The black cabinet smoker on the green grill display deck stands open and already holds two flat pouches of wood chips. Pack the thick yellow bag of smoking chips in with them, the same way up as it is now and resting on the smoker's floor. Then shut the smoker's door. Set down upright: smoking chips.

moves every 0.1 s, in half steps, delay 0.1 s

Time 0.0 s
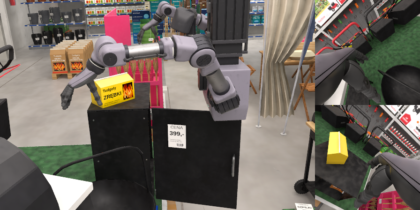C521 R483586758500600499400500499096t515488623i526605624m505606625r484606622l460602603e583570756 L429598524500600500600500500096t515512623i526395624m505394625r484394622l460398603e533555527

hold
R500494500 L500494500
R500482500e500482500 L500482500e500482500
R500466500e501466502 L500466500e500464500
R500452500e501452497 L500452500e500454500
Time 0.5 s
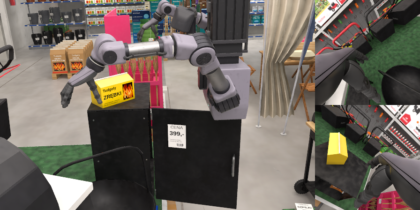C521 R483581758500600499400500499096t515488623i526605624m505606625r484606622l460602603e583566756 L429592524500600500600500500096t515512623i526395624m505394625r484394622l460398603e533552528

R500448500e501444490 L500448500e499456503
R500452500e500450493 L500452500e499458503
R500458500e499458498 L500458500e500460500
R500460500e500460500 L500460500e500460500
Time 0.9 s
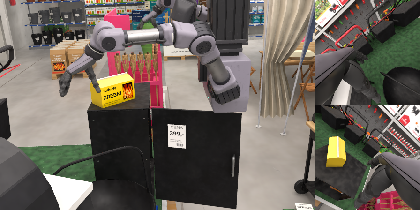C521 R483572758500600499400500499096t515488623i526605624m505606625r484606622l460602603e583555754 L429583524500600500600500500096t515512623i526395624m505394625r484394622l460398603e532543528

R500462500e499462503 L500462500e500458500
R500474500e498480516 L500474500e501462494
hold
hold
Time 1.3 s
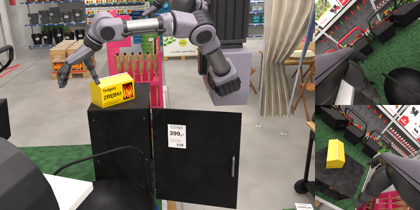C521 R483566758500600499400500499096t515488623i526605624m505606625r484606622l460602603e583550756 L429578524500600500600500500096t515512623i526395624m505394625r484394622l460398603e533535527

hold
hold
hold
B500499501
B497496504
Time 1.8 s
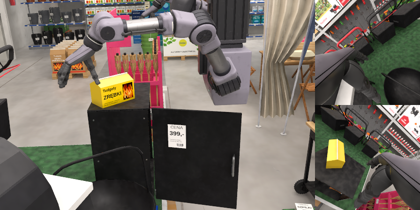C521 R483566758500600499400500499096t515488623i526605624m505606625r484606622l460602603e583550756 L429578524500600500600500500096t515512623i526395624m505394625r484394622l460398603e533536527

B493489510
R500500500 B489481517
B486474524
B482468531
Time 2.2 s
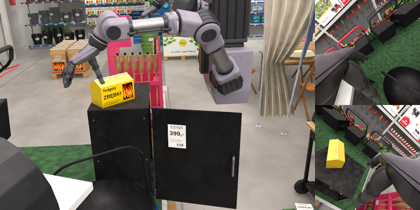C521 R482566760500600499400500496096t515488623i526605624m505606625r484606622l460602603e581550763 L436578525500600500600500504096t515512623i526395624m505394625r484394622l460398603e541536533

B478461536
B475455541
B473451546
B471447550
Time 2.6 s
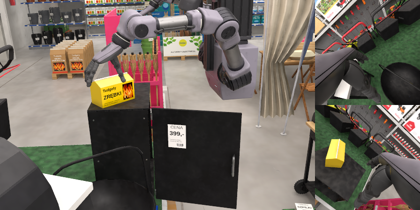C521 R477566766500600500401500485096t515488623i526605624m505606625r484606622l460602603e575550781 L457578527500600500599500515096t515512623i526395624m505394625r484394622l460398603e563536548

B468442554
B468440555
B467437558
B466435560
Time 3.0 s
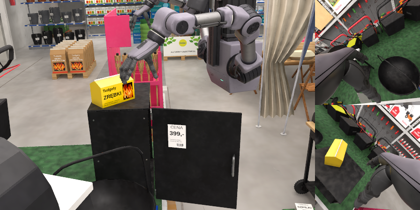C521 R470566774500600499405500469096t515488623i526605624m505606625r484606622l460602603e563550805 L488578535500600500595500531096t515512623i526395624m505394625r484394622l460398603e590536573

B466436559
B466438558
B466438558
B467439556
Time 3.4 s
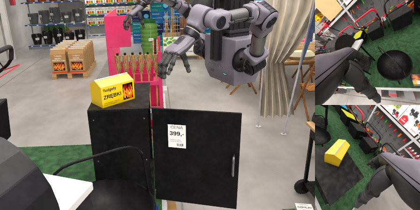C521 R459566781500600500413500451096t515488623i526605624m505606625r484606622l460602603e547550828 L523578551500600500587500549096t515512623i526395624m505394625r484394622l460398603e613536603

B469442554
B471446550
B473451546
B476457541
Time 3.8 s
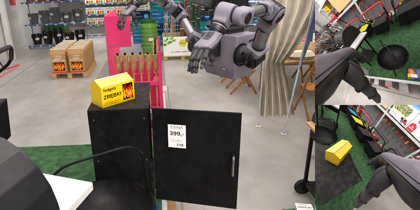C521 R449566786500600500421500439096t515488623i526605624m505606625r484606622l460602603e529550845 L548578567500600500579500561096t515512623i526395624m505394625r484394622l460398603e629536633

B479462536
B482468530
B485475523
B490482517
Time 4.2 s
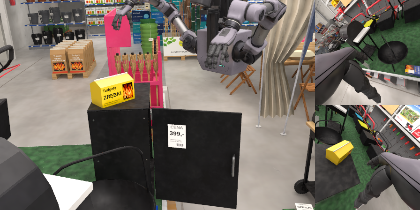C521 R444566788500600500426500432096t515488623i526605624m505606625r484606622l460602603e517550854 L560578578500600500574500568096t515512623i526395624m505394625r484394622l460398603e636536652

B494489511
B497496504
hold
hold
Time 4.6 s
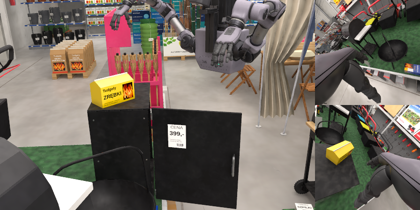C521 R442566788500600500428500430096t515488623i526605624m505606625r484606622l460602603e515550856 L564578582500600500572500570096t515512623i526395624m505394625r484394622l460398603e637536656

hold
hold
R491506487501504509500
R482514469502508518500
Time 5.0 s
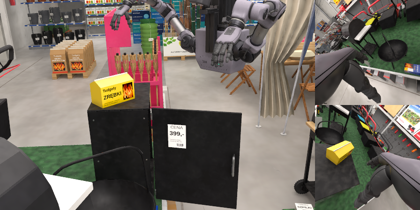C521 R441567787498600500427498431096t515488623i526605624m505606625r484606622l460602603e515550856 L564578582500600500572500570096t515512623i526395624m505394625r484394622l460398603e637536656

R473522448501510528500
R470524436500510533500
R470528429500510536500
R469526432498508537500
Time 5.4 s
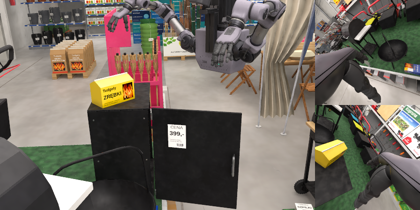C521 R435571777479598502424485436096t515488623i526605624m505606625r484606622l460602603e511551854 L564578582500600500572500570096t515512623i526395624m505394625r484394622l460398603e637536656

R470526433497506535500
R475526437496504534500
R478526441495500532500
R478526445495498532500
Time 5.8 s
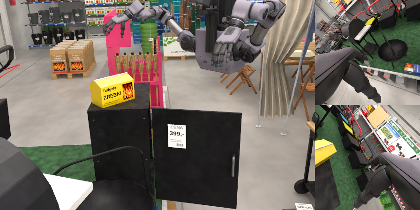C521 R428576762453588502429463440096t515488623i526605624m505606625r484606622l460602603e502555851 L564578582500600500572500570096t515512623i526395624m505394625r484394622l460398603e637536656

R478526448495498532500
R481528450494498530500
R485528455491494530500
R486530457491492530500
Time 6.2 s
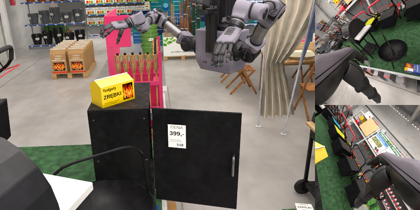C521 R423581752437577498438448441096t515488623i526605624m505606625r484606622l460602603e494561847 L564578582500600500572500570096t515512623i526395624m505394625r484394622l460398603e637536656

R488530460491490530500
R489530464492488532500
R493530471492484532500
R495530474491482530500
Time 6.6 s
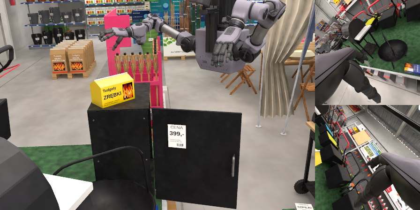C521 R420586744421561489456432440096t515488623i526605624m505606625r484606622l460602603e487571845 L564578582500600500572500570096t515512623i526395624m505394625r484394622l460398603e637536656

R498532479490480528500
R502532484493476529500
R503532491496472527500
R504532492498470526500
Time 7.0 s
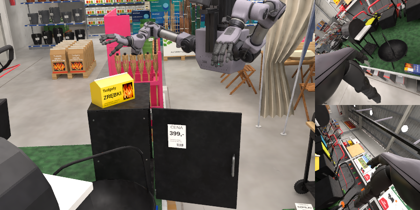C521 R420592739413542473481422440096t515488623i526605624m505606625r484606622l460602603e484587848 L564578582500600500572500570096t515512623i526395624m505394625r484394622l460398603e637536656

R507532493501470523500
R511530491505470523500
R511528483510470519500e511580505
R507528478517470515500e508592490
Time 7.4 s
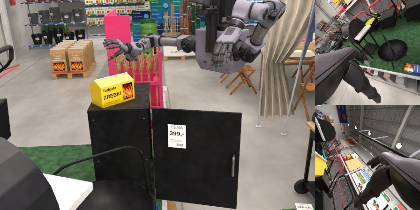C521 R422598737415528454508423437096t515488623i526605624m505606625r484606622l460602603e486607851 L564578582500600500572500570096t515512623i526395624m505394625r484394622l460398603e637536656

R502524474521474510500e504622466
R502520467523476506500e498630446
R503510465524474503500
R504508466526472502500
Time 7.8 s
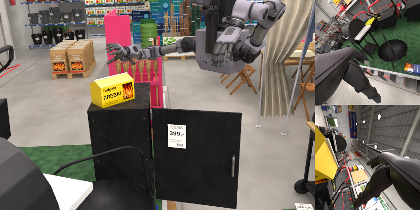C521 R424604730423530444526434429096t515488623i526605624m505606625r484606622l460602603e485630841 L564578582500600500572500570096t515512623i526395624m505394625r484394622l460398603e637536656

R505510471529472500500
R506508472531474499500
R507506474534476497500
R509506477534478494500
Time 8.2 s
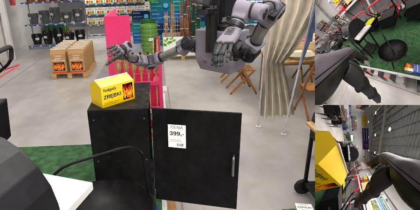C521 R425606723435542437541451423096t515488623i526605624m505606625r484606622l460602603e480638826 L564578582500600500572500570096t515512623i526395624m505394625r484394622l460398603e637536656

R510506479536480493500
R515506478538480492500
R518506476542482491500
R520508472544484490500
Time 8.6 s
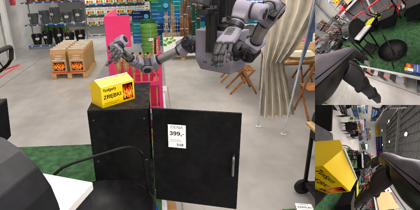C521 R428608718446562442552470420096t515488623i526605624m505606625r484606622l460602603e474637807 L564578582500600500572500570096t515512623i526395624m505394625r484394622l460398603e637536656

R522510471544484490500
R523512470543486489500
R523512473539490491500
R522512476535492491500
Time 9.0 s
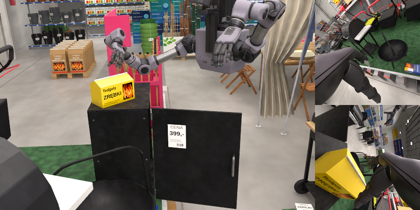C521 R434611712457582462560494420096t515488623i526605624m505606625r484606622l460602603e471632785 L564578582500600500572500570096t515512623i526395624m505394625r484394622l460398603e637536656

R517510482526494492500
R511506488518496495500
R506502494511498498500
hold
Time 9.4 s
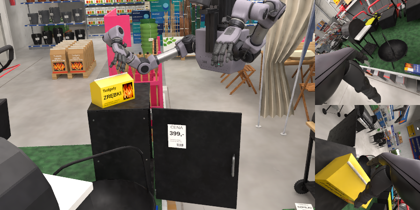C521 R437613710461588472562503422096t515488623i526605624m505606625r484606622l460602603e471628776 L564578582500600500572500570096t515512623i526395624m505394625r484394622l460398603e637536656

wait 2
Rt500499500i500502500
Rt500493497i501509495m500505497r500502499
Rt500484492i502518489m500513492r499510495l499505497
Rt500479488i503523484m500522486r498516490l497511492
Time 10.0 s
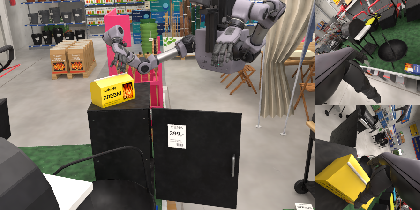C521 R437613710462588473562503422096t515484621i526609623m505609624r484607621l460602603e471628776 L564578582500600500572500570096t515512623i526395624m505394625r484394622l460398603e637536656

Rt500481486i502519483m500521483r498522484l496518484
Rm500514488r498515487l496518482
Rm500507493
Ri500502498r499505495
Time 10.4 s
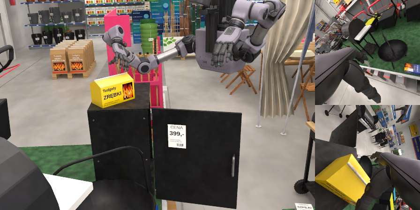C521 R437613710462588473562503422096t515463607i529631605m505631607r481629606l456620588e471628776 L564578582500600500572500570096t515512623i526395624m505394625r484394622l460398603e637536656

Rl499503496
R498510497501500497500
R491526489504500495500r500501499
R483542482507500493500
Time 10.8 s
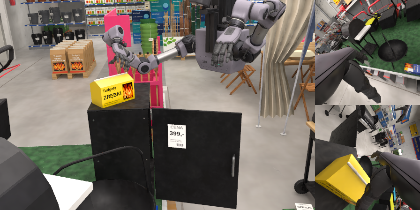C521 R436615709463589473562503422096t515463607i529632604m505633605r481633602l455625582e471629775 L564578582500600500572500570096t515512623i526395624m505394625r484394622l460398603e637536656

R479552478508500490500
R477558477508500490500
R477558479508500490500
R478552481507500493500
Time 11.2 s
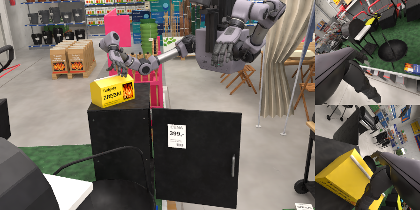C521 R431627704470593479563503422096t515463607i529632604m505633605r481633602l455625582e473630771 L564578582500600500572500570096t515512623i526395624m505394625r484394622l460398603e637536656

R480542484506500494500
R486530490504500495500
R491520494502500496500
R495510496502502499500
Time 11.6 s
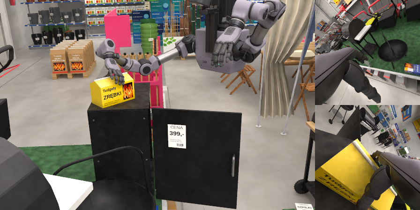C521 R429634702474595482563503422096t515463607i529632604m505633605r481633602l455625582e473629769 L564578582500600500572500570096t515512623i526395624m505394625r484394622l460398603e637536656

hold
hold
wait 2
Rt500503502i500497503m500497503r500496503l501497504
Rt500507505i499493506m500493506r501493506l501494508
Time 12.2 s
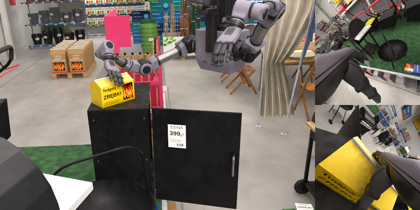C521 R428635702474595483562503422096t515463607i529632605m505633606r481632602l455625582e473629769 L564578582500600500572500570096t515512623i526395624m505394625r484394622l460398603e637536656

Rt500509509i499490509m500490509r501490509l502491510
Rt500512509i499489509m500489509r501489509l502491510
Rt500512507i500502499m500489509r501489509l502490509
Rt500510505m500489508r501489508l502490508
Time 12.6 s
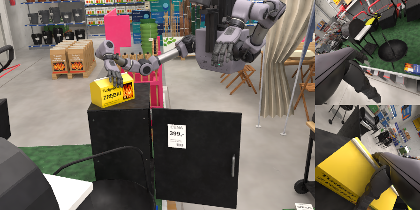C521 R428635702474595483563503422096t515473616i528627610m505621617r482620613l458612596e473629769 L564578582500600500572500570096t515512623i526395624m505394625r484394622l460398603e637536656

Rt500497498i500501498m500494504r500497502l502492506
Rt500503502i499492505m500498499r500496501l500501499
Rt500511505i499488507m500497498r500495502
Rt500520509i499487507m500497499r500497501
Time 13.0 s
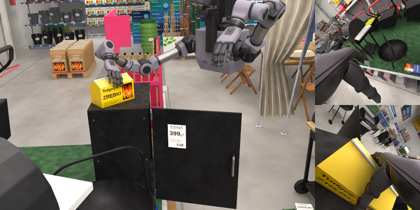C521 R428635702474595483563503422096t515477618i528622613m505619617r483618615l458610597e473629769 L564578582500600500572500570096t515512623i526395624m505394625r484394622l460398603e637536656

Ri500491505m500495501
R498500501i500492505m500494502r500496502l500500501
R500498500i500492504m500494502
Ri500492504m500494502
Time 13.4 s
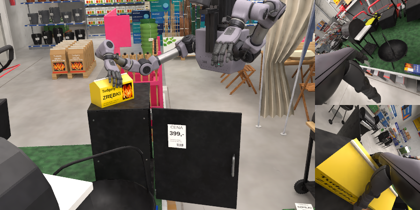C521 R428634702474595483563504422096t514482620i528619615m505616618r483617616l458611597e473629769 L564578582500600500572500570096t515512623i526395624m505394625r484394622l460398603e637536656

R500498500i500492504r500496501l500499501
R498496501i500494503r500496501
hold
R498496501t501511504i501494503m500496501r499499501
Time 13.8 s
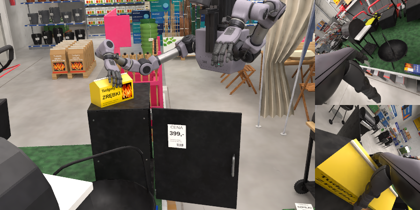C521 R428634702474595484563504422096t514483621i527617616m505615619r483614616l458610598e473629769 L564578582500600500572500570096t515512623i526395624m505394625r484394622l460398603e637536656

R500496500t501510503i501495502r499499501
Ri501495502r499498501
Ri501495502r499497501
R500498500t500508502i501495502m500496501r499497501l500499501
Rt500508502i501496502m500495501r499497501
Ri501496502m500495502r499498501
Rt500511502i501493505m500492504r498498501l501497502
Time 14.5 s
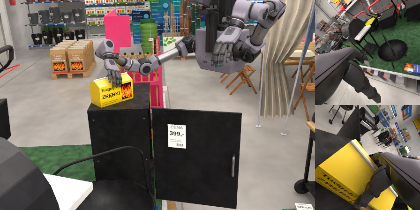C521 R428634702474595483563503422096t515488622i527614617m505612620r483612617l459609599e473628769 L564578582500600500572500570096t515512623i526395624m505394625r484394622l460398603e637536656

R500498500i501493504r498498501l501496503
R500496500t500511501i501492504m500492503r500499500l501496503
Rt499512502i501491504m500492503l501497502
R500498500t499512502i501492503
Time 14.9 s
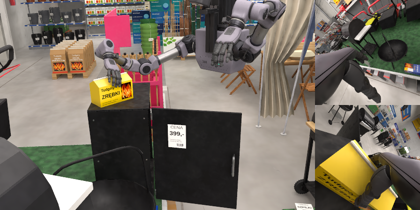C521 R428633702474595482563502422096t515490622i527611620m505608623r483611618l460604602e473628769 L564578582500600500572500570096t515512623i526395624m505394625r484394622l460398603e637536656

R500498500t499513502i502493503r500501500l500498501
Rt499514503i502493503m499493502l500498501
Ri502493503m499492502
Rt499514503i502493503m499492502
Rt499515503i502493503m499492502l500499501
Ri502493502m499492501
Rt500516502i502492503m499491501
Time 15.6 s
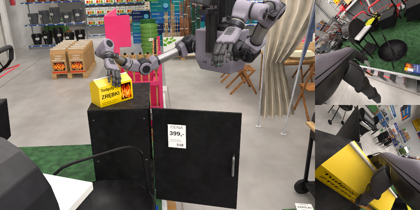C521 R428633702474595482562502422096t514492623i526609621m505607625r483612618l460601604e473628769 L564578582500600500572500570096t515512623i526395624m505394625r484394622l460398603e637536656

Rt500516502i502493503m499491501l500499501
Ri502493503m499491502
R500500500i503493503m499491502
Ri503493502m499492501
Rt499522504i502486505m499485501l500498501
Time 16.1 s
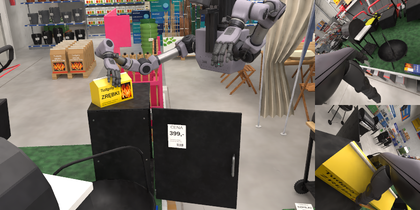C521 R428633702475595482563502422096t514494624i526609622m505606625r483612618l461599605e473628769 L564578582500600500572500570096t515512623i526395624m505394625r484394622l460398603e637536656

Ri502486505m499485501l501496502
Ri502487505m499485501
Ri502488504m499487500
Ri502487504m499487500
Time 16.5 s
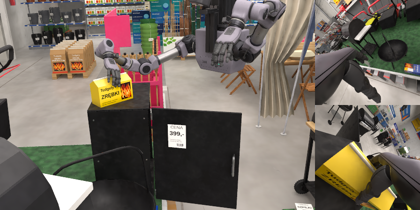C521 R428633702475595482562502422096t514494625i526609623m505603626r483612618l462595607e473628769 L564578582500600500572500570096t515512623i526395624m505394625r484394622l460398603e637536656

Rt501522503i502487505m498488501
Ri502487504m498488501
Ri502487504m498489500
Ri502487504m498491500
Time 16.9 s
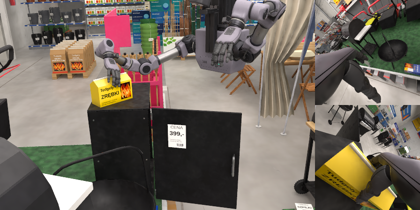C521 R428633702475595483563502422095t513494625i526608623m505600626r483612618l462595607e473628768 L564578582500600500572500570096t515512623i526395624m505394625r484394622l460398603e637536656

Rt502523503i502489504m498492500
Ri502489503m498493500
Ri502488504m498493501
Ri502489503m498493500
Ri502488503m498493500
Ri502489503m498493500
Ri502489503m498493500
Rt503521502i502489503m498494500
Ri502490503m497494500
Ri502490503m497494500
Rt502519502i502491502m497495500
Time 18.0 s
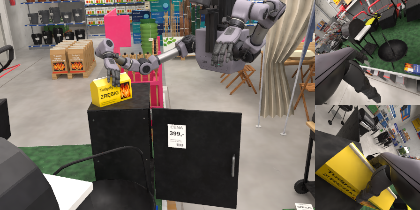C521 R428633702475595482563502422088t514498626i526605624m505598626r483612618l462595607e473628769 L564578582500600500572500570096t515512623i526395624m505394625r484394622l460398603e637536656

Rt502517502i502492502m497495500
Rt502516502i502491502m497495500
Rt502516502i502491502m497496500
Rt502516502i502492502m498496500
Ri502492502m498497500
Ri502492502m498497500
Rt501516502i502492502m498497500
Ri502492502m498497500
Ri502493502m498497500
R500500500i502493502m498497500
R500496500i502493502m498497500
R500492500i502493502m498497500
R499490498i502493502m498497500
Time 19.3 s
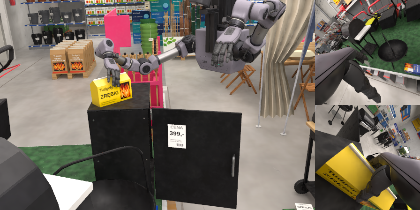C521 R428632702475595483563502422088t514498626i526604625m505597626r483612618l462595607e473627768 L564578582500600500572500570096t515512623i526395624m505394625r484394622l460398603e637536656

R499486498i501493502m498497500
R500482500i501493502m498497500
R503478501i501493502m498496500
R504476499i502494502m498495500
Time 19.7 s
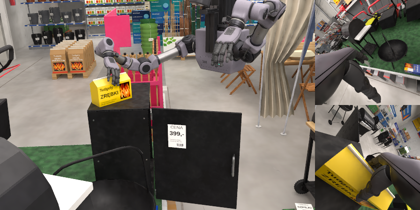C521 R428630702474595483562503422086t515499626i525601626m505598626r483612618l462595607e472626768 L564578582500600500572500570096t515512623i526395624m505394625r484394622l460398603e637536656

R506478498i502495501m498493500l500499501
R507480500t500514501i502496501m498493500
R507486500t499507500i501496501m500499500l500498501
R510488501t501497499i500497500r500501500l500498501
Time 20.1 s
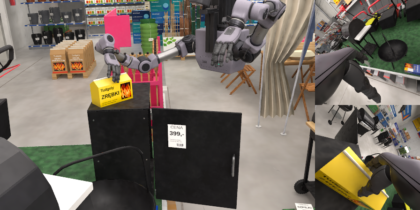C521 R430625702474595483562503422069t514511627i525597627m505592626r483612618l462594607e472624767 L564578582500600500572500570096t515512623i526395624m505394625r484394622l460398603e637536656

R510490501t501493499
R509494499
Rt500499500i500499500m500499500l500498501
Rt500494498i500502499m500497500r500498502
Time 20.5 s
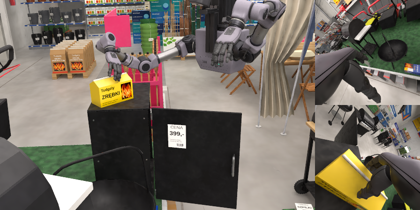C521 R431624702474595483563503422075t515504626i525595627m505593626r483613618l463592608e472624767 L564578582500600500572500570096t515512623i526395624m505394625r484394622l460398603e637536656

Rt500498499i500499499m500494500r501494504l501495501
Rt500501499i500496499m500491500r501491504l502492501
Rt500507499i499492499m500489499r501489502
Rt500509500i499490500m500495500r501489500l501495500
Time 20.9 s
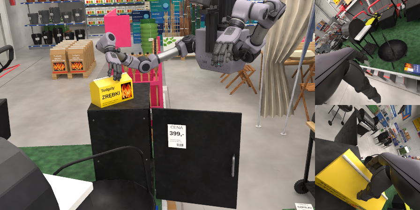C521 R431624702474595483563503422064t515507625i524589625m505582625r484602622l464583609e472624767 L564578582500600500572500570096t515512623i526395624m505394625r484394622l460398603e637536656

Rt500509500i499489500m500495500r501489500l501496500
Rt500503500i500498500m500498500r501490500
Rt500509499i500496500m500495499r501489500
Rt501516498i499491499m500494499r501489500
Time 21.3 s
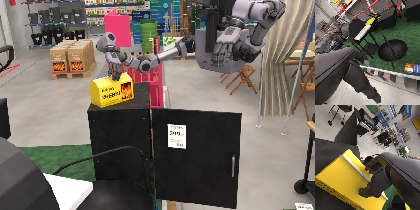C521 R431624702474595483563503422054t515513625i524584626m505579625r485590622l465580609e472624767 L564578582500600500572500570096t515512623i526395624m505394625r484394622l460398603e637536656

Rt501517497i499490499r501489500
Rt501511499i499493499m500499500r500495500l500502500
Rt500486502i501509499m500515499r499515498l497514497
Rt498456497i504538492m500540493r496538490l493533485
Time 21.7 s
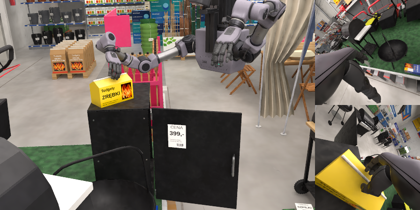C521 R431624702474595483562503422050t515518625i524582625m505583624r485590621l463588608e472624767 L564578582500600500572500570096t515512623i526395624m505394625r484394622l460398603e637536656

Rt500443487i505549484m500555481r495546482l492538477
Rt501456484i505543481m500542482r497534483
Rt502476485l497512489
Rt500489491i501509493r499507495l499506493
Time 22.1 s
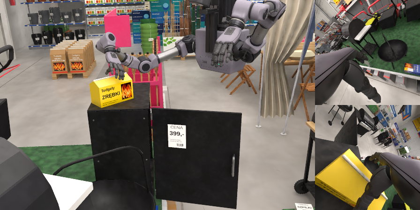C521 R431624702474595483563503422096t516465610i529631606m505632606r481631603l456621586e472624767 L564578582500600500572500570096t515512623i526395624m505394625r484394622l460398603e637536656

Rt500495495m500502498l499504495
Rm500501499l499503496
R500502500t500500499i500496503m500497502r500497503l500498503
R496512498t500502501i499495505m500495505r501494505
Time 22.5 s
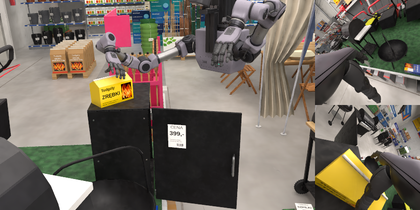C521 R431624702474595483563503422096t515462607i529631605m505633606r481633602l455624583e472624767 L564578582500600500572500570096t515512623i526395624m505394625r484394622l460398603e637536656

R493522497t500503502l501496505
R491530497499500498500t500501501i500501500m500501500r500496503
R488532496t499505504i500498501m500499500
R491526497t500502501i500498501m500498501
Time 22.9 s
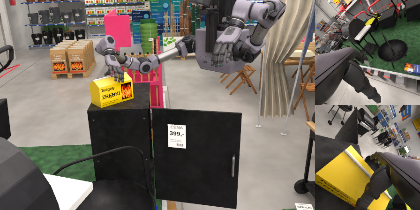C521 R429630701475595483562502422096t515466610i528628609m505629609r482627607l456620588e473626767 L564578582500600500572500570096t515512623i526395624m505394625r484394622l460398603e637536656

R493518497t500503502i500496502
R496514498t500507505i500494504m500497502
R497508499497500499500t500500499i500500501m500499501
Rm500500501
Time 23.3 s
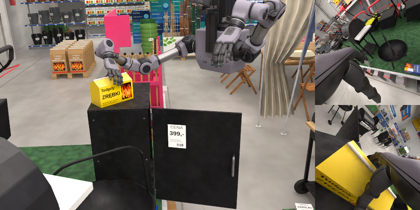C521 R428633700475595482563502422096t515471613i528623612m505626611r482627607l456620588e473628768 L564578582500600500572500570096t515512623i526395624m505394625r484394622l460398603e637536656

R500500500500500500500i500503498
Rt500498499
hold
Rt500501503i500497503m500497502r500498502l500499501
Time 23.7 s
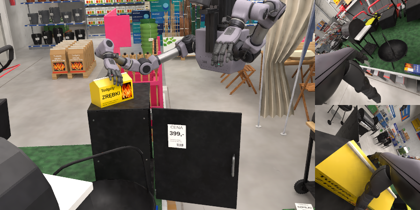C521 R428633700475595482563502422096t515467610i528626610m505627611r482627607l456620588e473628768 L564578582500600500572500570096t515512623i526395624m505394625r484394622l460398603e637536656

Rt500507507i499493506m500494505r501495505l501496505
Rt500511507i499490508m500491507r501492507l502493507
Rt500512506i499489508m500489508r501490508l502491509
Rt500509504i499489507m500489507r501489507l502490508
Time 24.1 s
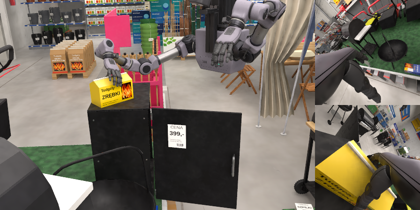C521 R428633700475595482563502422096t515477617i527615619m505616620r483617616l458612596e473628768 L564578582500600500572500570096t515512623i526395624m505394625r484394622l460398603e637536656

Ri499489506m500489507r501488507l502490508
Rt500493497i499494503m500489505r501488505l502490507
Rt500490494i500499500m500488502r501489503l502491506
R498502501m500488501r501489501l502491505
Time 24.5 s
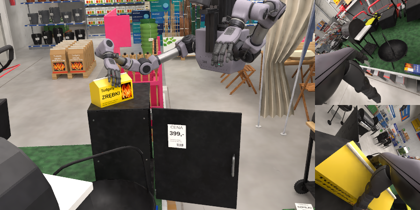C521 R429632700475595482563502422096t515475617i526610622m505605625r484605621l460602603e473627768 L564578582500600500572500570096t515512623i526395624m505394625r484394622l460398603e637536656

Rt500497498i500497501m500500501r500499500l501497502
Rt500508505i499493503m500501501r500498500
Rt500515508i499489504m500500501r500501500
Rt500514507m500498500r500498501
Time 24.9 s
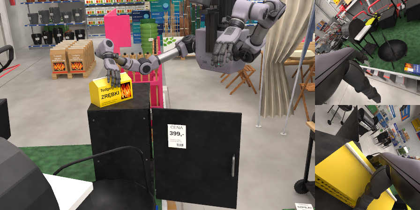C521 R428633700475595482562502422096t515477619i526605624m505602626r484602622l461597606e473627768 L564578582500600500572500570096t515512623i526395624m505394625r484394622l460398603e637536656

Rt500509504i500495502
Rt500516504i499487503m500491499r500496501l500499501
Rt500518504r500497500l501496502
Rt500518504i499485503m500491499l501495502
Rt500515503i499486503m500490500r500496501
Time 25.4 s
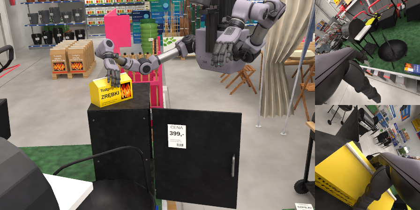C521 R428633700475595482563502422096t515483621i526603625m505600625r484600622l462595607e473627768 L564578582500600500572500570096t515512623i526395624m505394625r484394622l460398603e637536656

Rr500494501
hold
hold
Rt498509502i500491502r500497500
hold
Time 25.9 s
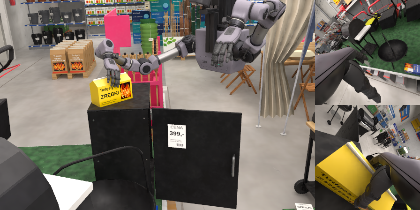C521 R428633700475595482563501422093t516489622i525597626m505596625r485596623l462592608e473628768 L564578582500600500572500570096t515512623i526395624m505394625r484394622l460398603e637536656

hold
Ri500492501r500496500
hold
Rt498505500i501493501r500496500
Ri501495501r500496500
Rt498515504i500485500m500486500r500496500l501498501
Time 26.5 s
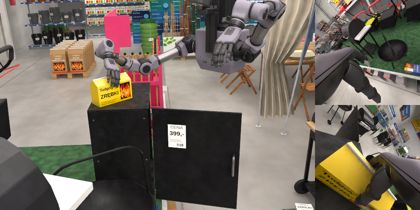C521 R428633700475595482562502422088t515492623i525595626m505594625r485594622l462592608e473628768 L564578582500600500572500570096t515512623i526395624m505394625r484394622l460398603e637536656

Ri500485499m500486500r500496500l501494502
Ri500487499r500495500l502492502
Rt500518504i500490499m500490499r500496500
Rt502518504i501492500r499496500
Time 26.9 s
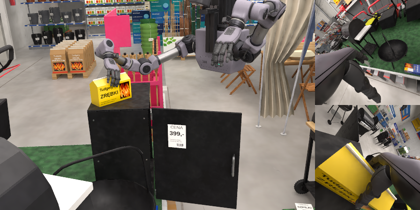C521 R429633700474595482562502422087t513489623i524590625m505591626r485591622l464584610e473627768 L564578582500600500572500570096t515512623i526395624m505394625r484394622l460398603e637536656

Rt502518504i501492500r499496500
Ri501492501m500491500r499495500
Ri501492501r499495500
R498500501i501492501r499495500
R498498501i501492500r499495500
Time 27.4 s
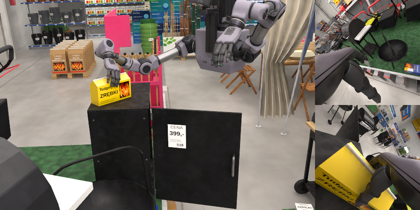C521 R428632700474595483563503422085t513490624i524590626m505590626r485591622l464584610e473627767 L564578582500600500572500570096t515512623i526395624m505394625r484394622l460398603e637536656

Rt502516504i501492500r499495500
R500498500i501492500r499495500
R500496500i501493500r499496500
Rt502517504i501494500m500493499r498496500
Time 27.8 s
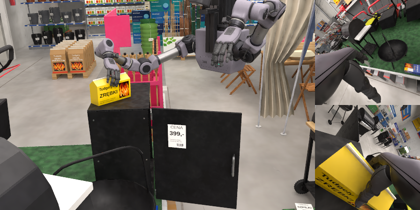C521 R428632700474595483562503422085t514489623i524589626m505589627r485590622l464584610e473627767 L564578582500600500572500570096t515512623i526395624m505394625r484394622l460398603e637536656

R502496499i501494500r498496500
R502496499i502494500r498496500
R500496500i502493500r498496500
R500494500i502493500r498496500
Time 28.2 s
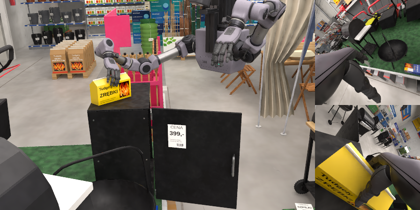C521 R428632700474595483563503422085t514490624i524589626m505589627r485590622l464584610e473627767 L564578582500600500572500570096t515512623i526395624m505394625r484394622l460398603e637536656

Ri502493500r498496500
Ri502492500m500492499r498496500
R500498500i502492500r498496500
Ri502492500r498496500
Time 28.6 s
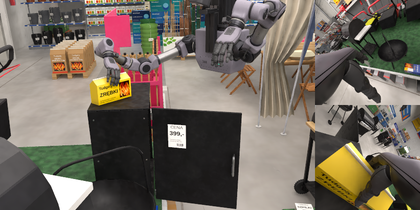C521 R428631700474595483563502422085t514490624i524589625m505589626r485589622l464584610e473626767 L564578582500600500572500570096t515512623i526395624m505394625r484394622l460398603e637536656

Ri502493500r498496500l500499499
Rt498494498i500504500m500508500r499506500l500501500
Rt498486494i501507499r499508499l499507498
Rt498483493i501508499m500508500r499508499
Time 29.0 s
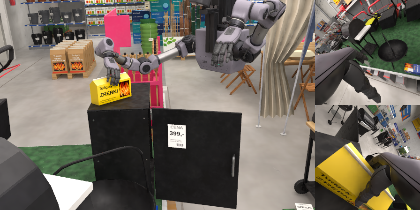C521 R429631700475595482563502422096t513482621i525595625m505596626r485595621l463587609e473626767 L564578582500600500572500570096t515512623i526395624m505394625r484394622l460398603e637536656

Rt498486493i501508498m500508499r499508499l499507498
Rt500499499i501508498m500508499r499508499l499507498
Rt500505502i501508498m500508499r499508498l499507497
Rt501508504i501508498m500508499r499508498l499506497
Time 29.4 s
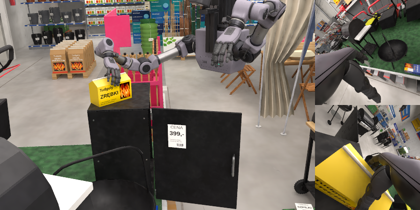C521 R428631700475595482562502422096t512477618i526604623m505605625r484605620l462596606e473626767 L564578582500600500572500570096t515512623i526395624m505394625r484394622l460398603e637536656

Ri501508497m500508498r499508498l499504498
Rt500503502i501508497m500508498r499508497l499506497
Rt500503502i501508497m500508498r499508497l499506497
Rt501506503i501508497m500508498r499507497l499506497
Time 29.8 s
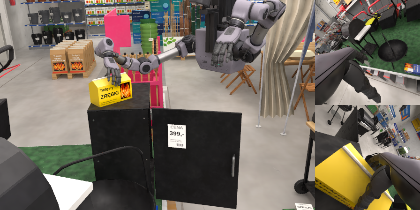C521 R428631700475595482562502422096t512477619i527613619m505614623r483613617l460602603e473626767 L564578582500600500572500570096t515512623i526395624m505394625r484394622l460398603e637536656

Rt501511504i501508496m500508497l499505497
Rt502514505i501507496m500507497r500503499l499503498
Rt502515505i501507496m500506498r500502500l499502498
Rt502512504i501507495r500502500
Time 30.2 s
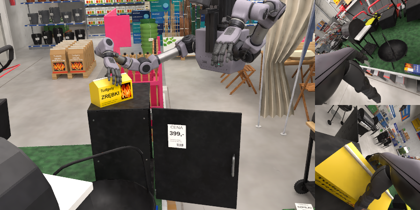C521 R428631700475595482563502422096t513487622i528622615m505623620r483619615l459606601e473626767 L564578582500600500572500570096t515512623i526395624m505394625r484394622l460398603e637536656

Rt502510503i501506496m500502500r500502500
Rt501507502i500504497m500502500r500503499
Ri500502499m500502500r500503499l499502498
Rm500503499r500503499
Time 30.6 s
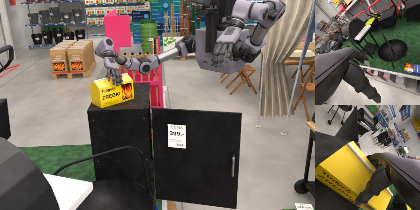C521 R428631700475595482563502422096t514492624i529629611m505627620r482623614l460604602e473626767 L564578582500600500572500570096t515512623i526395624m505394625r484394622l460398603e637536656

Ri500501500m500503499r500503499
R498504504500502500500i500501499m500503499r500503499
R498506508i500502498r500503499l499503498
R498508508i500502498m500502499
R498510508500502500500i500501500m500502500
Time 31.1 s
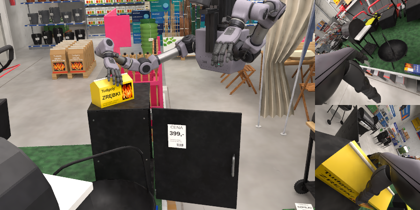C521 R428632702474595482562502421096t514495625i529631609m505630619r482627613l460605601e473627768 L564578582500600500572500570096t515512623i526395624m505394625r484394622l460398603e637536656

R499510506i500499501
R499506503i500500501m500501500l499502498
R500502500i500502499
hold
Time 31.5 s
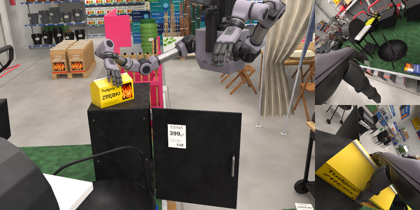C521 R428633702474595483561502421096t514495625i529632609m505632619r482627613l459606601e473629769 L564578582500600500572500570096t515512623i526395624m505394625r484394622l460398603e637536656

Ri500501499
Ri500502499l499502498
Rt500496499i500503498m500493504r501493504
Ri500496503m500492504r501492504
Ri499494505m500492504r501492504
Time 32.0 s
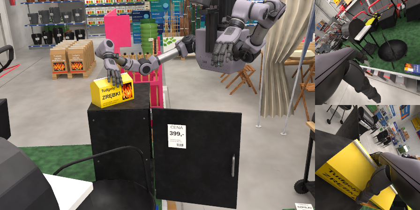C521 R428633702474595483561502421096t514493624i529633608m505627622r482622616l460605602e473629769 L564578582500600500572500570096t515512623i526395624m505394625r484394622l460398603e637536656

Rt500497498i500496503m500492503r501492504l499502498
Rt499497498m500492503r501492504
Ri500502499m500492503r501492503
R498502501500500500500t499497499m500492502r501492503
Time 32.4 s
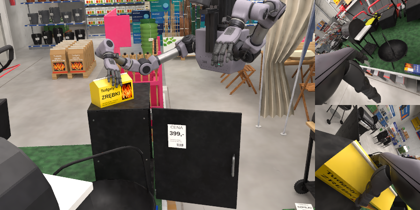C521 R428633702474595482561502421096t513489622i529629611m505616626r483615619l460604602e473629769 L564578582500600500572500570096t515512623i526395624m505394625r484394622l460398603e637536656

Rm500494502r501492503l499503498
Rt500498500i500499501m500494501r501492503
Ri500497502m500493502r501492503
Rr501492502
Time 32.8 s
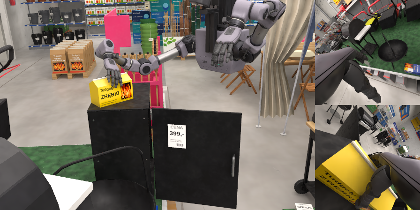C521 R428633702474595482561502421096t513486622i529629611m505611627r484609621l460605601e473629769 L564578582500600500572500570096t515512623i526395624m505394625r484394622l460398603e637536656

Rt500498499m500493501r501492502l499502498
hold
Rt500499500m500496500
Rt500501500m500498500
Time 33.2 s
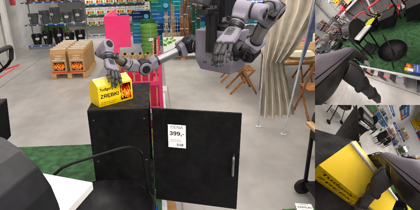C521 R428633702474595482561502421096t513483620i528627612m505607627r484605622l460604602e473629769 L564578582500600500572500570096t515512623i526395624m505394625r484394622l460398603e637536656

Rt500502501r500498500
Rm500499500r500500499l499502498
hold
Rm500498500r500498500
Rt501510503m500497500r500496501
Rt500506502r501494501
Rr501493502l499503498
Rm500496501r501492502
Rr501492502
R500500500
Rl499502498
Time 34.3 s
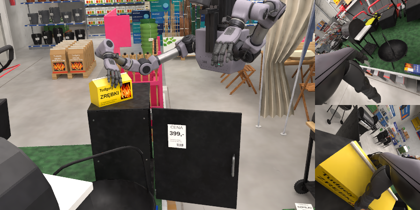C521 R428633702474595483561502421096t514484621i528627612m505606627r484604622l460605601e473629769 L564578582500600500572500570096t515512623i526395624m505394625r484394622l460398603e637536656

hold
hold
Rr500497499l499505496
hold
hold
Rr501494500l499505496
Rr501492501l499505496
Rr501491503l499505496
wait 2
Rt500503502m500497500r500499501l499505496
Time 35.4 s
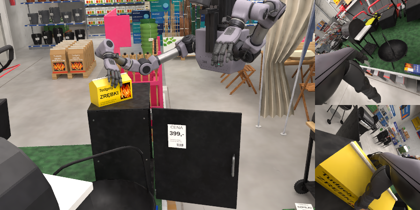C521 R428633702474595483561502421096t514484621i528627612m505605627r484602622l459609598e473629769 L564578582500600500572500570096t515512623i526395624m505394625r484394622l460398603e637536656

Rt500504502
Rr500499500l499505496
Rr500497499l499504496
Rr500496499
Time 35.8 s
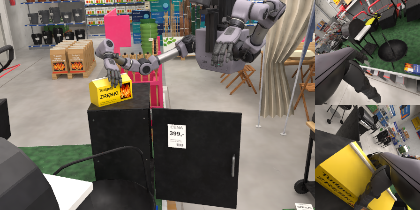C521 R428633702474595483561503421096t514483621i528627612m505605627r484604621l458614594e473629769 L564578582500600500572500570096t515512623i526395624m505394625r484394622l460398603e637536656

Rr500495500
Rt500506502r501493501l499503497
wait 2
Rt500502501m500499500r500500501l500501499
Rt500499500m500501500r500501500l500499501
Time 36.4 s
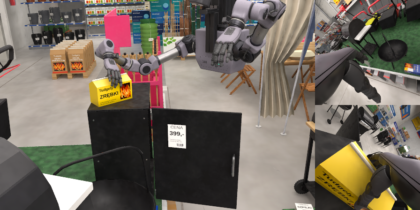C521 R428633702474595483561503421096t514484621i528627612m505605627r484603621l457615593e473628769 L564578582500600500572500570096t515512623i526395624m505394625r484394622l460398603e637536656

hold
Rt500498499i500501499m500501499r500501500l500501499
Ri500502498m500501499r500501500
Rt500498499m500502499r500502500l500502498
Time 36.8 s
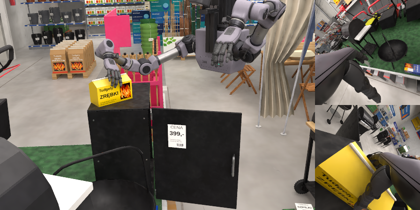C521 R428633702474595483561502421096t514480620i529629611m505607626r484605621l458614594e473629769 L564578582500600500572500570096t515512623i526395624m505394625r484394622l460398603e637536656

Rt500496497i501504496m500506497r500505499l499505495
Rt501492495i500501498m500510494r499510496l498507492
Rt501489494i500502497m500513491r499511494l498509490
Rt501491493i500503496m500514490r499512492l499505494
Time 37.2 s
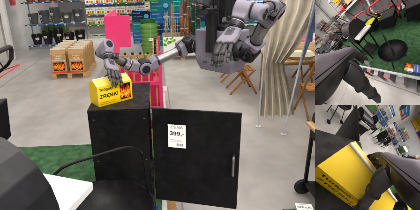C521 R428633702474595482561502421096t515476617i529630608m505616620r483614617l456620588e473629769 L564578582500600500572500570096t515512623i526395624m505394625r484394622l460398603e637536656

Rt500489491i500503495m500512490r499512490
Rt501493493i500501497m500511490r498514488l499503496
Rt501495495m500508492
Rm500506494r499507494
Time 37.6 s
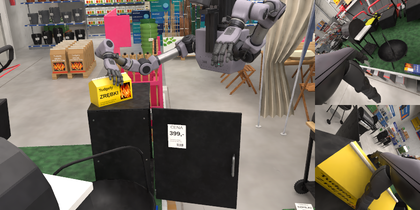C521 R428633702474595482561502421096t515464608i529632604m505630608r481630605l455625582e473629769 L564578582500600500572500570096t515512623i526395624m505394625r484394622l460398603e637536656

Rr500503497
R498500501
R493500507499502498500
R488500515499506498500
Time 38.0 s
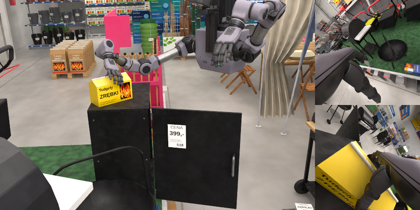C521 R427633703475595482560501420096t515463607i529632604m505633605r481633602l455625581e473628770 L564578582500600500572500570096t515512623i526395624m505394625r484394622l460398603e637536656

R485500517499506498500
R485500517497506499500
R489500512
R494502506500502500500
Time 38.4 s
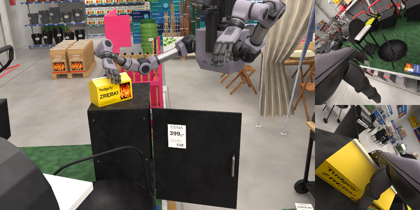C521 R424633706475595482558500418096t515463607i529632604m505633605r481633602l455625581e472628773 L564578582500600500572500570096t515512623i526395624m505394625r484394622l460398603e637536656

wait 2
Rt499500500l500499501
Rt500504503i500496504m500496504r500497504l501497505
Rt500507506i499493507m500493507r501493507l501494508
Rt500509508i499490509m500490509r501490509l502492510
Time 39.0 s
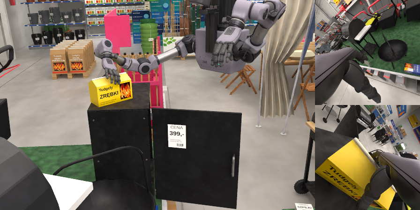C521 R424634706475595482557500418096t515466609i529629608m505630609r481630605l456622586e472628773 L564578582500600500572500570096t515512623i526395624m505394625r484394622l460398603e637536656

Rt500511508i499489509m500489509r501489509l502491510
Rt500510506i500499500m500489509r501489508l502490509
Rt500510505m500494504r501489508l502490508
Rm500502498r501488507l502490507
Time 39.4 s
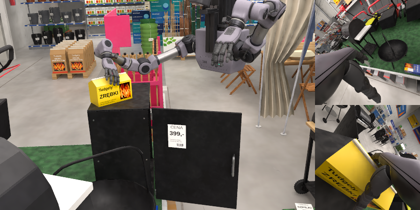C521 R424633706475595482557500418096t515477617i528624612m505620618r483619614l458612596e472628773 L564578582500600500572500570096t515512623i526395624m505394625r484394622l460398603e637536656

Rm500504496r500500499l502491506
Rt500503501r500503497l502491505
Rt500503502l502492505
Rt500505503
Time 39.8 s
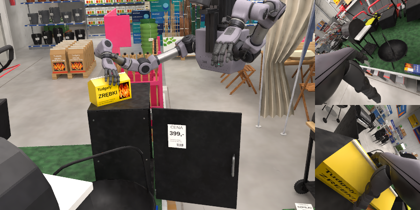C521 R424634706475595482557500418096t515483620i528626610m505623615r483617615l461600604e472628773 L564578582500600500572500570096t515512623i526395624m505394625r484394622l460398603e637536656

Rt500503502
Rl501497501
Rt500505501i500499500m500499500l497513492
Rt500512503i500497502m500497501l496518488
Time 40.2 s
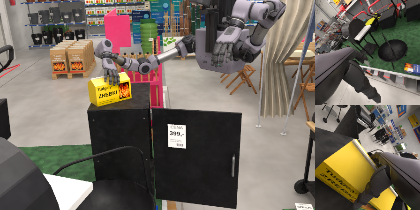C521 R424634706475595482557500418096t516486622i528626610m505623615r483619614l461597606e472628773 L564578582500600500572500570096t515512623i526395624m505394625r484394622l460398603e637536656

Rt500519505i500494504m500495502r500499500
R500500500t500521504i500493504m500495502
Ri500494503
Ri500495502m500496501r500497501
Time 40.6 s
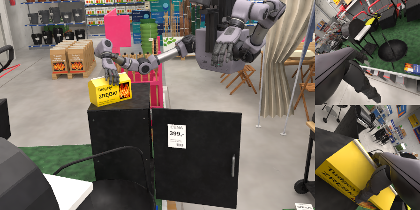C521 R424633706475595482557500418096t515498626i528622612m505620616r483619614l458613595e472628773 L564578582500600500572500570096t515512623i526395624m505394625r484394622l460398603e637536656

Rt500511502m500495502r500496502
Rt500509501i500495502r500496502
Ri500496502r500496502
Ri500496502m500496501r500496502
Ri500497502m500496501r500495502
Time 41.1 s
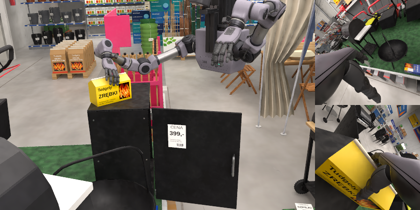C521 R424633706474595483557500418096t515503626i528620613m505618617r483617615l458613595e472628773 L564578582500600500572500570096t515512623i526395624m505394625r484394622l460398603e637536656

Ri501497502r500496502
Ri501497502r500497501
Ri501497501
Ri501497501
Ri501498501
Ri501498501
Ri501498501
Ri501498501
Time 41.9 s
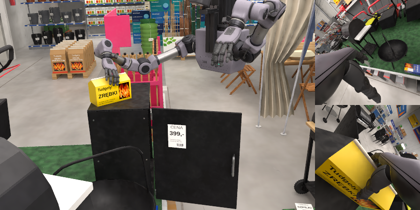C521 R424633706475595482557500418096t515502626i528619614m505618617r483617615l458613595e472628773 L564578582500600500572500570096t515512623i526395624m505394625r484394622l460398603e637536656

Ri501498501r500497502
Ri501498501
Ri501498501r500497501
Ri501498501r500498500
Ri501498501
Ri501498501r500497501
Ri501498501r500496502
Ri501498501r500496502
Ri501498501r499496502
Ri501499501r499497501
Ri501499501r499498501
Ri501499501r499498501
Ri501498501r499497501
Ri502498501r499497501
Ri502498501r499497501
Ri502498501r499497501
Ri502498500r499497501
Ri502498500r499497502
Rt500511502i502497501r499496502
Rt500512502i502498502m500496501r499496502
Ri502498502r499498501
Rt501512501i502497501r499497501
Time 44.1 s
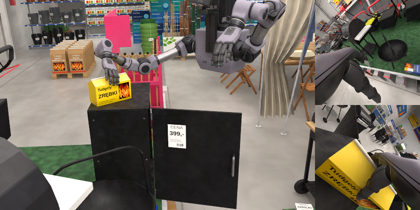C521 R424633706474595483557500418096t515503626i528620614m505618617r483617615l458613595e472628773 L564578582500600500572500570096t515512623i526395624m505394625r484394622l460398603e637536656

Ri502496501r499496501
Rt501510501i502496501m500495501r499496501
Ri502497501r499495502
Ri502498501r499495502
Ri502498501r499496502
Ri502498501r499497501
Ri502498501r499497501
Ri502498501r499497501
Rt501506501i502499501r499497501
Rt501505501i502499501r499496501
Ri502499501m499497501r498497501
Rt500505501i503499501r498496502
Rt500508501i502496502m499495503r498496502l501498502
Rt500507501i502496502r498495502
Ri502496502r499494502
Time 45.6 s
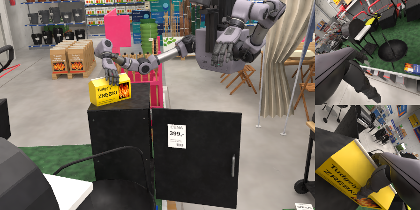C521 R424633706475595482558500418096t515504627i527618615m505616618r483615616l458612596e472628773 L564578582500600500572500570096t515512623i526395624m505394625r484394622l460398603e637536656

Rt501514501i502495503m499493502r498494502l500498501
Rt501519500i502493503r498494502
Ri502494503r498495502
Rt500517500i502493503m499493502r498495502l500499501
Ri502494503r498495502
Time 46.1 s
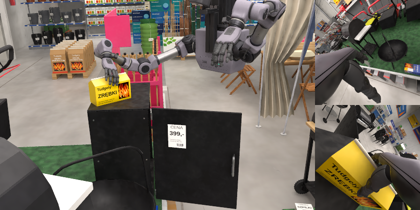C521 R424633706475595482557500418092t516509627i527616616m505614619r483613617l458610597e472628773 L564578582500600500572500570096t515512623i526395624m505394625r484394622l460398603e637536656

Ri503494503r498495502
Rt500516500i503495502r498496502
Ri503495502r498496502
Ri503495502r498496502
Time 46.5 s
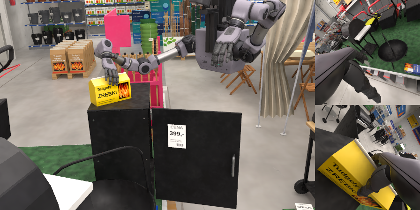C521 R424633706475595482557499418089t516510627i527615617m505613620r483612618l459609598e472628773 L564578582500600500572500570096t515512623i526395624m505394625r484394622l460398603e637536656

Rt499516499i503495502m500494502r498495502
Ri503494503r498495502l500499501
Ri503494503m500493502r498495502
Ri504494503r498495502
R500500500t500516499i504494503r498495502l500499501
Ri504494503r497495502
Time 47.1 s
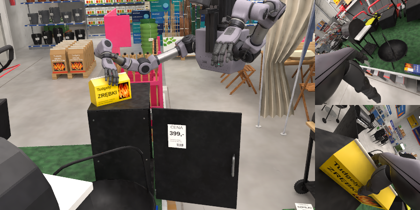C521 R424633706475595482557499418086t516512627i527614618m505612620r483610619l459608599e472628773 L564578582500600500572500570096t515512623i526395624m505394625r484394622l460398603e637536656

R500498500i504495502r497495502
R500496500t499515498i504494502r497495502
R500494500i504494502m500494502r497496501l500499500
Ri504495502r497497501
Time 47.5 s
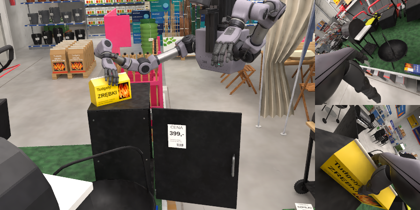C521 R424633706475595482557499418085t516513627i527613618m505611621r484610620l459608599e472628773 L564578582500600500572500570096t515512623i526395624m505394625r484394622l460398603e637536656

R499492498t500525494i503487506m500479504r497494502l500498501
R499490498t500523494i502483509m500480504r497497501l501496503
R500490500t500517496i502485508m500483503r497498501l501494504
R500490500t500514498i501487506m500487502r497500500l502492505
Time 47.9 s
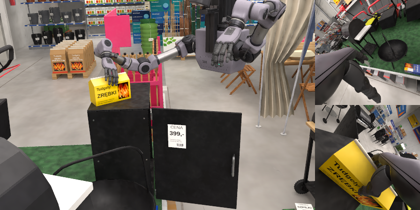C521 R424632706475595482557500418084t515510625i527612621m505606624r484607621l460605601e471627773 L564578582500600500572500570096t515512623i526395624m505394625r484394622l460398603e637536656

Rt500513499i500488504m499491501r500501500l502492505
R500494500t500512499i500490503r500501500l502492504
R500496500t501512500i500492503m499494501
Rt501511499
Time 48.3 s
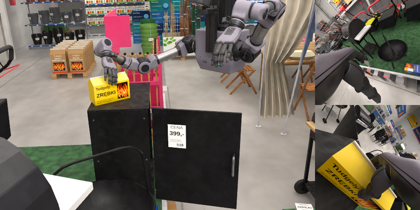C521 R424631706475595482557500418084t515506625i526607624m505603625r484608621l462594607e471627772 L564578582500600500572500570096t515512623i526395624m505394625r484394622l460398603e637536656

Rt500510499
Ri500493502
Rt500508500i500496501m500496500
R500504500t500503500i500499500m500499500
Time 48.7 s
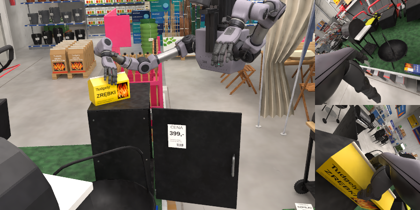C521 R424631706475595482557500418087t515504624i526607624m505603625r484608621l462593608e471627773 L564578582500600500572500570096t515512623i526395624m505394625r484394622l460398603e637536656

R500506500t500501500i500501500m500499500
R500510500t500500501i500502499m500500501r500501499l500501500
R502508499t500501500m500500501r500502499l500502499
R502508499t500501500i500499500
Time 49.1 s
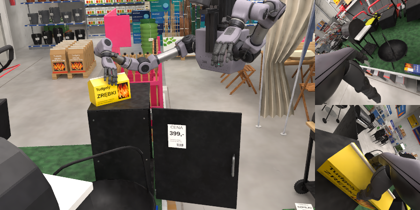C521 R424632706475595482557499418094t515499624i527611622m505605625r484609620l462593608e471628773 L564578582500600500572500570096t515512623i526395624m505394625r484394622l460398603e637536656

Rt500502500i501505497m500502499r500504498l499504498
Rt500497500i501508495m500506497r499507496l499507497
Rt499490499i501509493m500510495r499508494l498509496
R500504500503500501500t499482495i501509490m500512493r499510492l498509495
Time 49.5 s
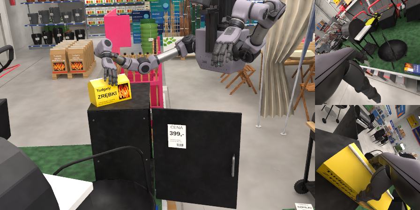C521 R424633706475595482557499418096t515496624i527615620m505609623r483615617l462596606e472628773 L564578582500600500572500570096t515512623i526395624m505394625r484394622l460398603e637536656

R498502501505500497500t500483493i502513486m500511493r499510492l498510494
R496498501506500494500t500486493i501510490m500510492r499511491l497512492
R496498501506500491500t500490495i501509493m500509492r499511491
R497500502508500487500t500491494m500510491l498510492
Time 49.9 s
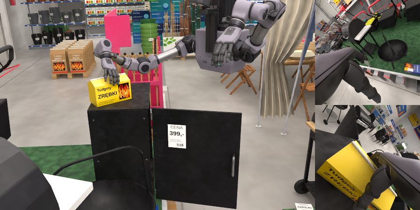C521 R424633707479597485557500418096t515476618i529630606m505624613r481629605l458610598e471625771 L564578582500600500572500570096t515512623i526395624m505394625r484394622l460398603e637536656

R497498502510500486500t500491493m500509492l498510490
R496498501508500487500t500490492i500501499l497512487
R498500501508500490500t500489491l498508490
R498500501506500494500t500493494
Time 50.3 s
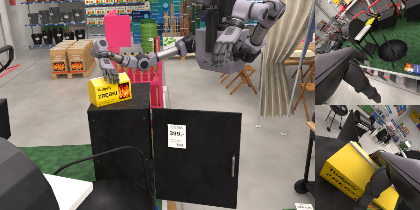C521 R423633707487599491557500418096t515467611i529632605m505633606r481633602l456620588e470619768 L564578582500600500572500570096t515512623i526395624m505394625r484394622l460398603e637536656

Rl499503496
R500500500502502499500
R500500500
hold
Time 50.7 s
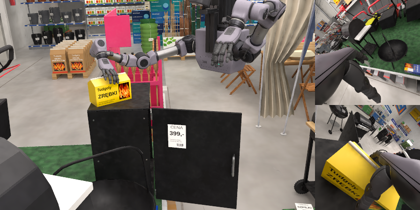C521 R423633707490599493557500418096t515462607i529632604m505633605r481633602l455625582e470618768 L564578582500600500572500570096t515512623i526395624m505394625r484394622l460398603e637536656

hold
R501500494500502500500t500501500i500498502m500498502r500498502l500498503
R500502488500506500500t500504502i499495505m500494505r501494505l501495506
R501502487500506500500t500507505i499491508m500491508r501491508l502493509
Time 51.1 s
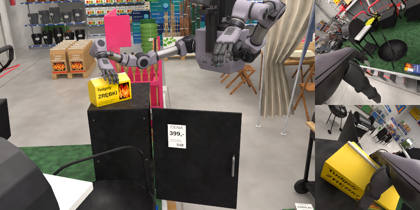C521 R423633706490599494555500417096t515464608i529630606m505631607r481631604l455623584e470618767 L564578582500600500572500570096t515512623i526395624m505394625r484394622l460398603e637536656

R501502490500504500500t500508508i499490509m500490509r501489509l502491510
R500500493t500511508i499489509m500489509r501489509l502491509
Rt500512507i499489508m500489508r501489508l502490509
Rt500511506i499488508m500488508r501489507l502490508
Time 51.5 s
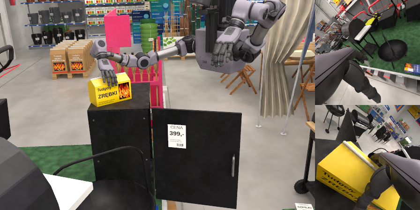C521 R423633704490599494554500416096t515475617i527619617m505618618r483618615l458612596e470618766 L564578582500600500572500570096t515512623i526395624m505394625r484394622l460398603e637536656

Rt500507504i500499500m500489507r501489507l502490507
R499502503500502500500m500488505r500501499l502491506
Rt500502500m500501498l502491505
Rt500495498i500499501m500498500r500500499l501497502
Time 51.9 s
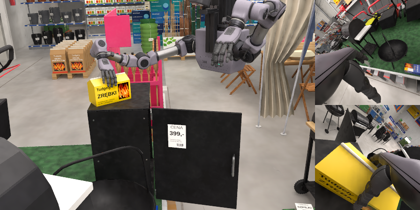C521 R424633705490599493553500415096t515483621i527618617m505611623r483614617l461599605e471618767 L564578582500600500572500570096t515512623i526395624m505394625r484394622l460398603e637536656

Rt500495498i500494503m500496501r500499500l500502499
Rt500503501i499491504m500493502r500499500
Rt500512505i499490504m500492502r500499501
Rr500499500
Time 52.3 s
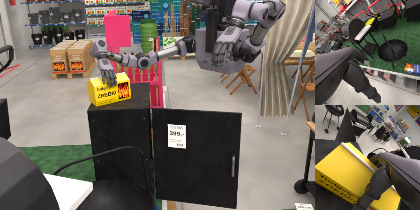C521 R424633705490599493553500415096t515483621i526609621m505608624r483612618l460602603e471618767 L564578582500600500572500570096t515512623i526395624m505394625r484394622l460398603e637536656

Rt500514503i499489505m500488502r500499500l500499501
Rt500518503i499488506m500486502r500499501l501496502
Ri499487505r500501500l501495503
Rt500514502
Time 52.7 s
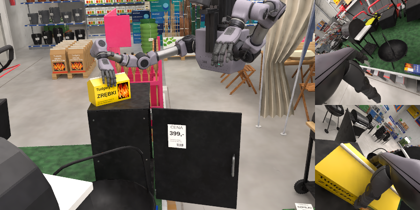C521 R424633704490599493553499415096t515488622i526610622m505605625r483612618l461599605e470618767 L564578582500600500572500570096t515512623i526395624m505394625r484394622l460398603e637536656

Rt500512502i499485505r500498501
Ri499489503r500499501
hold
Rt500511502m500493500r500499501
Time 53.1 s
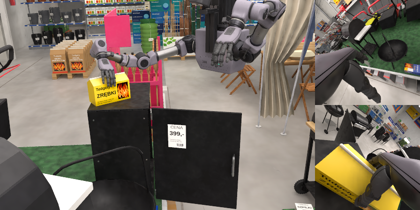C521 R424633705490599492553499415096t515490622i526603625m505600626r483611619l462595607e470618767 L564578582500600500572500570096t515512623i526395624m505394625r484394622l460398603e637536656

Rt500515503i500490503m500490500r500498501l500501500
Rt500516503i500492503r500497501l500498501
hold
hold
hold
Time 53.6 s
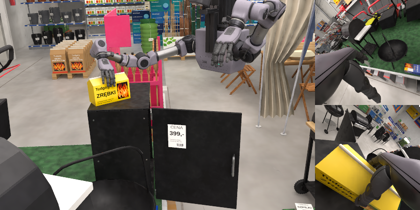C521 R423633705490599492553499415094t515491623i526603625m505597625r484608620l462594607e470618767 L564578582500600500572500570096t515512623i526395624m505394625r484394622l460398603e637536656

hold
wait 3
R501500497t500514502i501494501
hold
R501500497i501494501
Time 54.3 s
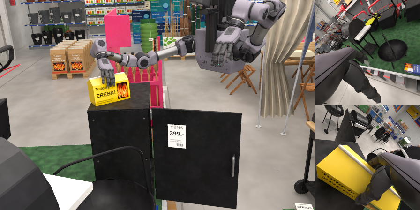C521 R423633705490599493553499415090t515493623i525600626m505595625r484608620l462593607e470618767 L564578582500600500572500570096t515512623i526395624m505394625r484394622l460398603e637536656

R500498500t500514502i501495501m500496500
Ri501495501
R500496500i501495501
Ri501495501
R500494500i501496501
Ri501496501
R500494500t500519504i500490501m499489500l500499501
Rt500520504i500489500l501496502
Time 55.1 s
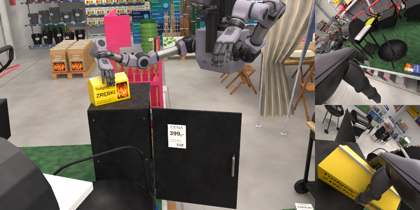C521 R424632705490599493553500415087t514495624i525600626m505594626r484608620l462593608e470618767 L564578582500600500572500570096t515512623i526395624m505394625r484394622l460398603e637536656

Ri500489500l501494502
Rt501522503i501491499
Ri501493500m499488499
R500496500i501493501m499487499
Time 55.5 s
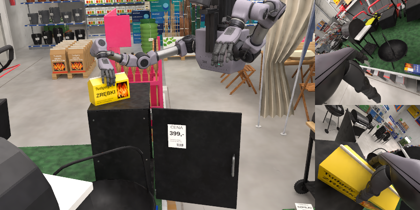C521 R424632705489599494553500415084t514497625i525596625m505595626r484608620l464587610e470617767 L564578582500600500572500570096t515512623i526395624m505394625r484394622l460398603e637536656

Rt501518502i501492501m499487499
R500494500t501517502i501492501m499487499l499500500
Ri501492501m499487499l499500500
R500492500t500517502i501492501m499487499l499500500
Ri501492501m499487499l499499500
R497492499i501492501m499487499l499499500
R497490499i501493501m499487499l499499500
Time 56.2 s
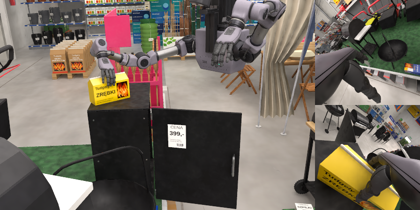C521 R424632705490599494553500415083t515497626i525595625m505595626r484608620l464587610e470617766 L564578582500600500572500570096t515512623i526395624m505394625r484394622l460398603e637536656

Ri501493501m499487499l499498500
R500492500i501493501m499487499l499498500
Rt499516502i501492501m499487499l500499500
Ri501492501m499487499l500501500
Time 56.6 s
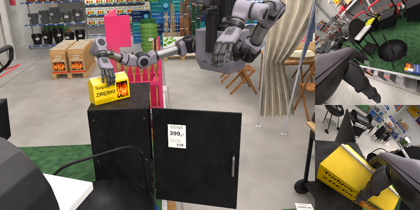C521 R424631705490599494553500415083t515497625i525595626m505595626r484608620l464586609e470617766 L564578582500600500572500570096t515512623i526395624m505394625r484394622l460398603e637536656

R500494500i501492501m499487499
Ri501493501m499487499
Ri501493501m499487499l500499500
R500492500i501493501m499487499
R500490500i501493501m499487499
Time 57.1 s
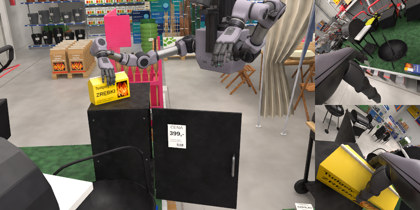C521 R424631705490599494553500415083t514497625i525595626m505595626r484608620l464587609e470617766 L564578582500600500572500570096t515512623i526395624m505394625r484394622l460398603e637536656

R499488498i501493501m499487499
R499486498i501493501m499487499
R500480500t500516502i501493501m499487499
R503480501i501493501m499487499
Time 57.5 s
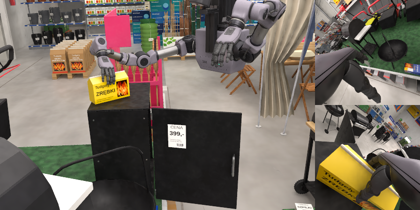C521 R424629705490599494553500415083t514497625i525595626m505595626r484608620l464586609e470615766 L564578582500600500572500570096t515512623i526395624m505394625r484394622l460398603e637536656

R506480501i501493501m499487499
R507482500i501493501m499487499
R507480500i501493501m499487499
R509480499i501493501m499487499
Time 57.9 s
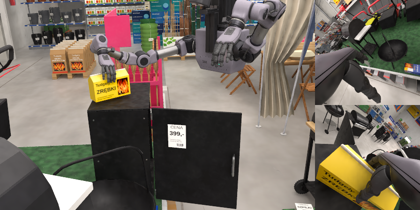C521 R425626705490599494553500415083t514497625i525595626m505595626r484608620l464586609e470615766 L564578582500600500572500570096t515512623i526395624m505394625r484394622l460398603e637536656

R507482500i501493501m499487499
R507484500i501493501m499487499
R504488499i501493501m499487499
R502490499i501493501m499487499
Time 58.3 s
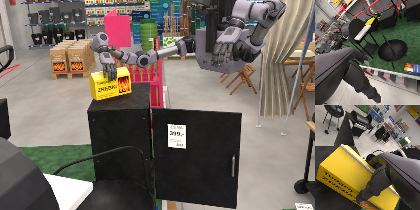C521 R427624705490599494553500415083t514497625i525595626m505595626r484608620l464586609e470615766 L564578582500600500572500570096t515512623i526395624m505394625r484394622l460398603e637536656

Ri501493501m499487499
R500494500i501493501m499487499
Ri501493501m499487499
Ri501493501m499487499
Ri501493501m499487499 B500501499
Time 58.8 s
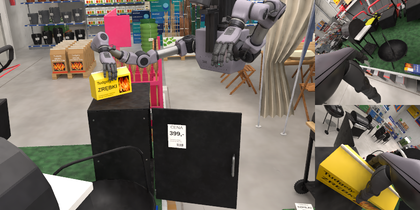C521 R427624705490599494553500415083t514497625i525595626m505594626r484608620l464586609e470615766 L564578582500600500572500570096t515512623i526395624m505394625r484394622l460398603e637536656

Ri501493501m499487499 B499505493
Ri501493501m499487499 B498513481
Ri501493501m499487499 B497523467
Ri501493501m498487499 B497533454
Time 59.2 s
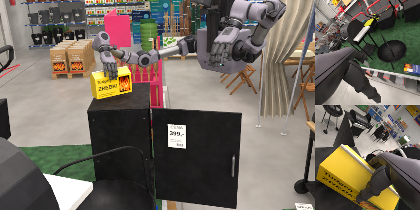C521 R428624710489599494549500413083t514497625i525595626m505595626r484608620l464586609e475615769 L559578581500600500575500566096t515512623i526395624m505394625r484394622l460398603e636536651

Rt501515502i501493501m498487499 B496541442
Ri501493501m498487499 B496547433
Ri501493501m498487499 B496551428
Ri502493501m499487499 B496554424
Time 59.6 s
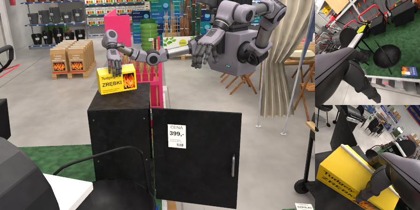C521 R436624730488599496532500405083t515497625i525595626m505594626r484608620l464586609e492615779 L540578578501600500586499551096t515512623i526395624m505394625r484394622l460398603e628536633

Rt499516502i502493501m499488499 B496555424
Ri502493501m499488499 B496552427
Ri502493501m499488499 B496548431
Ri502493501m499487499 B496544437
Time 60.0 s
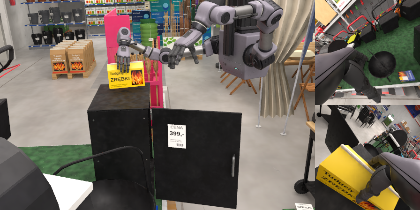C521 R451624752488599499508500400083t514497625i525595626m505594626r484608620l464586609e515615785 L515578579501600500596499528096t515512623i526395624m505394625r484394622l460398603e616536613

Ri502493501m499487499 B496537447
Ri502493501m499488499 B497529459
Ri502493501m499488499 B498520472
Ri502493501m499488499 B499509486
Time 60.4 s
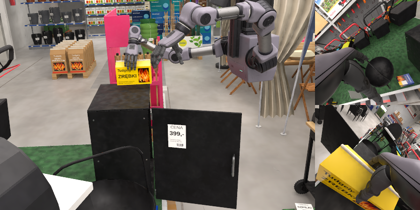C521 R459624760488599500497500400083t514497625i525595626m505594626r484608620l464586609e528615787 L505578582501600500598499518096t515512623i526395624m505394625r484394622l460398603e606536603

Ri502493501m499488499
Ri502493501m499487499
Ri502493501m499488499
Ri502493501m499488499
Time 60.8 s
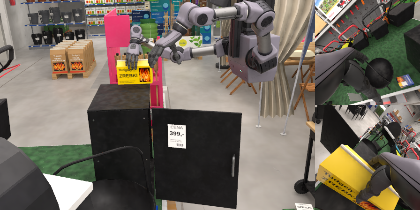C521 R459624761488599500497500400083t514497625i525595626m505594626r484608620l464586609e529615787 L504578582500600500598500518096t515512623i526395624m505394625r484394622l460398603e606536603

Ri502493501m499488499
Rt499515502i502493501m499487499
Ri502493501m499487499
Ri502493501m499488499
Ri502493500m499488499
Rt500515502i502493500m499488499
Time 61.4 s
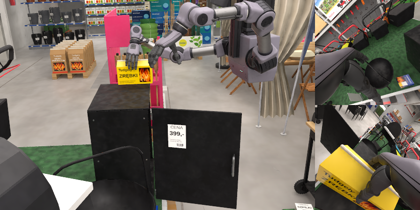C521 R459624761488599500497500400083t514497625i525595626m505594626r484608620l464586609e529615787 L504578582500600500598500518096t515512623i526395624m505394625r484394622l460398603e606536603

R501494502500502500500i502493501m499488499
R503494505498506501500i502493501m499488499
R507496510498512504500i502493501m499487499
R512496514498518504500i502493501m499488499
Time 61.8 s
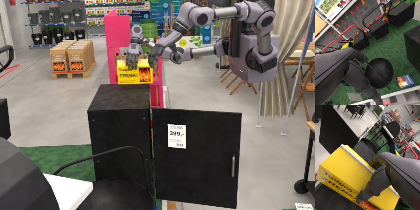C521 R460624762486599500490499400083t514497625i525595626m505594626r484608620l464586609e530618789 L504578582500600500598500518096t515512623i526395624m505394625r484394622l460398603e606536603

R521496517496522505500i502493501m499488499
R531496522496528505500i502493501m499488499
R547496524495530503500i502493501m499488499
R563496526496534501500i502493501m498488499
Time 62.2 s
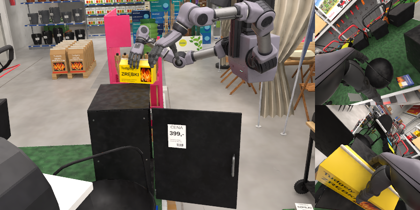C521 R468624767483599500470495405083t514497625i525595626m505594626r484608620l464586609e536628797 L504578582500600500598500517096t515512623i526395624m505394625r484394622l460398603e606536603

R578496528499534498500i502493501m499488499
R592496523502530496500i502493501m499488499
R601494515502524496500i502493501m499488499
R606494505504518495500t501515502i502493501m499488499
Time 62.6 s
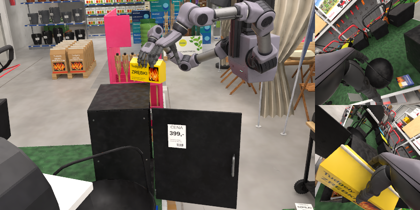C521 R485624771485599504452497412083t514496625i525595626m505594626r484608620l464586609e548636812 L504578582500600500598500517096t515512623i526395624m505394625r484394622l460398603e606536603

R608494493503510493500i502493501m498488499
R606496478501502494500i502493501m498488499
R602506469501496497500t500515502i502493501m499488499
R592522458501490497500i502493501m499488499
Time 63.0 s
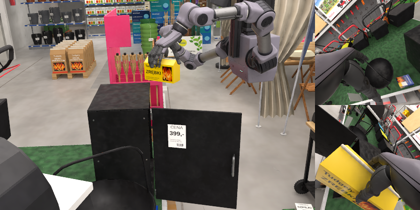C521 R507625767488599507449499414083t515497625i525595626m505594626r484608620l464586609e558636823 L504578582500600500598500518096t515512623i526395624m505394625r484394622l460398603e606536603

R581540452501486497500i502493501m499488499
R561560448499484498500t499515502i502493501m499488499
R545576449499484498500i502493501m499488499
R530586451499484498500i502493501m499488499
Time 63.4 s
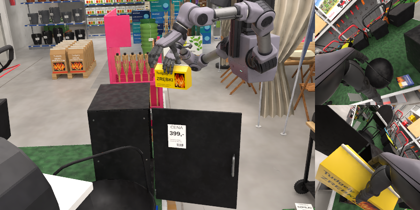C521 R523640755488599506460501408083t515497625i525595626m505594626r484608620l464586609e566644824 L504578582500600500598500518096t515512623i526395624m505394625r484394622l460398603e606536603

R521590455499484498500i502493501m499488499
R519596459500486500500i502493501m499488499
R515594461498486501500i502493501m499488499
R514596462498486501500i502493501m499488499
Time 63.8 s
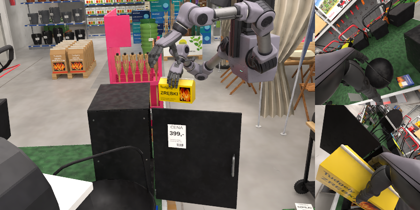C521 R526659747488599504469500405083t514497625i525595626m505594626r484608620l464586609e576660816 L504578582500600500598500518096t515512623i526395624m505394625r484394622l460398603e606536603

R512596463500488500500i502493501m499488499
R511596466500490500500i502493501m499488499
R511598466500490500500i502493501m499488499
R513598465500490500500i502493501m499488499
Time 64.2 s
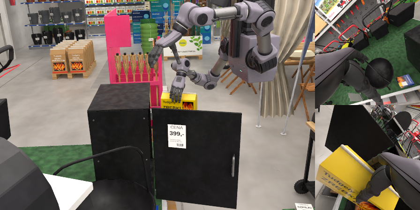C521 R528681740488599504477501403083t514497625i525595626m505594626r484608620l464586609e590673804 L504578582500600500598500518096t515512623i526395624m505394625r484394622l460398603e606536603

R512596463498490501500i502493500m499488499
R511594466498490501500i502493500m499488499
R511594466500490500500i502493501m499488499
R512598463500490500500i502493501m499488499
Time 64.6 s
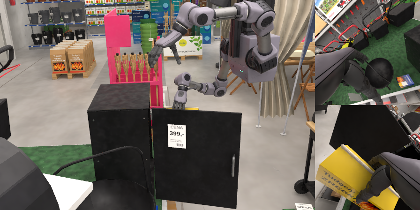C521 R531703732488599502484500401083t514497625i525595625m505594626r484608620l464586609e603681791 L504578582500600500598500518096t515512623i526395624m505394625r484394622l460398603e606536603

R512594463500492500500i502493501m499488499
R514596462500492500500i502493501m499488499
R514592462498492501500i502493501m499488499
R515596461498492501500i502493501m499488499
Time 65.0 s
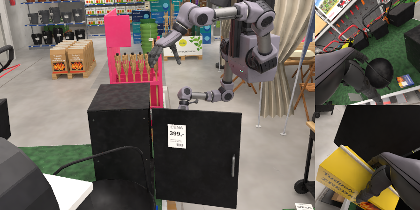C521 R534724724488599501490500401083t514497625i525595626m505594626r484608620l464586609e611685778 L504578582500600500598500518096t515512623i526395624m505394625r484394622l460398603e606536603

R515592461500492500500i502493501m499488499
R516594458500492500500i502493501m499488499
R514588460498492501500i502493501m499488499
R515580464499492503500i502493501m499488499
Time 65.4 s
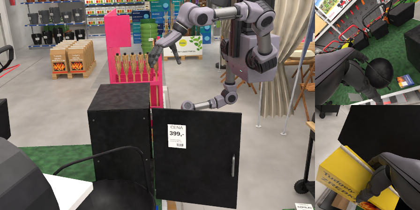C521 R537745715488599500496500400083t514497625i525595626m505594626r484608620l464586609e614685768 L504578582500600500598500518096t515512623i526395624m505394625r484394622l460398603e606536603

R512570468501494502500i502493501m499488499
R512562471500496500500i502493501m499488499
R510552475500496500500i502493501m499488499
R512542478500496500500i502493501m499488499
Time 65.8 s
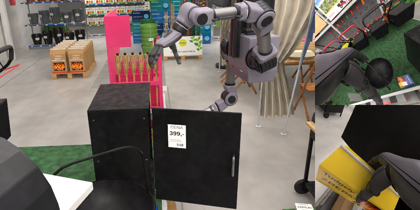C521 R540760709488599500500500400083t514497625i525595626m505594626r484608620l464586609e611685762 L504578582500600500598500518096t515512623i526395624m505394625r484394622l460398603e606536603

R510532482i502493501m499488499
R507524486499498503500i502493501m499488499
R505514489i502493501m499488499
R504506495500498500500i502493501m499488499
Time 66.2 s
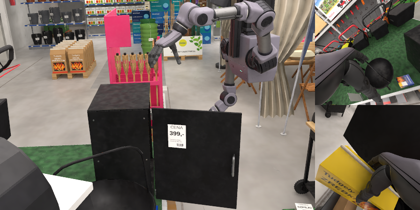C521 R542766706487599500501500400083t514497625i525595626m505594626r484608620l464586609e610685759 L504578582500600500598500518096t515512623i526395624m505394625r484394622l460398603e606536603

Ri502493501m499488499
Ri502493501m499488499
R500494500i502493501m499488499
Ri502493500m499488499 B501500500
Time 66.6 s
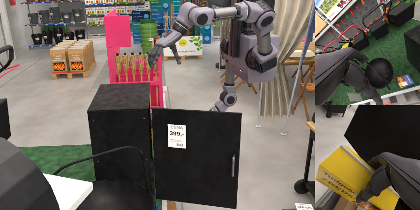C521 R542767706487599500502500400083t514497625i525595626m505594626r484608620l464586609e610685759 L504578582500600500598500518096t515512623i526395624m505394625r484394622l460398603e606536603

Ri502493500m499488499 B507498500
Ri502493501m499488499 B517496500
Ri502493501m499488499 B528494500
Ri502493501m499488499 B538492500
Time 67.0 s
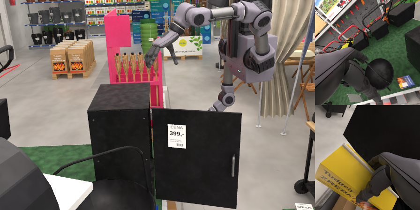C521 R536767706487599500502500400083t514497625i525595626m505594626r484608620l464586609e603685759 L498578582500600500598500518096t515512623i526395624m505394625r484394622l460398603e600536603

Ri502493501m499488499 B548490500
Ri502493501m499488499 B556489499
Ri502493501m499488499 B561488499
Ri502493501m499488499 B563487500
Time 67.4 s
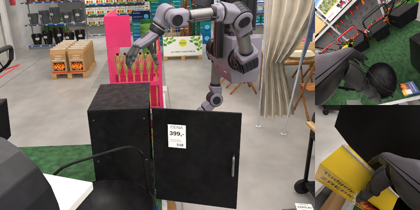C521 R512767707487599500502500400083t514497625i525595626m505594626r484608620l464586609e580685760 L474578583500600500598500517096t515512623i526395624m505394625r484394622l460398603e576536604

Ri502493501m499488499 B565486500
Ri502493501m499488499 B568486500
Ri502493501m499488499 B566487499
Ri502493501m499488499 B563487499
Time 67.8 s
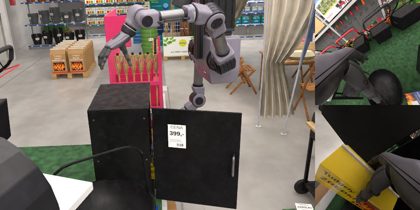C521 R484767707487599500502500400083t514497625i525595626m505594626r484608620l464586609e552685760 L446578584500600500598500517096t515512623i526395624m505394625r484394622l460398603e548536604

Ri502493501m499488499 B557488500
Rt500515502i502493501m499488499 B550489500
Ri502493501m499488499 B542491500
Ri502493501m499488499 B532493500
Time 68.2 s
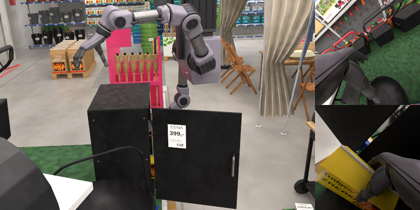C521 R461767708487599500502500400083t514497625i525595626m505594626r484608620l464586609e529685761 L423578585500600500599500517096t515512623i526395624m505394625r484394622l460398603e525536605

Ri502493501m499488499 B522496500
Ri502493500m499488499 B511498500
Ri502493500m499488499
Ri502493501m499488499
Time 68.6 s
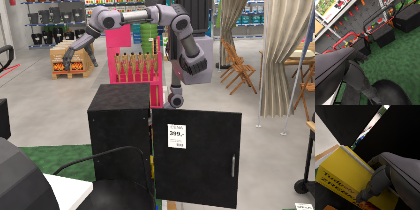C521 R455767708487599500502500400083t514497625i525595625m505594626r484608620l464586609e523685761 L417578585500600500599500517096t515512623i526395624m505394625r484394622l460398603e519536605

Ri502493501m498488499
Ri502493501m498488499
Ri502493501m498488499
Ri502493501m498488499
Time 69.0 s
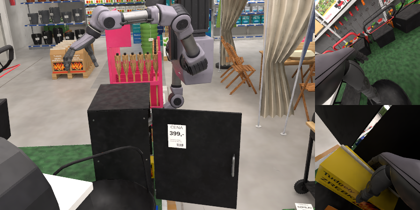C521 R455767708487599500502500400083t514497625i525595626m505594626r484608620l464586609e523685761 L417578585500600500599500517096t515512623i526395624m505394625r484394622l460398603e519536605

Ri502493501m498488499
Ri502493501m498488499
Ri502493501m498488499
Ri502493501m498488499
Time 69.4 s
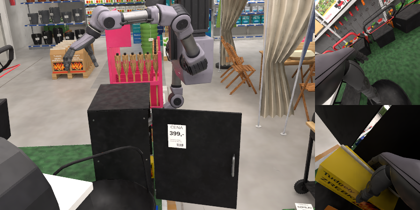C521 R455767708487599500502500400083t514497625i525595626m505594626r484608620l464586609e523685761 L417578585500600500599500517096t515512623i526395624m505394625r484394622l460398603e519536605

R497498499i502493501m498488499
R491504501498500501500i502493501m498488499
R485512503i502493501m498488499
R481516503498500501500i502493501m498488499
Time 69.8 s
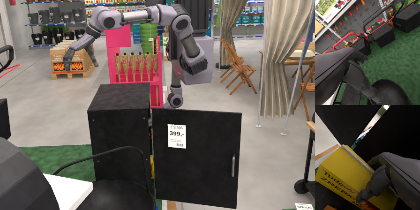C521 R454769709487599499502499400083t514497625i525595626m505594626r484608620l464586609e521685762 L417578585500600500599500517096t515512623i526395624m505394625r484394622l460398603e519536605

R478516503497500502500i502493501m498488499
R481518503497500502500i502493501m498488499
R481518503497500502500i502493501m498488499
R484516501t501515502i502493501m498488499
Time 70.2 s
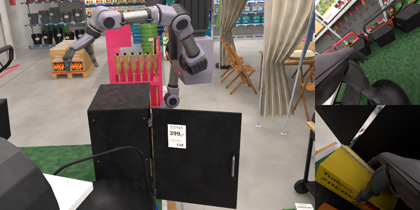C521 R450773709486599497502497400083t514497625i525595626m505594626r484608620l464586609e514685762 L417578585500600500599500517096t515512623i526395624m505394625r484394622l460398603e519536605

R487516502498500501500i502493501m498488499
R489514502498500501500i502493501m498488499
R494512502i502493501m498488499
R496510501t499515502i502493501m499488499
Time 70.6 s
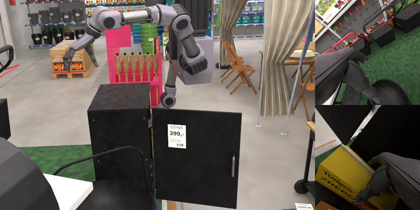C521 R447777710485599496502496400083t515497625i525595626m505594626r484608620l464586609e509684761 L417578585500600500599500517096t515512623i526395624m505394625r484394622l460398603e519536605

R500508500i502493501m499488499
R499504498i502493501m499488499
Ri502493501m499488499
R497498499i502493500m499488499
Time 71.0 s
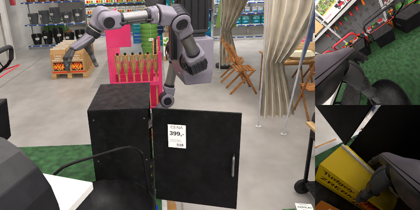C521 R447779709485599496502496400083t515497625i525595626m505594626r484608620l464586609e507683761 L417578585500600500599500517096t515512623i526395624m505394625r484394622l460398603e519536605

Ri502493500m499488499
Ri502493501m499488499
R500496500i502493501m499488499
Ri502493501m499488499
R500500500i502493501m499488499
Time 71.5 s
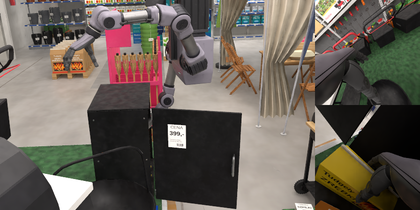C521 R447779709485599496502496400083t514497625i525595626m505594626r484608620l464586609e507683761 L417578585500600500599500517096t515512623i526395624m505394625r484394622l460398603e519536605

R500504500i502493501m499488499
R500506500i502493501m499488499
R500494500t500515502i502493501m499488499
Ri502493501m499488499
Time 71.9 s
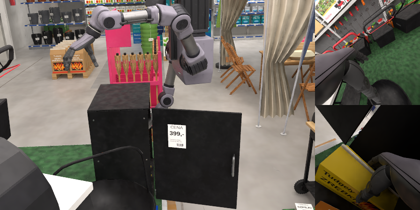C521 R447780709485599496502496400083t514496625i525595626m505594626r484608620l464586609e507683760 L417578585500600500599500517096t515512623i526395624m505394625r484394622l460398603e519536605

Ri502493501m499488499
Ri502493501m499488499
R498496501i502493501m499488499
Ri502493501m499488499
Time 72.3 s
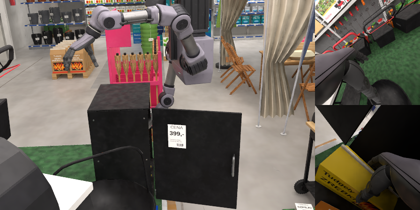C521 R447780709485599496502496400083t514496625i525595626m505594626r484608620l464586609e507683761 L417578585500600500599500517096t515512623i526395624m505394625r484394622l460398603e519536605

Ri502493501m499488499
R500498500i502493501m499488499
R500500500i502493500m499488499
R500502500i502493500m499488499
Ri502493501m499488499
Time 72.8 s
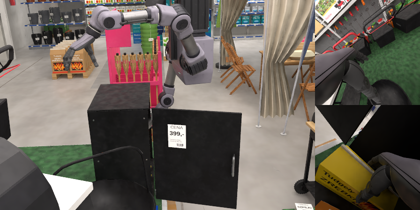C521 R447780709485599496502496400083t514496625i525595625m505594626r484608620l464586609e507683761 L417578585500600500599500517096t515512623i526395624m505394625r484394622l460398603e519536605

Ri502493501m499488499
Ri502493501m499488499
Ri502493501m499488499
Ri502493501m499488499
R500496500i502493501m499488499
Ri502493501m499488499
Ri502493501m499488499
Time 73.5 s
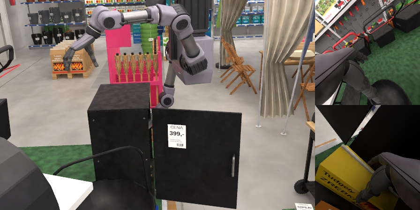C521 R447780709485599496502496400083t514496625i525595626m505594626r484608620l464586609e507683761 L417578585500600500599500517096t515512623i526395624m505394625r484394622l460398603e519536605

Ri502493501m499488499
R500496500i502493501m499488499
Ri502493501m499488499
Ri502493500m499488499
Ri502493500m499488499
Ri502493501m499488499
R497502499t500508502i501496501m499493500 L502502489
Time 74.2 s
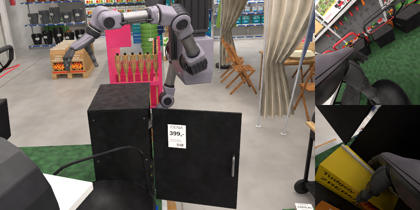C521 R448780710485599496502496400083t514496625i525595625m505594626r484608620l464586609e507683761 L417578585500600500599500517096t515512623i526395624m505394625r484394622l460398603e519536605

R497504499t500501500i500500501m500499500 L507506464502498503500
R497504499t501500500m500501500r500501500l500501500 L515514435505496504500
Rt500501500i500501500r500501499 L524524410506494506500
Rt500500501m500501500r500502499l500502500 L531530394507494507500
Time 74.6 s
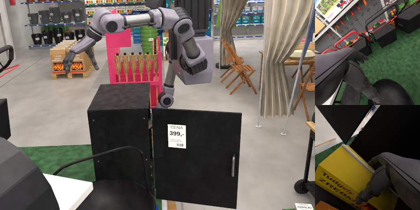C521 R447780709485599496502496400089t514493624i525597626m505597626r484609620l464587609e506683760 L420581573497600503598502520096t515512623i526395624m505394625r484394622l460398603e521541599

Rt500501500i500501500r500502499 L537534385505492508500
Rt500499500i500502500m500502500r499505497l499503499 L542538379505490508500
Rt500495498i501507499m500509499r499509495l498508497 L543540380504488509500
Rt501489495i501512496m500515496r499509494l497513494 L545540387502488511500
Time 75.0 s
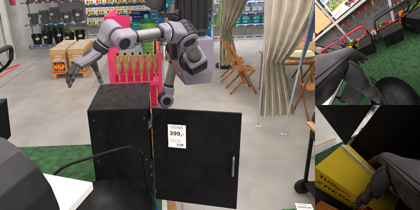C521 R447780709485599496502496400096t514487622i526605624m505604626r483616616l462592608e506683760 L429589545489599508596508528096t515512623i526395624m505394625r484394622l460398603e525553588

Rt501485492i502515493m500516494r499509494l496518491 L551540385502486513500
R500498500t501485493i501513492m500512493r499509492l496517489 L553540391500486512500
Rm500508494r499512490 L557544391499484513500
R500498500t500495498r499508493 L561544393497482514500
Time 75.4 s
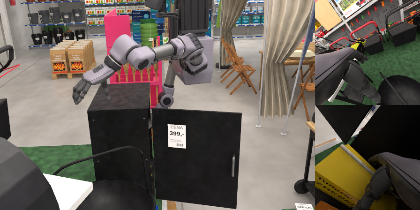C521 R447780709485599496502496400096t515471615i527619616m505619618r482628606l459608599e506683760 L441598521479598507591517538096t515512623i526395624m505394625r484394622l460398603e530566580

R502498499t500501500r500504497l499505496 L566546397497480514500
R500496500t500502501r500500501 L570548399496478512500
R500496500r500498502 L573552404494476513500
R502492499r500497502l499503497 L575554407494474513500
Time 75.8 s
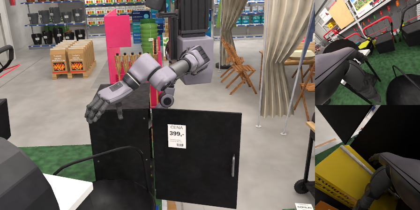C521 R447779709485599496502496400096t515474617i528620616m505621617r481630605l458611597e507683761 L454607503470595501583526550096t515512623i526395624m505394625r484394622l460398603e537577575

R506486498r500497502l499503497 L575556415493474512500
R508474497r500497502 L579558417493474512500
R514462500r500497503 L584562421493472512500
R524454503r500497503 L583566426492470510500
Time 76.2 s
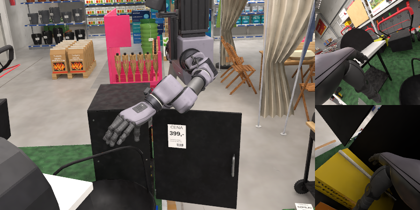C521 R449774709485599496502496400096t515473616i528620616m505621617r482626608l458611597e514685762 L470619484462592491569535563096t515512623i526395624m505394625r484394622l460398603e545589573

R537446509501502502500r500497503 L583570433492470510500
R555444521503506505500r500497502 L585576437494468509500
R575450537507510510500r500497502 L582580446496466508500
R586458554506512513500r500497502 L582586453494466506500
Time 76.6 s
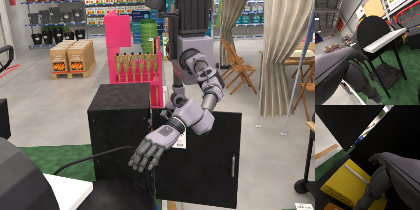C521 R460762714481598499498498400096t515473616i528620616m505621617r482622611l458611597e534685766 L488635471460589478550542576096t515512623i526395624m505394625r484394622l460398603e552602573

R592472571507512514500r500498502 L577594464496466505500
R588484583509510513500l499503497 L569602474499466506500
R585492593509510511500 L562612485501466504500
R574498602510508508500 L555618500503466501500
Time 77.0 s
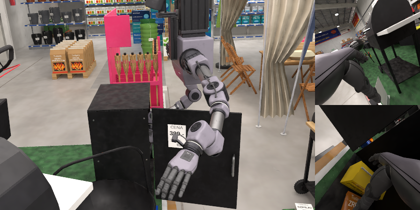C521 R478758730472596506490503401096t515473616i528620616m505621617r482620613l458611596e558678778 L504656464463587468529544585096t515512623i526395624m505394625r484394622l460398603e557615575

R565504606509506506500 L546620515504468499500
R559506607509504503500 L538618528504470499500
R553506609510504501500 L529614543504474499500
R548508612512504500500 L522610555507476500500
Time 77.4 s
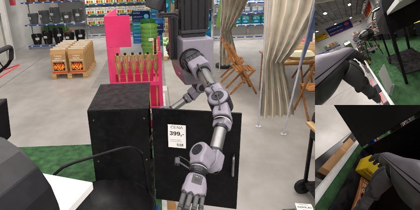C521 R491758754470595513485509402096t515473616i528620616m505621617r482620613l458612596e568668796 L512682470471588463509541591096t515512623i526395624m505394625r484394622l460398603e563625578

R544508615512504497500 L520608566512478500500
R542508618511504495500 L518604579515482497500
R537508615511504495500 L514592584515486497500
R537508615514504493500 L512586590519486497500
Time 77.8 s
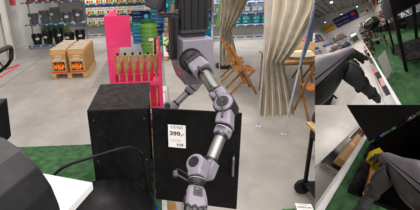C521 R500760779474594521483517403096t515473616i528620616m505621617r482620613l458612596e569658814 L516704486476592468496532595096t515512623i526395624m505394625r484394622l460398603e570630582

R535506616514504493500 L509582597524488496500
R531504613514504493500 L505576602527490494500
R530504604514504493500 L506568604529492493500
R524502592514504493500 L504562608532494494500
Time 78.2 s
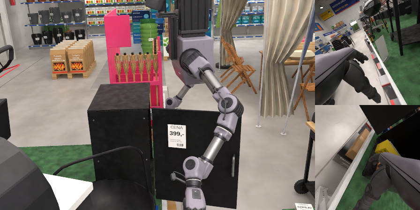C521 R507761803480593531481528406096t515473616i528620616m505621617r482620613l458612596e566648826 L518720507481597483489515598096t515512623i526395624m505394625r484394622l460398603e576632585

R523502578513504494500 L503558610536496493500
R515500559509504496500 L501552612538498492500
R511500543508502497500 L500544613539498494500
R507500529 L500540617541500492500
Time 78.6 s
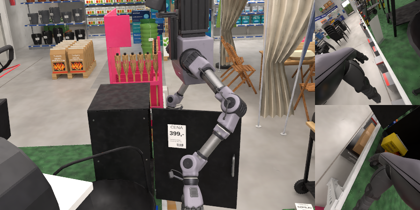C521 R511761817484591539480535409096t515473616i528620616m505621617r482620613l458612596e564643832 L519732533486599509486489598096t515512623i526395624m505394625r484394622l460398603e579631586

L501534614542502491500
L500530617545502492500
R500500500 L501524619546504494500
L504518622547504495500
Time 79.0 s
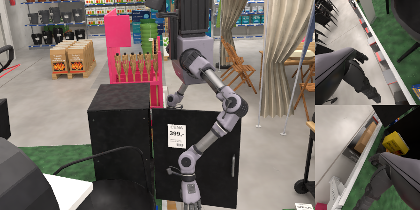C521 R511761818484591539480536409096t515473616i528620616m505621617r482620613l458612596e564643832 L520739559492592539486461591096t515512623i526395624m505394625r484394622l460398603e580631587

L506512623547504495500
L506506623547506495500
L507502620548506497500
L508498622549506499500
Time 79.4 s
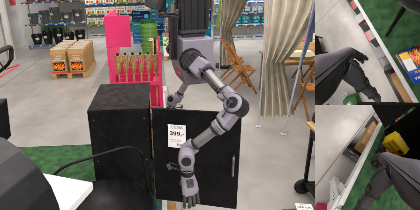C521 R511761818484591539480536409096t515473616i528620616m505621617r482620613l458612596e564642832 L522740587496574567487433573096t515512623i526395624m505394625r484394622l460398603e582632588

L509492623549506499500
L511486619550506500500
L513482618552506502500
L515480617552506502500
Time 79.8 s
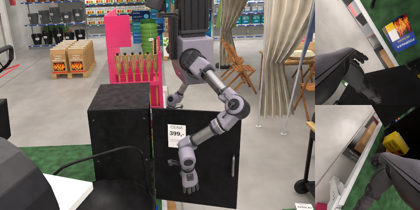C521 R511761818484591539480536409096t515473616i528620616m505621617r482620613l458612596e564642832 L525736614500545589489411545096t515512623i526395624m505394625r484394622l460398603e584635591

L516478612549504501500
L515478596543504503500
L514480579537502505500
L509482561529502505500
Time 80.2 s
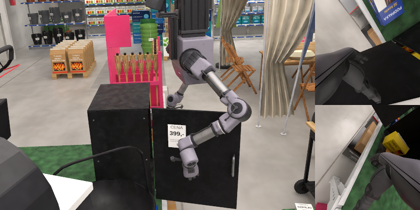C521 R511761818484591539480536409096t515473616i528620616m505621617r482620613l458612596e564642832 L529730636502515599491402515096t515512623i526395624m505394625r484394622l460398603e588642598

L507486543522502505500
L503490527514500503500
L500496512
L499500503503500501500
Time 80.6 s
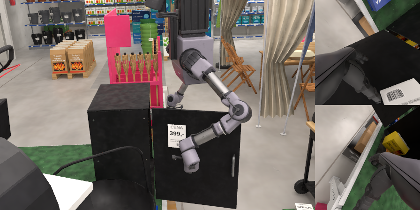C521 R511761818484591539480536409096t515473616i528620616m505621617r482620613l458612596e564642832 L530728643502504600493400504096t515512623i526395624m505394625r484394622l460398603e590644601

hold
L499500498
hold
L501500504502498499500
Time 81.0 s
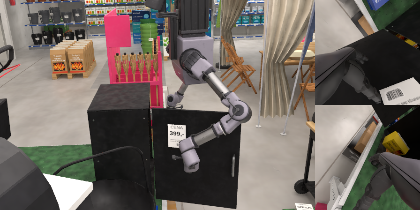C521 R511761818484591539480536409096t515473616i528620616m505621617r482620613l458612596e564642832 L530728643502503600494400503096t515512623i526395624m505394625r484394622l460398603e590644601

L505502516504494495500
L509504528508488490500
L510506537511484488500
L511506543513482487500
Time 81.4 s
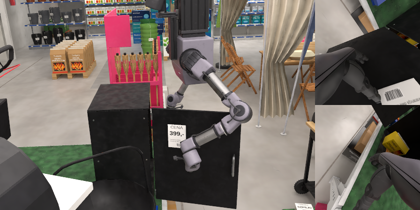C521 R511761818484591539480536409096t515473616i528620616m505621617r482620613l458612596e564642832 L531728648494498600488401497096t515512623i526395624m505394625r484393622l460398603e592647605

L511506550515480486500
L509506557516478485500
L503506560518474483500
L500508565520472482500
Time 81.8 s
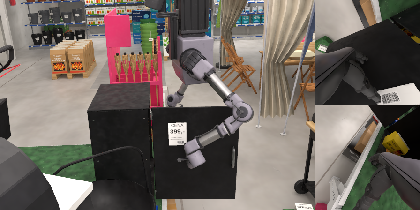C521 R511761818484591539480536409096t515473616i528620616m505621617r482620613l458612596e564642832 L532729659477488596478404482096t515512623i526395624m505393625r484393622l460398603e597651615

L497508564519474485500
L491508563517474486500
L486508562517472486500
L480510561519472485500
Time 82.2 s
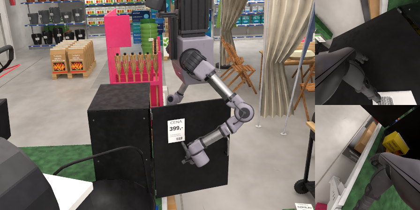C521 R511761818484591539480536409096t515473616i528620616m505621617r482620613l458612596e564642832 L529731674454478586473411462096t515512623i526395624m505394625r484393622l460398603e601657629

L476510561519472485500
L470508560518472488500
L468508557517474489500
L465508552517474489500
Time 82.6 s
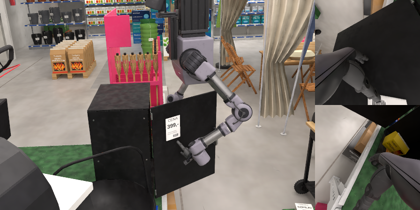C521 R511761818484591539480536409096t515473616i528620616m505621617r482620613l458612596e564642832 L522732686436472571475420445096t515512623i526395624m505394625r484393622l460398603e602662645

L463508549517474489500
L461508542517476489500
L460508538515478490500
L460508534513480491500
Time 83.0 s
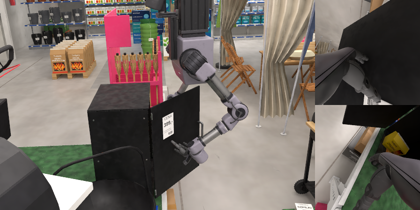C521 R511761818484591539480536409096t515473616i528620616m505621617r482620613l458612596e564642832 L514734693423469556480428433096t515512623i526395624m505394625r484393622l460398603e599665658

L460506531512480492500
L460506526512480492500
L460506524512482492500
L463506520510484493500
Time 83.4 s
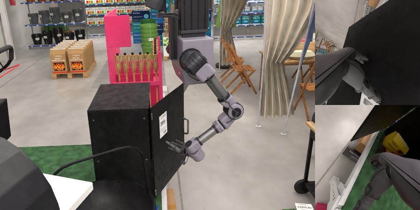C521 R511761818484591539480536409096t515473616i528620616m505621617r482620613l458612596e564642832 L505735699415469542486436425096t515512623i526395624m505394625r484393622l460398603e596668667

L462504515508484495500
L466504513508486495500
L467504512508488495500
L469504508507490496500
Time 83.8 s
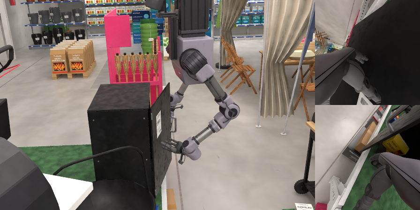C521 R511761818484591539480536409096t515473616i528620616m505621617r482620613l458612596e564642832 L498736701410470531492441419096t515512623i526395624m505394625r484393622l460398603e592670672

L471504507507490496500
L474504505507490496500
L477502505505490497500
L478500503503492498500
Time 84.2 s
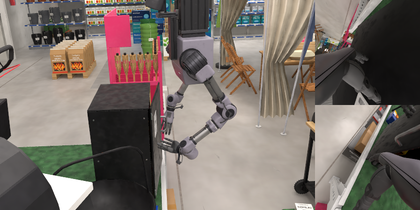C521 R511761818484591539480536409096t515473616i528620616m505621617r482620613l458612596e564642832 L492737702407472523496445416096t515512623i526395624m505394625r484393622l460398603e589671675

L481502503503494498500
L484502501503494498500
L489502502503496498500
L494502502
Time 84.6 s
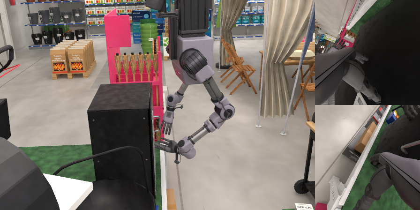C521 R511761818484591539480536409096t515473616i528620616m505621617r482620613l458612596e564642832 L488737702406472518499447415096t515512623i526395624m505394625r484393622l460398603e587672677

L496500501502498499500
hold
hold
L514496500
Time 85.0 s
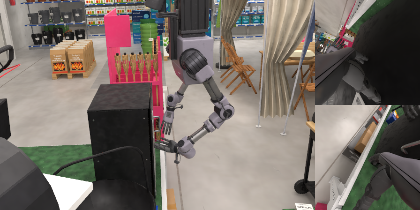C521 R511761818484591539480536409096t515473616i528620616m505621617r482620613l458612596e564642832 L488737702405473517500448415096t515512623i526394624m505394625r484393622l460398603e587672677

L531492499
L552488499
L562484500
L569482500
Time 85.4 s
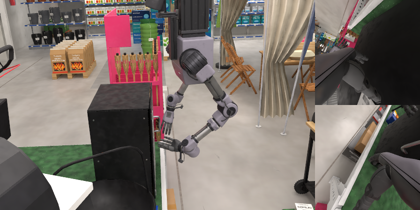C521 R511761818484591539480536409096t515473616i528620616m505621617r482620613l458612596e564642832 L499734702405473517499448415096t515512623i526394624m505394625r484393622l460398603e594667677

L568482498
L559486499
L546488501
L532492501
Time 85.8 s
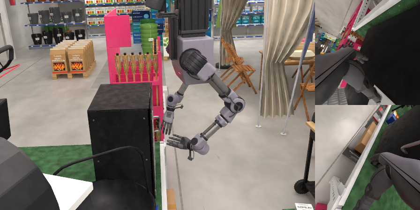C521 R511761818484591539480536409096t515473616i528620616m505621617r482620613l458612596e564642832 L510732702405473517500448415096t515512623i526394624m505394625r484393622l460398603e602661676

L522496500
L512498500
hold
hold
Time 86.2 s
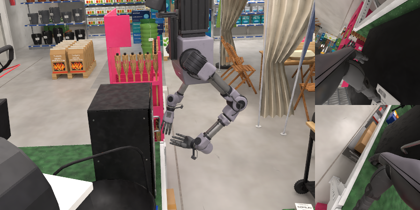C521 R511761818484591539480536409096t515473616i528620616m505621617r482620613l458612596e564642832 L513731702405473517500448415096t515512623i526394624m505394625r484393622l460398603e604659675

hold
hold
hold
hold
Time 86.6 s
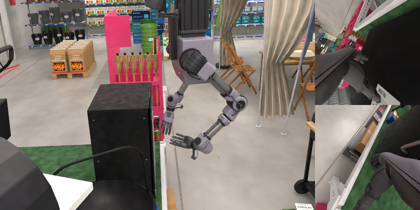C521 R511761818484591539480536409096t515473616i528620616m505621617r482620613l458612596e564642832 L513731702405473517500448415096t515512623i526394624m505394625r484393622l460398603e603660675

hold
hold
hold
hold
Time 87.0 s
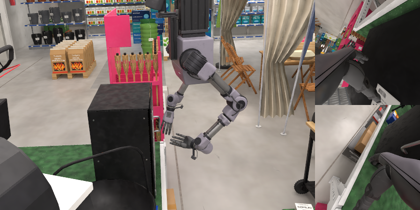C521 R511761818484591539480536409096t515473616i528620616m505621617r482620613l458612596e564642832 L513731702405473517500448415096t515512623i526394624m505394625r484393622l460398603e603660675

done
